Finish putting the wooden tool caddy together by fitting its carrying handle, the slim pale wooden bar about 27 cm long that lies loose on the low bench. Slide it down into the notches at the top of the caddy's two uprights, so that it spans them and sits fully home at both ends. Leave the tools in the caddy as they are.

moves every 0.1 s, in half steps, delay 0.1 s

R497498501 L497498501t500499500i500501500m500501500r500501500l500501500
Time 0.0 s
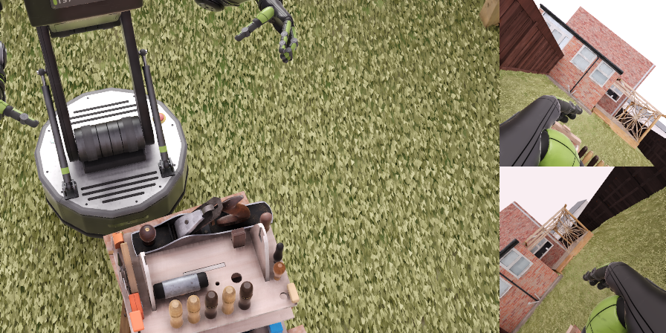C560 R402819444573506432432496426096t515488623i521606624m504606625r487607622l472604602e363889514 L529836524449507414417525551096t515512623i521394624m504394625r487393622l472396602e499895617

L493506496501502498500t500489501i500512501m500512500r500512500l500509505
L484518487502502496500i500513501l500508504
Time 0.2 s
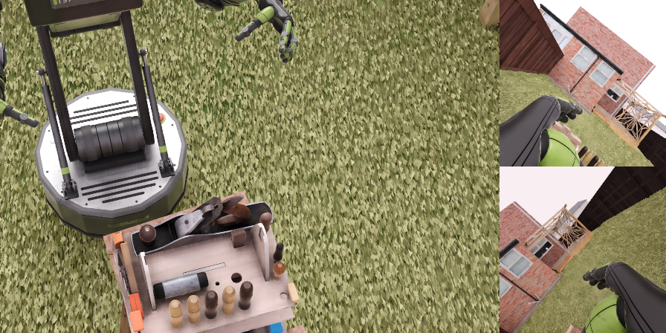C560 R402819444573507432432496426096t515488623i521606624m504606625r487607622l472604602e363889514 L529837524449508414418525551096t515509624i521398625m504397625r487396622l472398603e499895617

L475532475503504495500t500485501i500513501m500512500r500512500
L465544468506506492500t500487500i500512500m500512500r500512500l501510504
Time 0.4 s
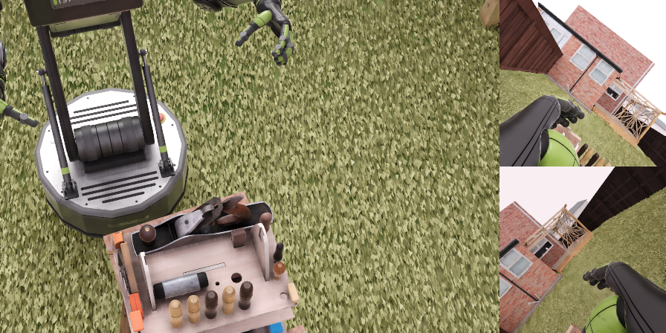C560 R402819444573507432432496426096t515488623i521606624m504606625r487607622l472604602e363889514 L526840521448509415419526553079t515500624i521408626m504406625r487405622l472405607e497896617

L458556459508510489500t500487500i500511500m500512500r500512500l500513502
L452566454508512486500t500488500i500510500m500512500r500512500l500513501
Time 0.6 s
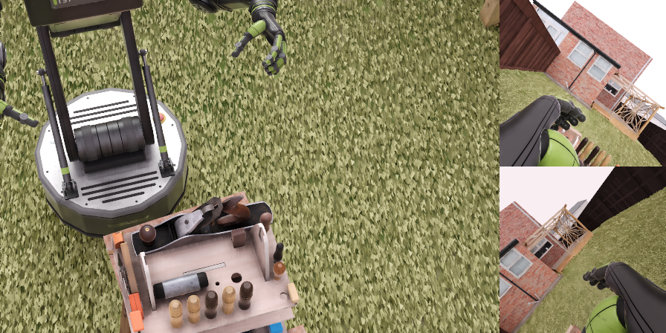C560 R402819444573507432432496426096t515488623i521606624m504606625r487607622l472604602e363889514 L522847517445514418422527556062t515492624i521416626m504414625r488413622l473412610e495897616

L449570452508512484500t500496500i500501500m500501500r500506500l500505500
L447572451509514482500t501484498i500507499m500503499r500505500l500502499
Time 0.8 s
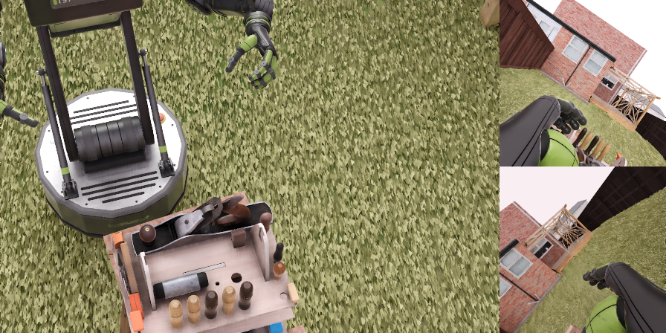C560 R402819444573507432432496426096t515488623i521606624m504606625r487607622l472604602e363889514 L516855512442520421426530561052t515486624i521419626m504419625r488419622l473419609e492898616

L446572453510516481500t500501500i500501500m500501500r500503500l500501500
L448572454510514478500t501488498i500509499m500506499
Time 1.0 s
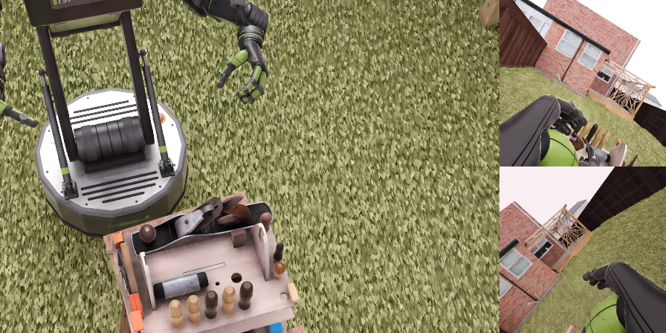C560 R402819444573507432432496426096t515488623i521606624m504606625r487607622l472604602e363889514 L510863506439527425433533566044t516479624i521422625m504419625r488421622l473420609e492899615

L448572454510514478500t499504500i500501500m500504500
L446574453511516479500t500492499i500505500m500501500e497508476
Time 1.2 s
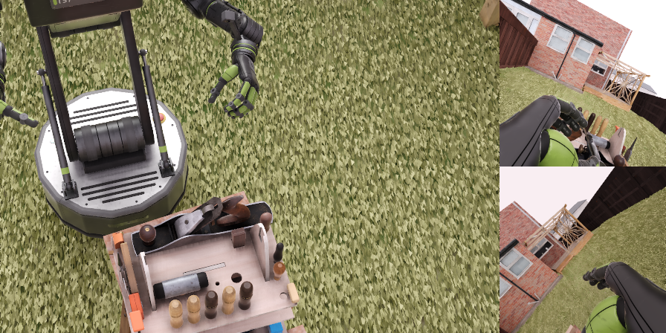C560 R402819444573507432432496426096t515488623i521606624m504606625r487607622l472604602e363889514 L504872501438534430439536571039t516478623i521425625m504422625r488422622l473420609e491899613

L447574456514516478500t499506501i500497501m500501501
L446574457516514479500i500498500
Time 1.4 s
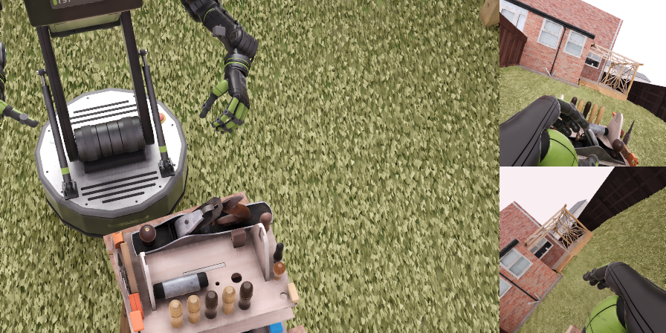C560 R402819444573507432432496426096t515488623i521606624m504606625r487607622l472604602e363889514 L498880496437543436447536576039t515478623i521425625m504422625r488422622l473420609e491900610

L447576458517512477500
L447576458517512477500
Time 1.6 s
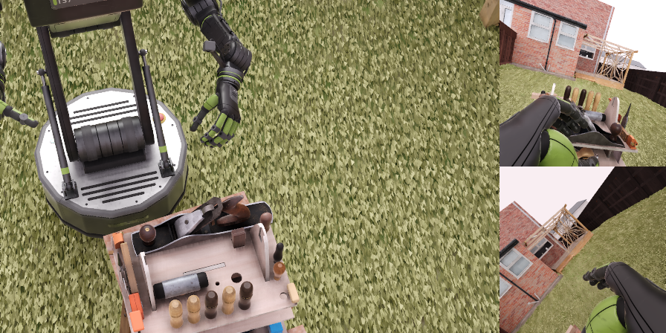C560 R402819444573507432432496426096t515488623i521606624m504606625r487607622l472604602e363889514 L493889492437552442454536581045t515483624i521423625m504423626r488422622l473420609e491901607

L449578459520512479500
L450580462520512479500
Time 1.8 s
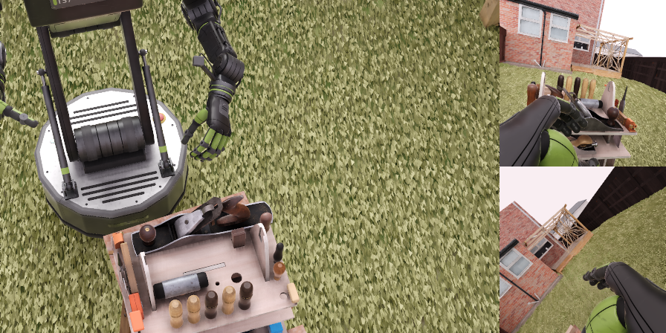C560 R402819444573507432432496426096t515488623i521606624m504606625r487607622l472604602e363889514 L487898487439561449460533586046t515484624i521423625m504423626r488422622l473420609e491901603

L454580464519512481500
L454582464521510482500e482506454
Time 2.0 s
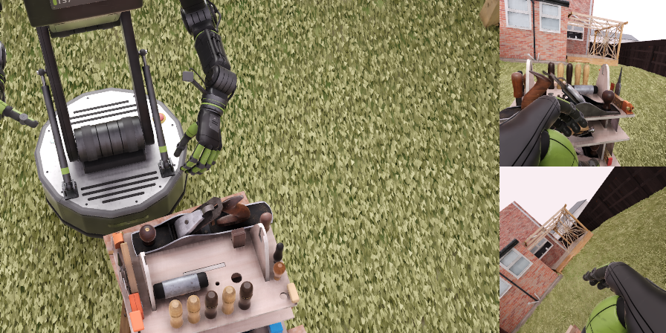C560 R402820444573507432432496426096t515488623i521606624m504606625r487607622l472604602e363889514 L482908483442568456467529590046t515484624i521423625m504423626r488422622l473420609e490902598

L455584465521510482500e495502454
L459586467520510484500e507498458
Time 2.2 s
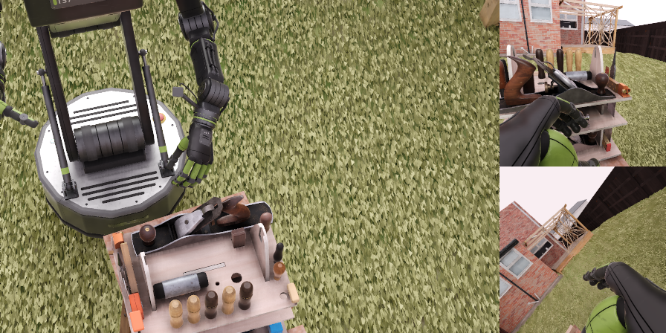C560 R402819444573507432432496426096t515488623i521606624m504606625r487607622l472604602e363889514 L477917480445575465472523593046t515484624i521423625m504423626r488422622l473420609e489902593

R501498503 L466590470516508486500e506498460
L469590474516506488500e510496460
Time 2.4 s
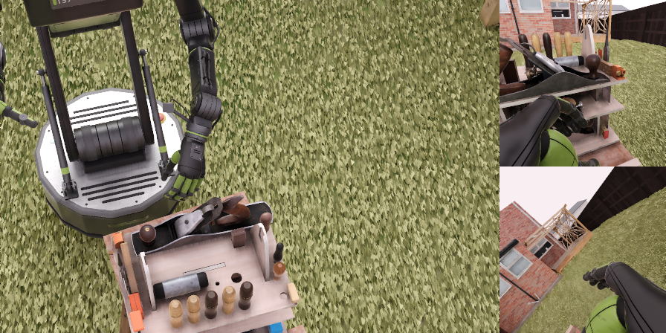C560 R402820444573507432432496426096t515488623i521606624m504606625r487607622l472604602e363889514 L474928476448580472477518595046t515484624i521423625m504423626r488422622l473420609e490902588

L474584477511504492500e507496465
L483574482505500496500e501496473
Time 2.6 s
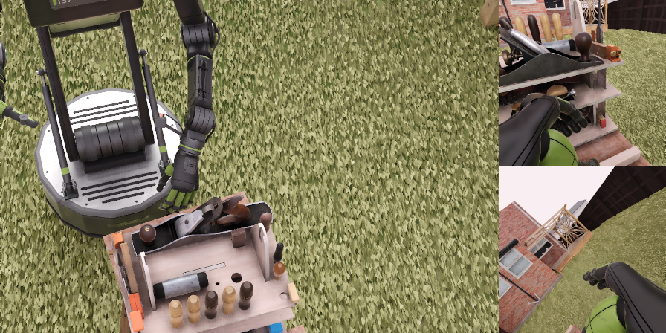C560 R402820444573507432432496426096t515488623i521606624m504606625r487607622l472604602e363889514 L471938474450583477479514597046t515484624i521423625m504423626r488422622l473420609e491902584

L486560488e506496480
L492542494e510496485
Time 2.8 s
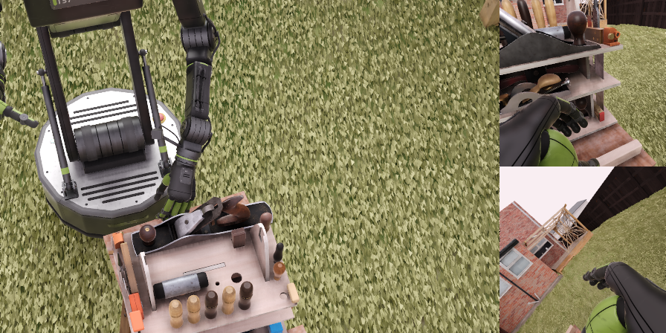C560 R402820444573507432432496426096t515488623i521606624m504606625r487607622l472604602e363889514 L469945472450584477479514597046t515484624i521423625m504423626r488422622l473420609e492901582

L496524498
hold
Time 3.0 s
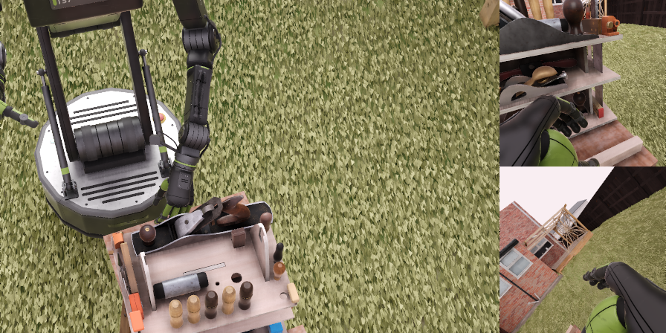C560 R402820444573507432432496426096t515488623i521606624m504606625r487607622l472604602e363889514 L469948471450584477479514597046t515484624i521423625m504423626r488422622l473420609e492901581

hold
hold
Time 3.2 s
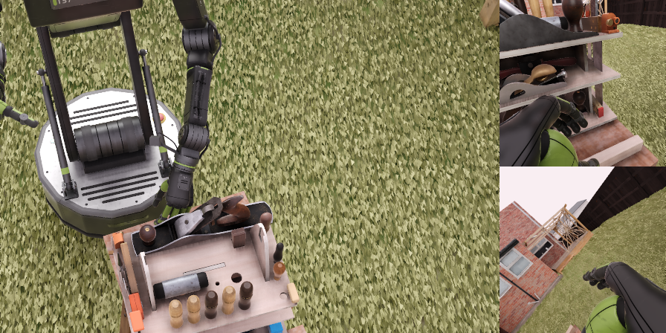C560 R402820444573507432432496426096t515488623i521606624m504606625r487607622l472604602e363889514 L469948472451584477479514597046t515484624i521423625m504423626r488422622l473420609e492901581

hold
hold
L499496502
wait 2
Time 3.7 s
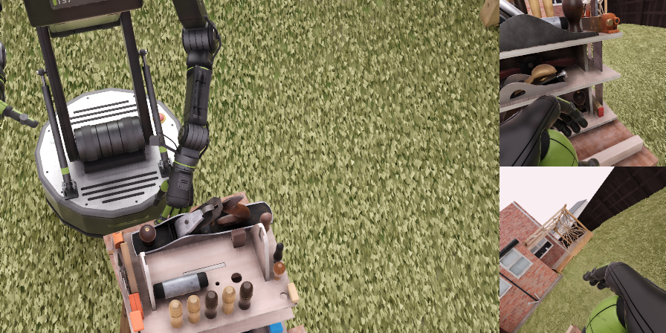C560 R402820444573507432432496426096t515488623i521606624m504606625r487607622l472604602e363889514 L468948472451584477479514597046t515484624i521423625m504423626r488422622l473420609e492901581

L502500501t500499500i500501500m500502500r500501500
L501512498t501496500r500504500l500504500
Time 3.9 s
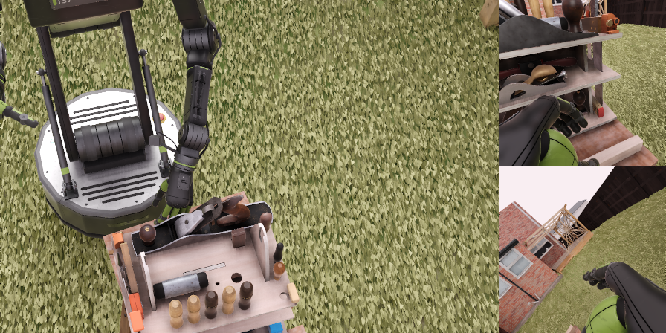C560 R402820444573507432432496426096t515488623i521606624m504606625r487607622l472604602e363889514 L468948472450584477479514597045t515484624i521423625m504423626r488422622l473420609e492901581

L500526496499500497500t501485498i500507499m500504499
L499540493497500496500t500495499i500502500m500502499
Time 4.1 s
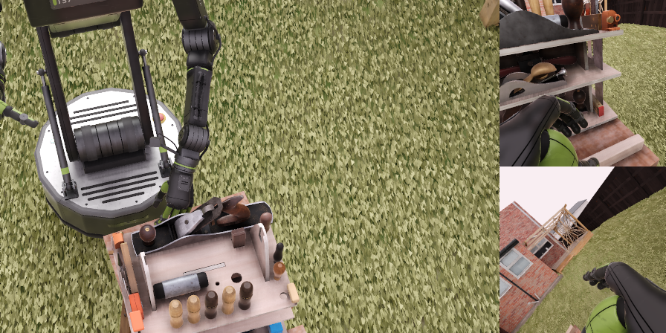C560 R402820444573507432432496426096t515488623i521606624m504606625r487607622l472604602e363889514 L469951471451584477479515597039t515479624i521425625m504425625r488425622l473423609e492901580

L500550491497500494500t501486497i500508499m500505499
L499558493495500493500t500506501i500499501m500500501r500501500
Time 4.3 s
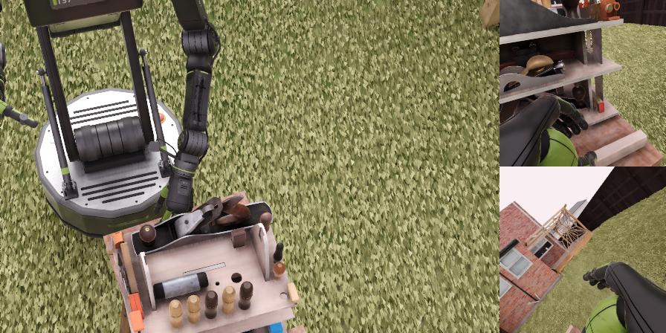C560 R402820444573507432432496426096t515488623i521606624m504606625r487607622l472604602e363889514 L469957470453585476479516596031t515474623i521428625m504427625r488426622l473424609e492900578

L497562496m500500501
L501556498t499509502
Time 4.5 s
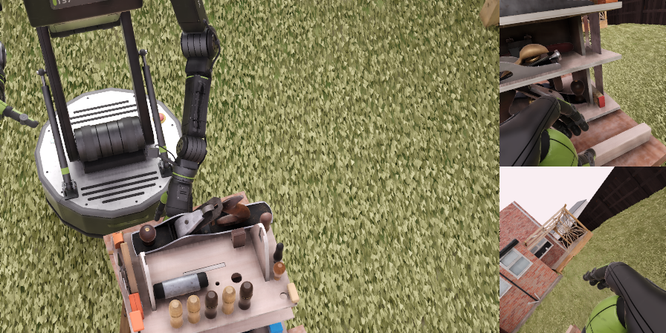C560 R402820444573507432432496426096t515488623i521606624m504606625r487607622l472604602e363889514 L468964469454585475480518596034t516476624i521428625m504427626r488426622l473424609e493899574

L503546499
L502534501
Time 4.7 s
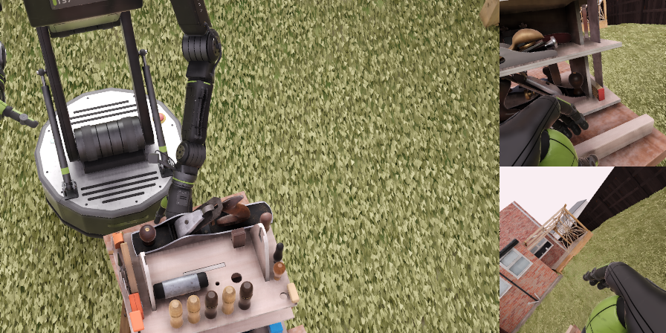C560 R402820444573507432432496426096t515488623i521606624m504606625r487607622l472604602e363889514 L468969469454585475480518596038t515480624i521427626m504427626r488426622l473424609e494898571

L504522502499498497500
L504510502
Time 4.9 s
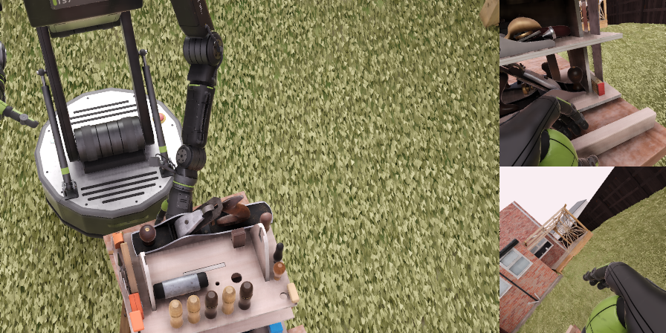C560 R402820444573507432432496426096t515488623i521606624m504606625r487607622l472604602e363889514 L469972469455585474480518596038t515480625i521427626m504427626r488426622l473424609e495897569

L500500500500500500500
hold
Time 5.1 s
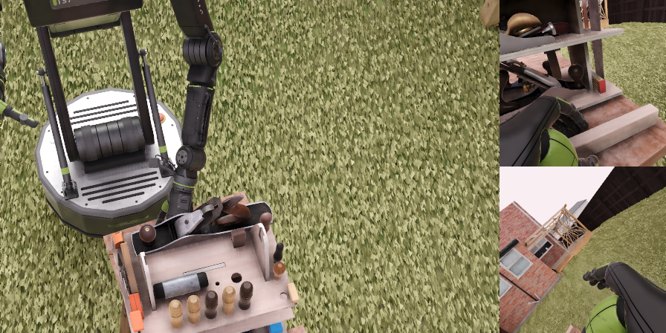C560 R402819444573507432432496426096t515488623i521606624m504606625r487607622l472604602e363889514 L469972469455585474480518596038t515480625i521427626m504427626r488426622l473424609e494897568

L499498502
hold
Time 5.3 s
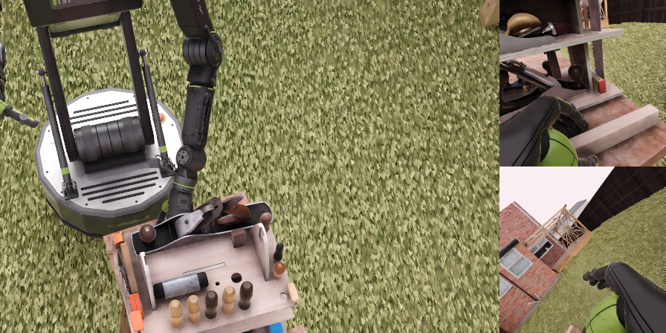C560 R402820444573507432432496426096t515488623i521606624m504606625r487607622l472604602e363889514 L469972469455585474480518596038t515480625i521427626m504427626r488426622l473424609e494897568

L499498502
Lt500494500i500506500m500506500r500505500l500505500
hold
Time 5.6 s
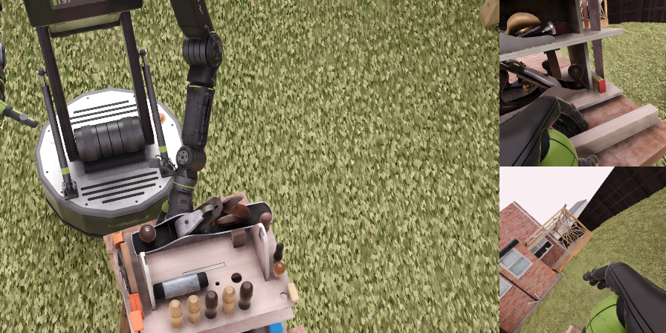C560 R402820444573507432432496426096t515488623i521606624m504606625r487607622l472604602e363889514 L469972469455585474480518596036t515479625i521428626m504428626r488427622l473425609e494897568

Lt500494500i500506500m500506500r500505500
Lt500495500i500506500m500506500r500505500l500505500
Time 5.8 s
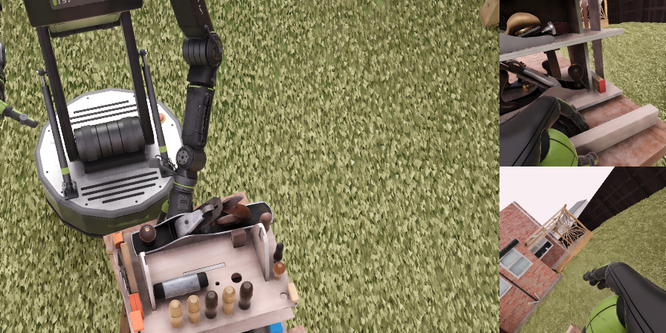C560 R402820444573507432432496426096t515488623i521606624m504606625r487607622l472604602e363889514 L469972469455585474480518596027t515474625i521432626m504433626r488431622l472429609e494897568

Lt500496500i500506500m500506500r500505500l500505500
Lt500495500i500506500m500506500r500505500l500505500
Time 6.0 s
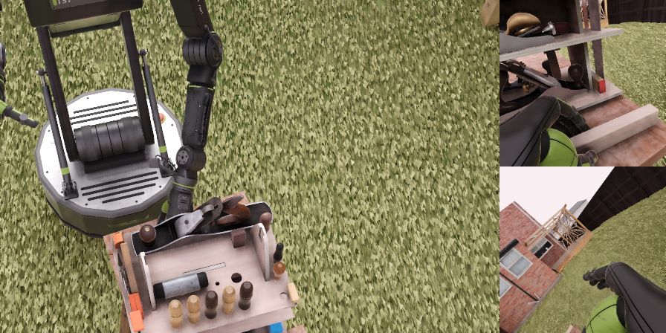C560 R402820444573507432432496426096t515488623i521606624m504606625r487607622l472604602e363889514 L469972469455585474480518596021t515472625i521436626m504436626r488434622l472432609e494897568

Lt500495500i500506500m500506500r500505500l500505500
Lt500500499i500501500m500506500r500505500l500505500
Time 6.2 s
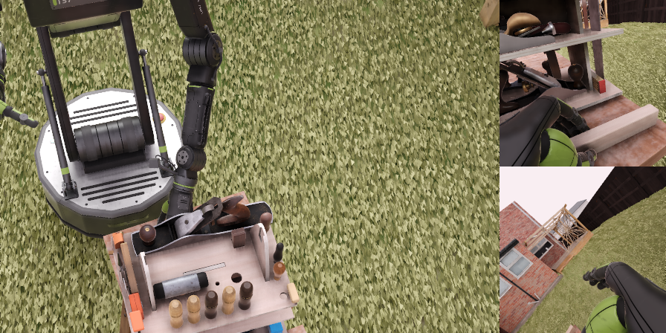C560 R402820444573507432432496426096t515488623i521606624m504606625r487607622l472604602e363889514 L469972469455585474480518596018t515471625i521437626m504439626r488437622l472435609e494897568

Lt500497499i500504499m500501499r500508500l500509500
Lt501490497i500506498m500502498r500507500
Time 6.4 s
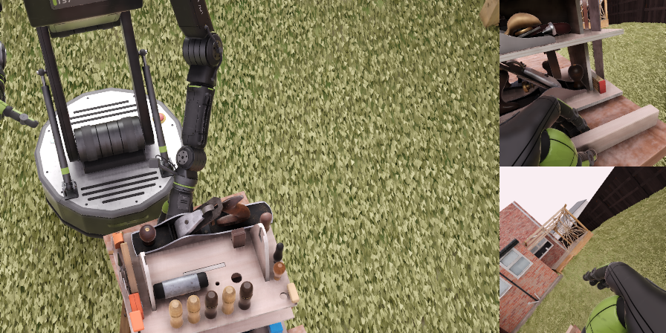C560 R402820444573507432432496426096t515488623i521606624m504606625r487607622l472604602e363889514 L469972469455585474480518596018t515472625i521438626m504441626r488441622l472439609e494897568

Lt501483496i500509497m500502498
Lt502480494i499510496m500504498r500503499
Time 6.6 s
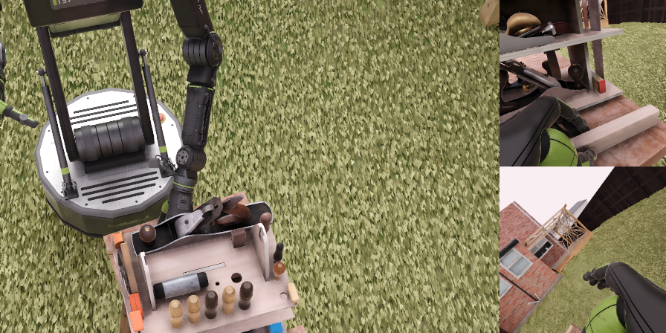C560 R402820444573507432432496426096t515488623i521606624m504606625r487607622l472604602e363889514 L469972469455585474480518596016t515471624i521439626m504441625r487443622l472443609e494897568

L499494502t501481494r500504498
L499484502i499510497
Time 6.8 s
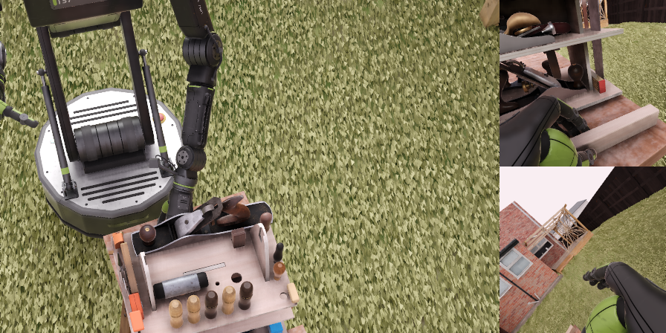C560 R402820444573507432432496426096t515488623i521606624m504606625r487607622l472604602e363889514 L469972469455585474480518596015t516470624i521438625m504441625r487444622l472444609e494897569

L499468502i500511497
L501448503499502502500r501503499
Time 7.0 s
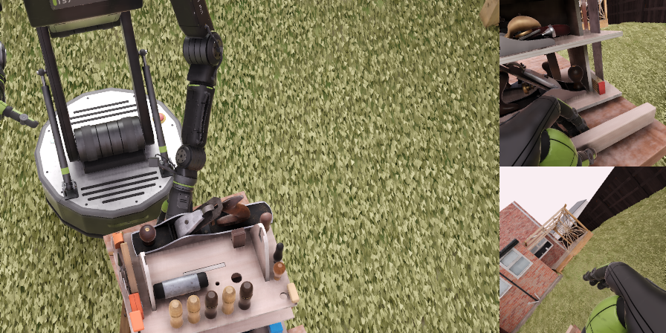C560 R402820444573507432432496426096t515488623i521606624m504606625r487607622l472604602e363889514 L469969469455585474480518596015t516470624i521438626m504441625r487444622l472444609e494898571

L504432502
L508416502
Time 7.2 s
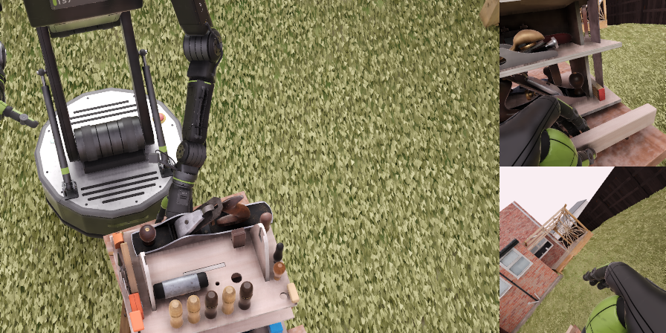C560 R402820444573507432432496426096t515488623i521606624m504606625r487607622l472604602e363889514 L469962469454585474480518596015t516470624i521439626m504441625r487444622l472444609e494899575

L510404503
L513396505497502501500
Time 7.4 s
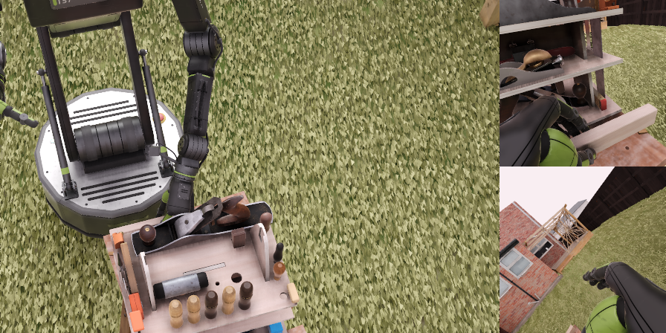C560 R402819444573507432432496426096t515488623i521606624m504606625r487607622l472604602e363889514 L470952469454585474480518596015t516470624i521439626m504441625r487444622l472444609e494900579

L514394503497504501500
L514396503497504501500
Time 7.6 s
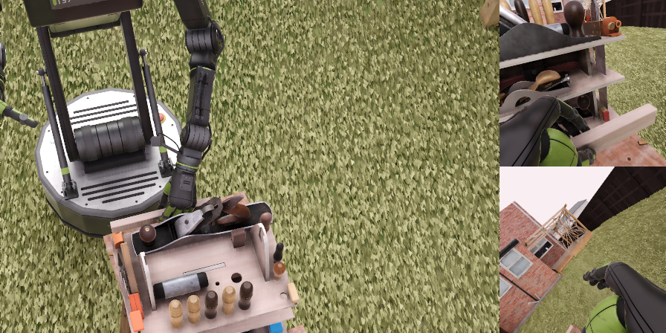C560 R402820444573507432432496426096t515488623i521606624m504606625r487607622l472604602e363889514 L472941470454585474481519596015t516470624i521439626m504441625r488444622l472444609e496900581

L515394501497504501500
L517394502
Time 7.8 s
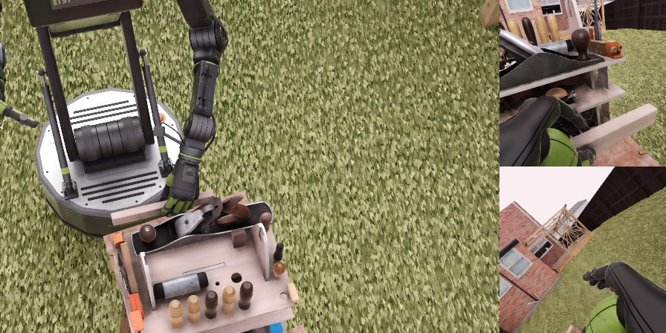C560 R402820444573507432432496426096t515488623i521606624m504606625r487607622l472604602e363889514 L474930470454585474482520596015t516470624i521439626m504441625r488444622l472444609e499899581

L518394500497502501500
L519396499496502500500
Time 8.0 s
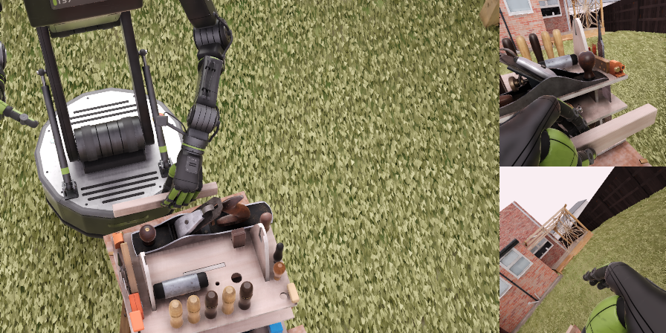C560 R402820444573507432432496426096t515488623i521606624m504606625r487607622l472604602e363889514 L476919470454584473482521596015t516470624i521439626m504441625r488444622l472444609e502898580

L520396497496502498500
L521396495496500498500
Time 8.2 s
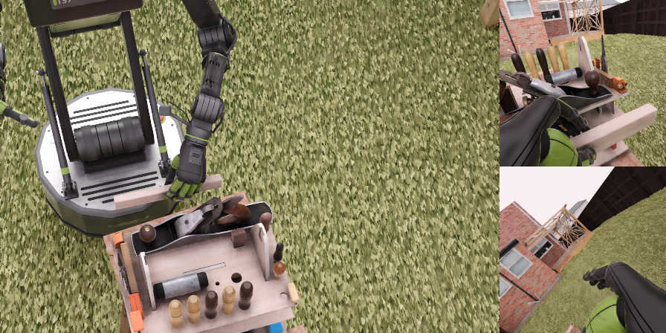C560 R402820444573507432432496426096t515488623i521606624m504606625r487607622l472604602e363889514 L478908469454584472483522596015t516470624i521439626m504441625r488444622l472444609e505896578

L520398493496500498500
L520398488496500498500
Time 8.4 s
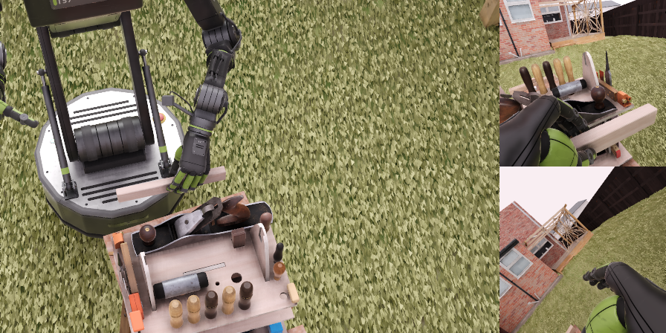C560 R402820444573507432432496426096t515488623i521606624m504606625r487607622l472604602e363889514 L481897468455584471483524596015t516470624i521439626m504441625r488444622l472444609e508893575

L522398485496500498500
L519408481496500498500
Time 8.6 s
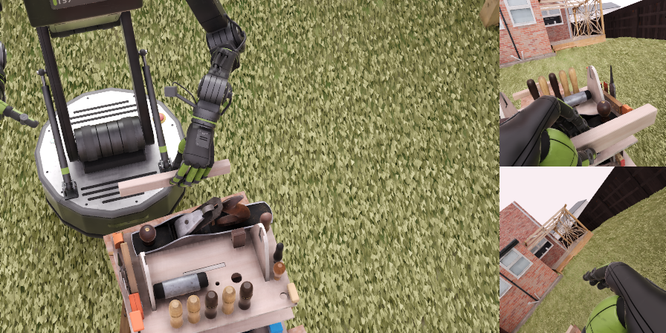C560 R402820444573507432432496426096t515488623i521606624m504606625r487607622l472604602e363889514 L483886466456584470483525595015t516470624i521439626m504441625r488444622l472444609e511890569

L518420480
L514436482
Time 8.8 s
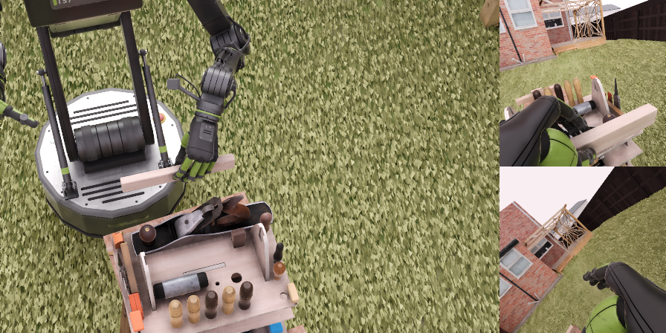C560 R402820444573507432432496426096t515488623i521606624m504606625r487607622l472604602e363889514 L485877464456584469483526595015t516470624i521439626m504441625r488444622l472444609e513886564

L510452485
L505474491t499482494r500504498
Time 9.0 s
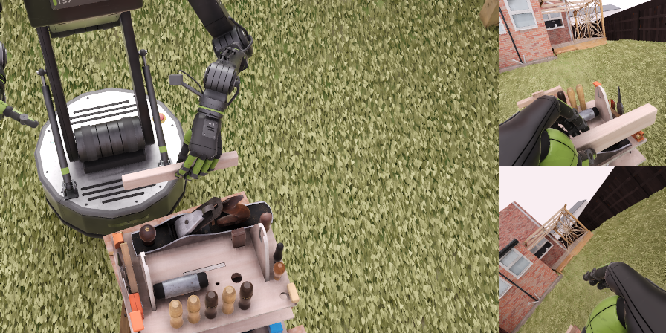C560 R402820444573507432432496426096t515488623i521606624m504606625r487607622l472604602e363889514 L486872462456584469483526595015t516470624i521439626m504441625r488444622l472444609e514884560

hold
hold
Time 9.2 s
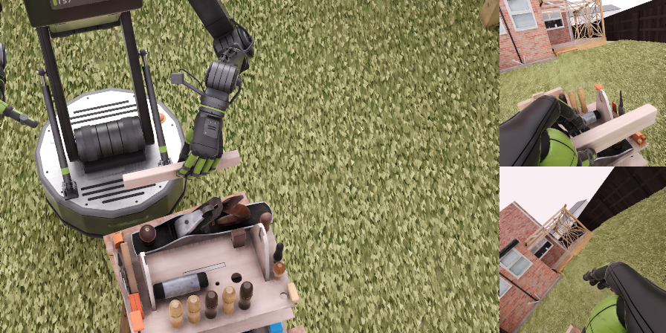C560 R402820444573507432432496426096t515488623i521606624m504606625r487607622l472604602e363889514 L487871461456584469483526595015t515470624i521439626m504441625r487444622l472444609e514883560

hold
L504490488496498500500
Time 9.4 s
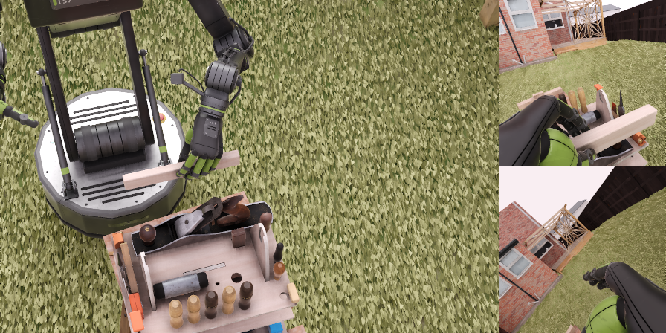C560 R402820444573507432432496426096t515488623i521606624m504606625r487607622l472604602e363889514 L487871462456584469483526595015t515470624i521439626m504441625r487444622l472444609e514883560

L510484469495500497500
L516480449493500496500
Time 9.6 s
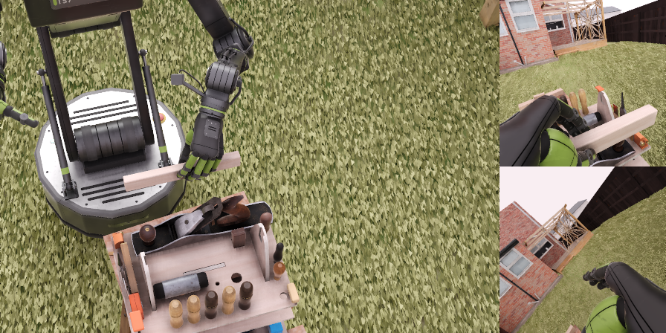C560 R402819444573507432432496426096t515488623i521606624m504606625r487607622l472604602e363889514 L488870458457584467483528594015t515470624i521439626m504441625r487444622l472444609e514882557

L521480436491500495500
L525484423488500493500
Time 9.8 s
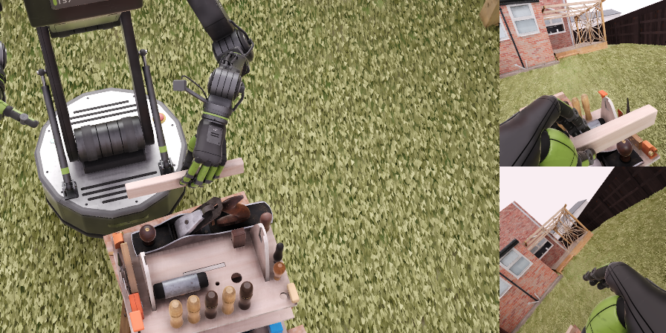C560 R402820444573507432432496426096t515488623i521606624m504606625r487607622l472604602e363889514 L490868451458583465483531594015t515470624i521439626m504441625r487444622l472444609e514879553

L531486412486500492500
L531492408487498495500
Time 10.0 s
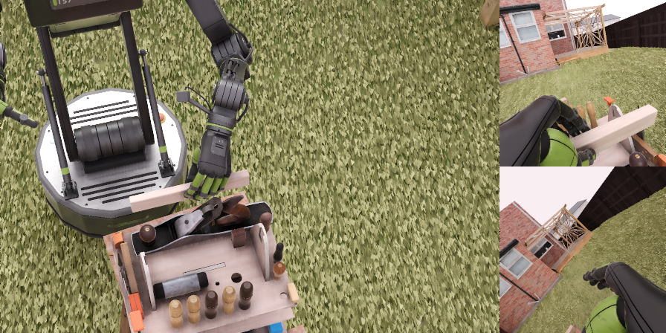C560 R402820444573507432432496426096t515488623i521606624m504606625r487607622l472604602e363889514 L493867441460583461485536592015t515470624i521439626m504441625r487444622l472444609e512876547

L532498411488498496500
L526504421
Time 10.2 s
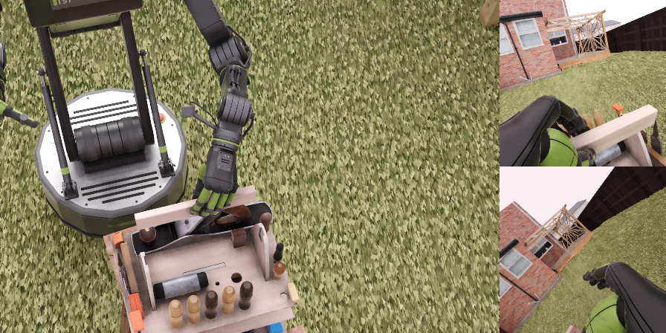C560 R402820444573507432432496426096t515488623i521606624m504606625r487607622l472604602e363889514 L497867431461582458485539591015t515470624i521439626m504441625r487444622l472444609e511871541

L522506437
L516508457
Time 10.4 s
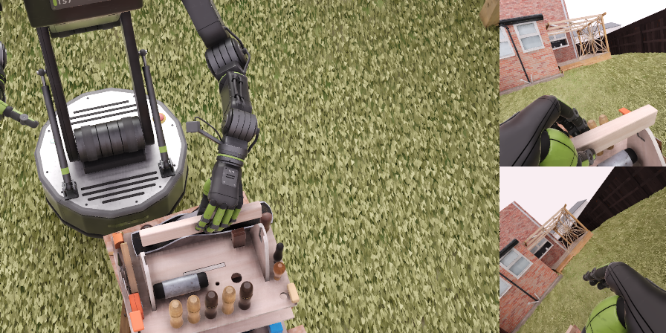C560 R402820444573507432432496426096t515488623i521606624m504606625r487607622l472604602e363889514 L499868423461582458485540591015t515470624i521439626m504441625r487444622l472444609e509866536

L511508472
L504504488
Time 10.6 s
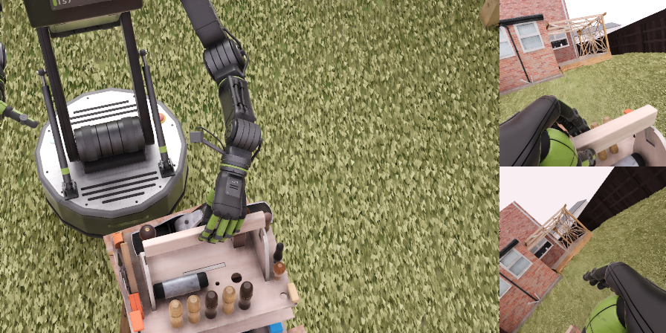C560 R402820444573507432432496426096t515488623i521606624m504606625r487607622l472604602e363889514 L501870420461582457485540590015t515470624i521439626m504441625r487444622l472444609e508864534

hold
L501498503
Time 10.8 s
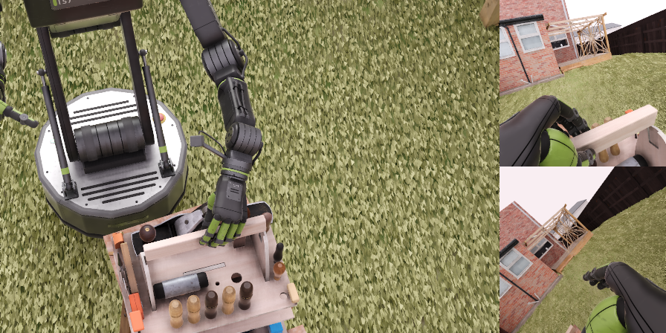C560 R402820444573507432432496426096t515488623i521606624m504606625r487607622l472604602e363889514 L501870419461582457485540590015t515470624i521439626m504441625r487444622l472444609e508864533

hold
Li499511496m500503499r501504498
L499498502
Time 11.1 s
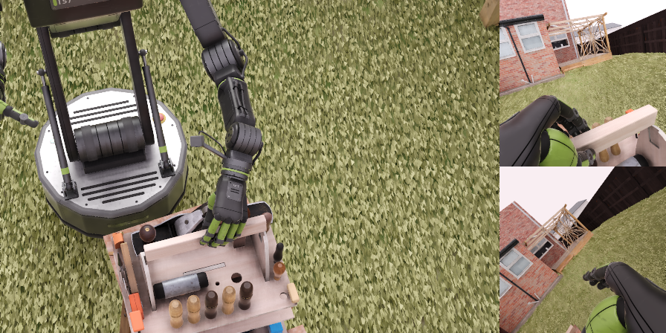C560 R402820444573507432432496426096t515488623i521606624m504606625r487607622l472604602e363889514 L501870419461582457485540590015t515470624i521439626m504441625r487444622l472444609e508864533

L497506501502498501500
L497514501504498500500
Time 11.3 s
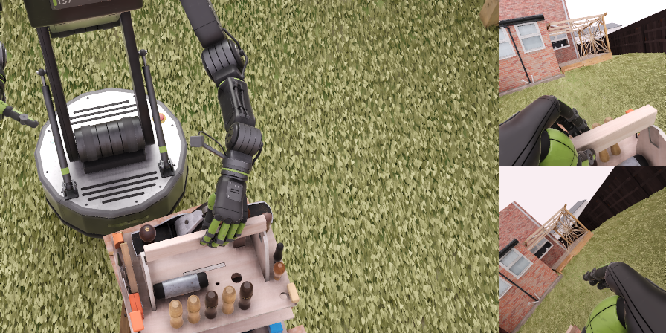C560 R402820444573507432432496426096t515488623i521606624m504606625r487607622l472604602e363889514 L501870419461582457485540590015t515470624i521439626m504441625r487444621l472444609e507864533

L496516503
L498510504
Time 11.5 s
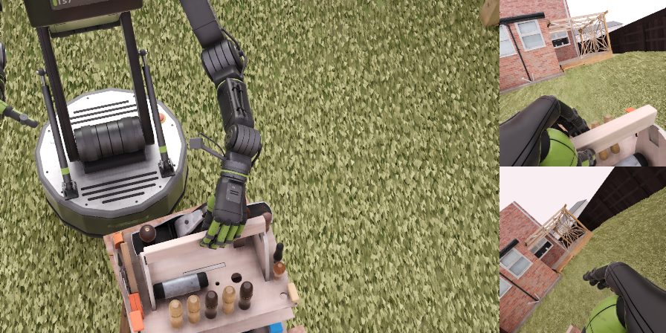C560 R402820444573507432432496426096t515488623i521606624m504606625r487607622l472604602e363889514 L501873419461582458484538591015t515470624i521439626m504441625r487444621l472444609e507864533

L496506503
hold
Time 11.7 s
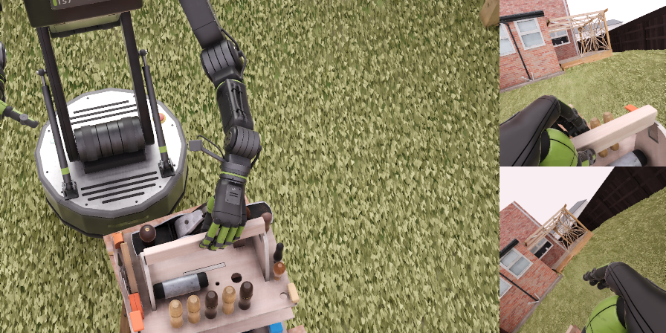C560 R402820444573507432432496426096t515488623i521606624m504606625r487607622l472604602e363889514 L500874419462582458484538591015t515470624i521439626m504441625r487444621l472444609e507865533

L495498502
L493500501501500503500
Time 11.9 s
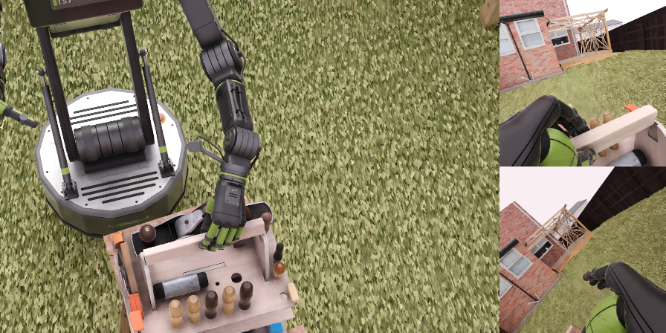C560 R402820444573507432432496426096t515488623i521606624m504606625r487607622l472604602e363889514 L500874419462582458484539591015t515470624i521439626m504441625r487444621l472444609e506865533

L495502502
L496502503498500504500
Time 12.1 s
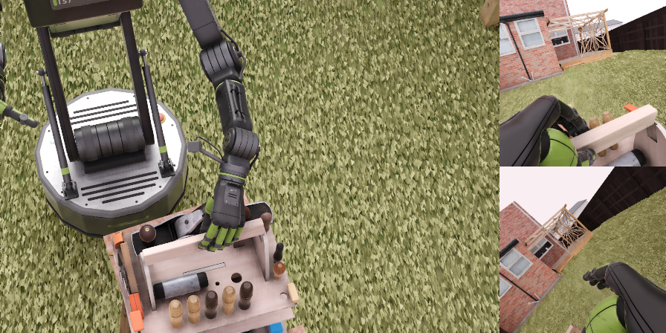C560 R402820444573507432432496426096t515488623i521606624m504606625r487607622l472604602e363889514 L500875419461582459484538591015t515470624i521439626m504441625r487444621l472444609e506865533

L496504503499500506500
L498502504
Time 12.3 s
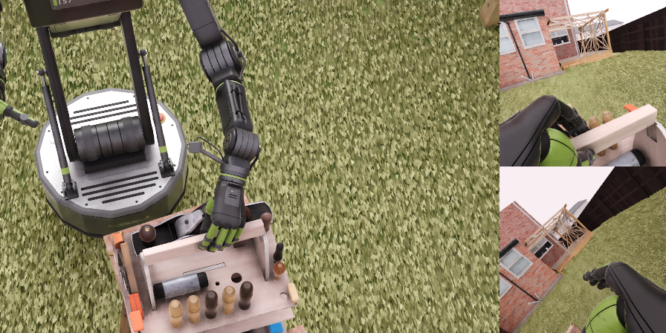C560 R402820444573507432432496426096t515488623i521606624m504606625r487607622l472604602e363889514 L500875419460581458483538591015t514470624i521439625m504441625r487444621l472444609e506865534

L497500505503500504500
L497498510504500502500
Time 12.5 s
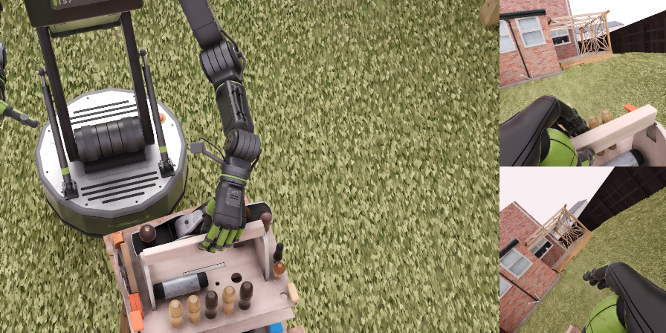C560 R402819444573507432432496426096t515488623i521606624m504606625r487607622l472604602e363889514 L500876419458581458482538591015t514470624i521439625m504441625r487444621l472444609e506866534

L498498512506502501500
L499498511506502501500
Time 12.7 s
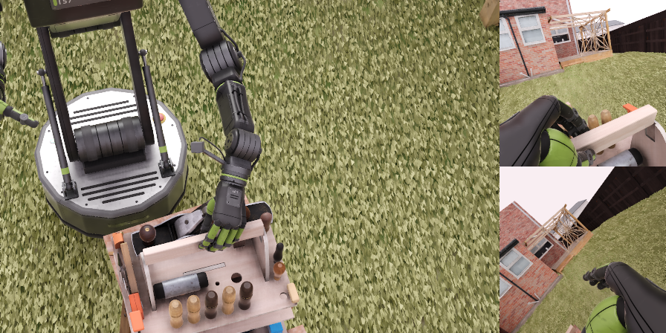C560 R402820444573507432432496426096t515488623i521606624m504606625r487607622l472604602e363889514 L500876420458581460482536592015t514470624i521439625m504441625r487444621l472444609e507866534

L500500504510500503500
L500502500516500504500
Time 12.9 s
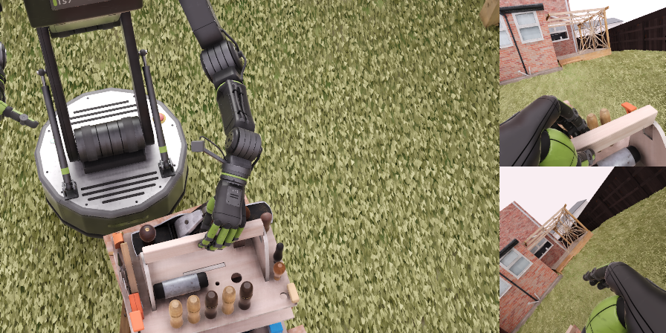C560 R402820444573507432432496426096t515488623i521606624m504606625r487607622l472604602e363889514 L500876420457582462482534592015t514470624i521439626m504440625r487443622l472444609e507864533

L502504496519500503500
R498498504 L503506495518500505500
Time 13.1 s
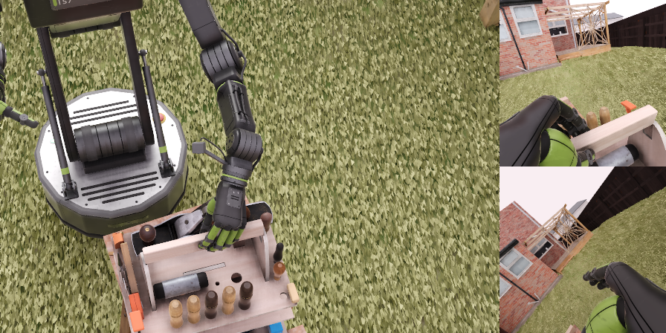C560 R402820444573507432432496426096t515488623i521606624m504606625r487607622l472604602e363889514 L500876420455583467482528594015t514470624i521439626m504440625r487443622l472444609e506861531

hold
R499498502 L502498501504500500500
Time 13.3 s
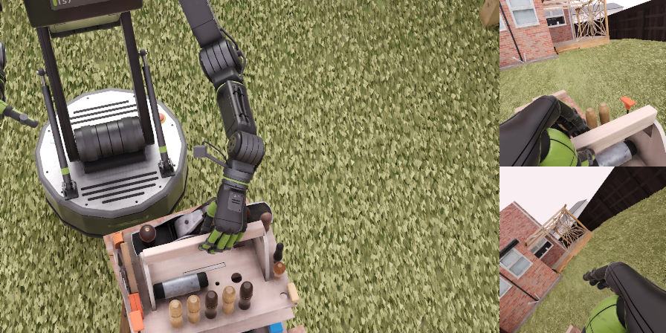C560 R402820444573507432432496426096t515488623i521606624m504606625r487607622l472604602e363889515 L500877419454584472481522596015t514470624i521439626m504441625r487443621l472444609e506858529

hold
Lt502482495r501504498
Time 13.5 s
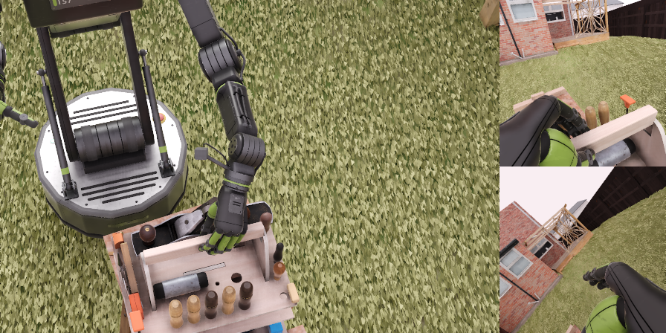C560 R402820444573507432432496426096t515488623i521606624m504606625r487607622l472604602e363889514 L500877419454584473482521596015t514470624i521439626m504441625r487443621l472444609e506858529

hold
L500500500508500502500
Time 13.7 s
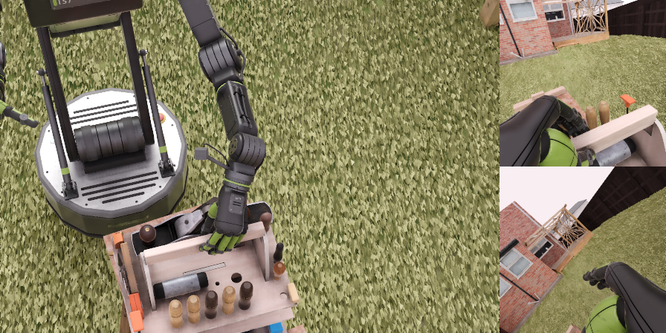C560 R402820444573507432432496426096t515488623i521606624m504606625r487607622l472604602e363889514 L500877419454585473482521596015t515470624i521439625m504441625r488443621l472444609e506858529

L500502496513500505500
L500506496512500504500r500503499
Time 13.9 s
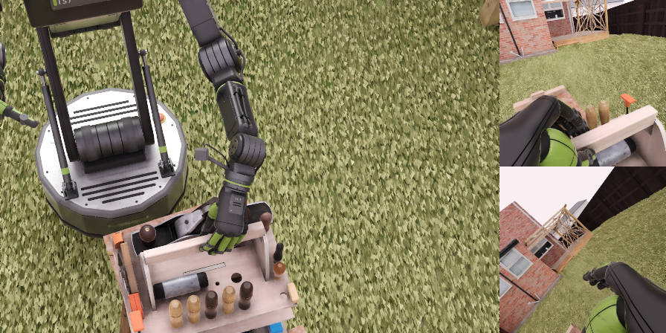C560 R402820444573507432432496426096t515488623i521606624m504606625r487607622l472604602e363889514 L500878419453585476482517597015t515470625i521439625m504441625r488443621l472444609e505854526

L500512500508500502500
L501516503506500501500
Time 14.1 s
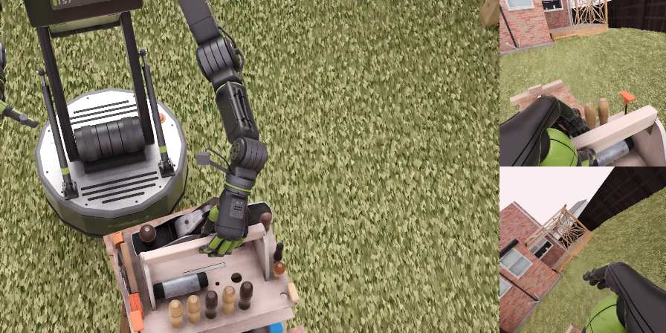C560 R402820444573507432432496426096t515488623i521606624m504606625r487607622l472604602e363889514 L500879418452585480481513597015t515470625i521439625m504441625r488443621l472444609e504851525

L501516503
L501514503
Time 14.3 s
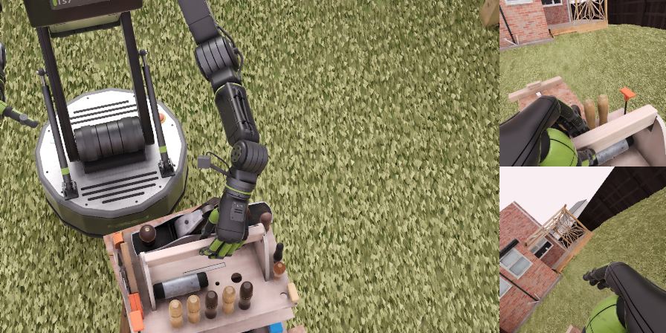C560 R402820444573507432432496426096t515488623i521606624m504606625r487607622l472604602e363889514 L500881418451585482481510598015t515470625i521439625m504441625r487443621l472444609e503851524

L501514503
L498512504
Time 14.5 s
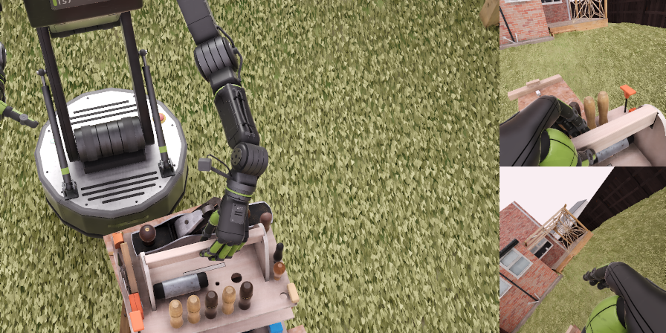C560 R402820444573507432432496426096t515488623i521606624m504606625r487607622l472604602e363889514 L500883418451585482482510598015t515470625i521439625m504441625r487443621l472444609e503851524

L498510504
L501506503
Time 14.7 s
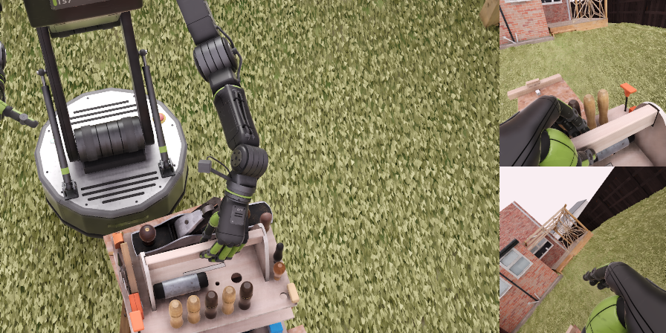C560 R402820444573507432432496426096t515488623i521606624m504606625r487607622l472604602e363889514 L500885418451585482482511598015t515470625i521439625m504441625r487443621l472444609e503851524

L501502503
hold
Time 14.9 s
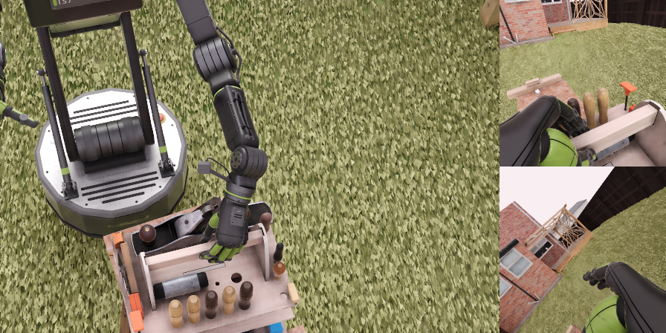C560 R402820444573507432432496426096t515488623i521606624m504606625r487607622l472604602e363889514 L500885418451585482482511598015t515470625i521439625m504441625r487443621l472444609e503851524

hold
hold
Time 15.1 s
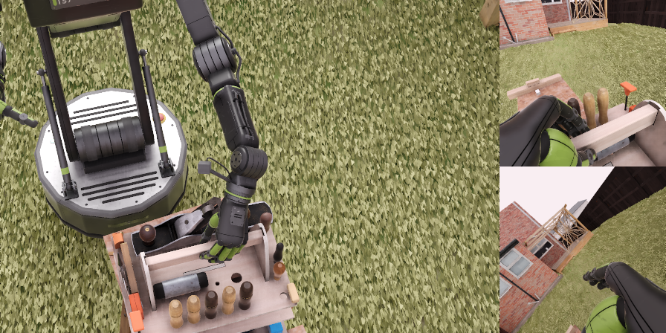C560 R402820444573507432432496426096t515488623i521606624m504606625r487607622l472604602e363889514 L500886418451585481482511598015t515470625i521439625m504441625r487443621l472444609e502851524

Lt500490498i500505499m500501500r500501499
Lt500499500i500500501m500500501r500500501
L500498504t500502500i500498500m500498500r500498500l500498500
Lt500504499i500496499m500496499r500496500l500495500
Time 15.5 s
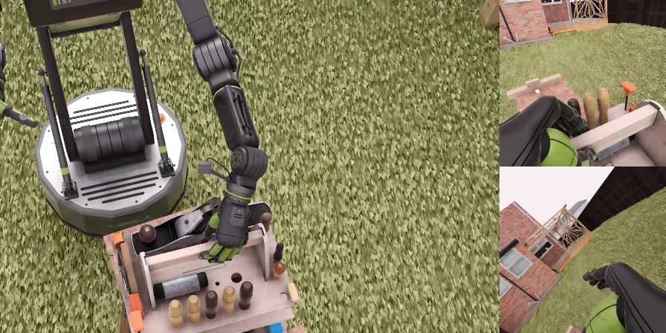C560 R402820444573507432432496426096t515488623i521606624m504606625r487607622l472604602e363889514 L500885418451585481482511598017t515471625i521438626m504440626r487443622l472444609e503851524

Lt500508499i500491499m500491499r500488500l500490500
L498494504t500500499i500499500m500497500r500494500l500493500
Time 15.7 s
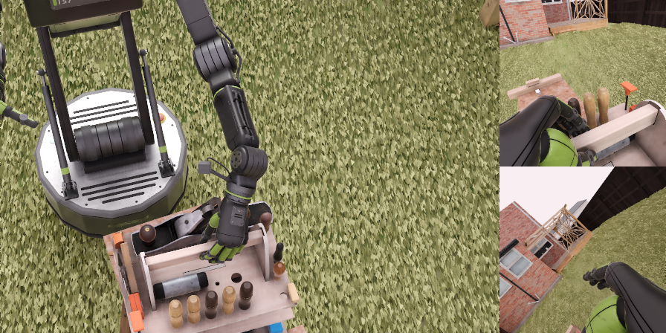C560 R402820444573507432432496426096t515488623i521606624m504606625r487607622l472604602e363889514 L501886418451585482481510598021t515473624i521436625m504438625r487440621l472440609e503851524

L498480504t500509500i500490500m500488500r500490500l498484500
L498464508t500518500i500481500m500480500r500480500l498477500
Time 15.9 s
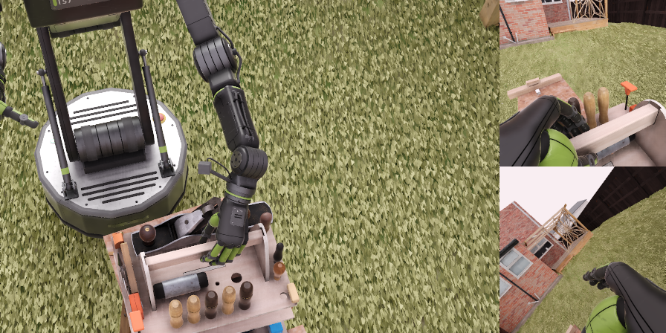C560 R402820444573507432432496426096t515488623i521606624m504606625r487607622l472604602e363889514 L500885418451585482481511598027t515476624i521433626m504434625r487434622l472435609e503851524

L496444516t500520500i500478499m500481500l499477499
L495430527i500485500m500485500l501485499
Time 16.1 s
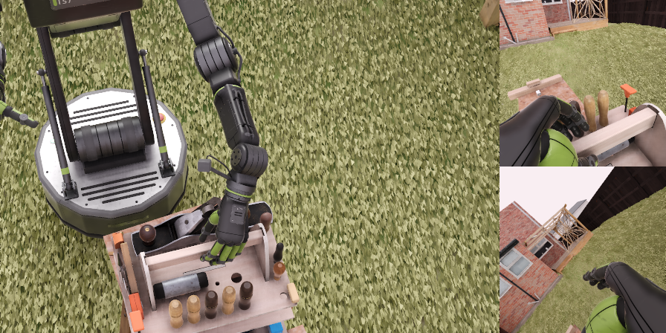C560 R402820444573507432432496426096t515488623i521606624m504606625r487607622l472604602e363889514 L500881419451585481481511598051t515487624i521420626m504421625r487422622l470418610e504852526

L493418542r500492500l502494499
L489414558i500499500r500495500
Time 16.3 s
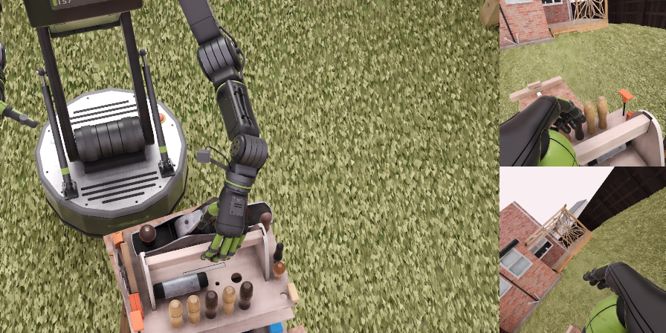C560 R402820444573507432432496426096t515488623i521606624m504606625r487607622l472604602e363889514 L500873422452585481481511598068t515495624i521411625m503413625r487414622l471409609e507854528

L487416570
L485422574
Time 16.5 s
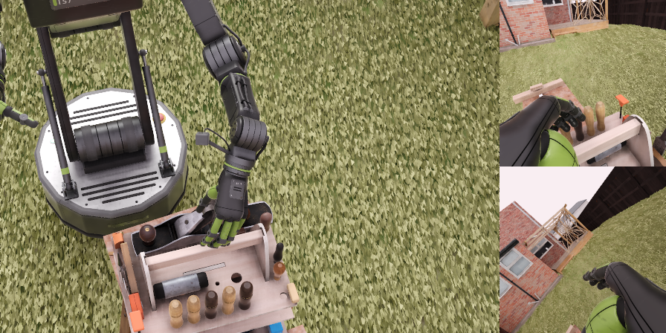C560 R402820444573507432432496426096t515488623i521606624m504606625r487607622l472604602e363889514 L499863428452586481481511597070t515496624i521411625m503411625r487411622l472409609e511857531

L487432570
L489446562e528500520
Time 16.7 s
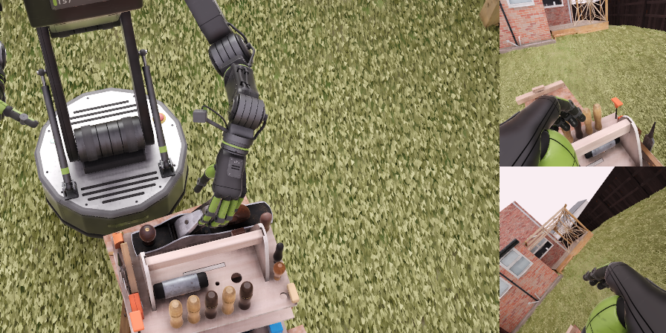C560 R402820444573507432432496426096t515488623i521606624m504606625r487607622l472604602e363889515 L497856436452586480480511597070t515496624i521411625m503411625r487410622l472409609e514858534

L491460547
L493474535
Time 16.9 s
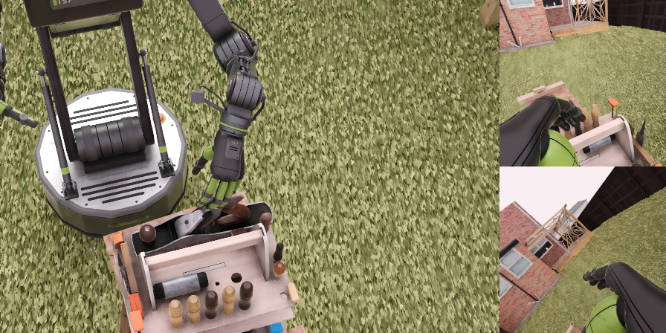C560 R402820444573507432432496426096t515488623i521606624m504606625r487607622l472604602e363889514 L497850442452586480480511597070t515496624i521411625m503411625r487410622l472409609e517858536

L497484519
L499492506502502501500
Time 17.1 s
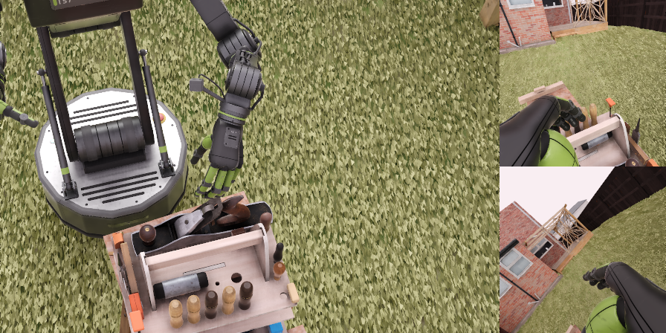C560 R402820444573507432432496426096t515488623i521606624m504606625r487607622l472604602e363889514 L496848445452585480480511597070t515496624i521411625m503411625r487410622l472409609e518859537

hold
hold
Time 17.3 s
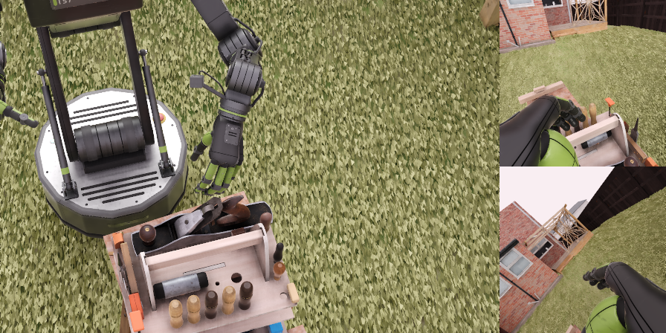C560 R402820444573507432432496426096t515488623i521606624m504606625r487607622l472604602e363889514 L496848445452585481481510598070t515496624i521411625m503411625r487410622l472409609e518858537

hold
L498498504
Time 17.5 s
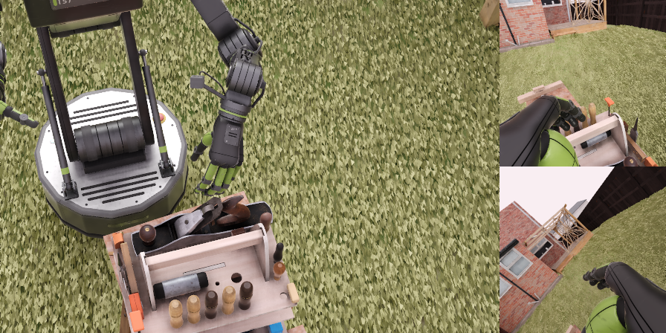C560 R402820444573507432432496426096t515488623i521606624m504606625r487607622l472604602e363889514 L496848445451585482481510598070t515496624i521411625m503411625r487410622l472409609e518858537

hold
hold
hold
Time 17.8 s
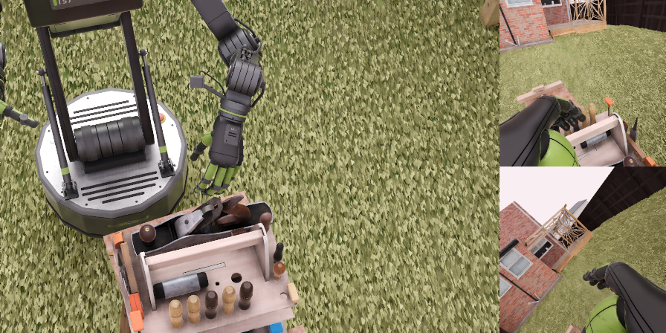C560 R402820444573507432432496426096t515488623i521606624m504606625r487607622l472604602e363889514 L496848446451585482481510598070t515496624i521411625m503411625r487410622l472409609e518858537

hold
hold
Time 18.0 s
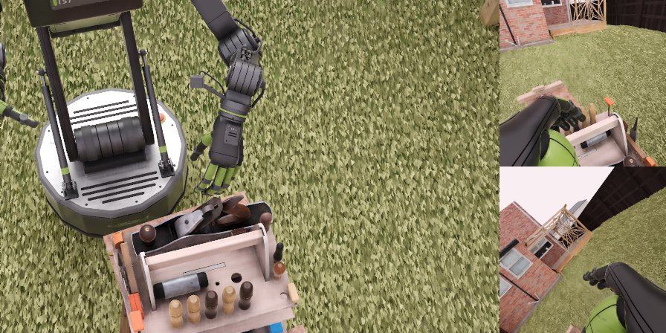C560 R402820444573507432432496426096t515488623i521606624m504606625r487607622l472604602e363889514 L496848446451585482481510598070t515496624i521411625m503411625r487410622l472409609e518858537

hold
hold
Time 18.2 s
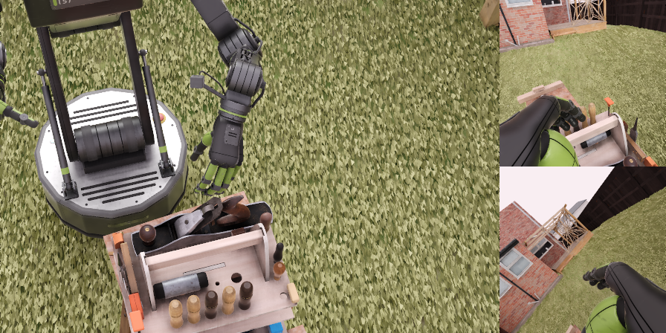C560 R402820444573507432432496426096t515488623i521606624m504606625r487607622l472604602e363889514 L496848446451585482481510598070t515496624i521411625m503411625r487410622l472409609e518858537

hold
hold
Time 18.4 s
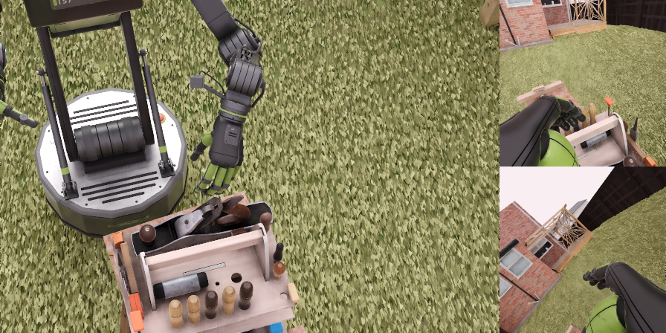C560 R402820444573507432432496426096t515488623i521606624m504606625r487607622l472604602e363889514 L496848446451585482481510598070t515496624i521411625m503411625r487410622l472409609e518858537

done
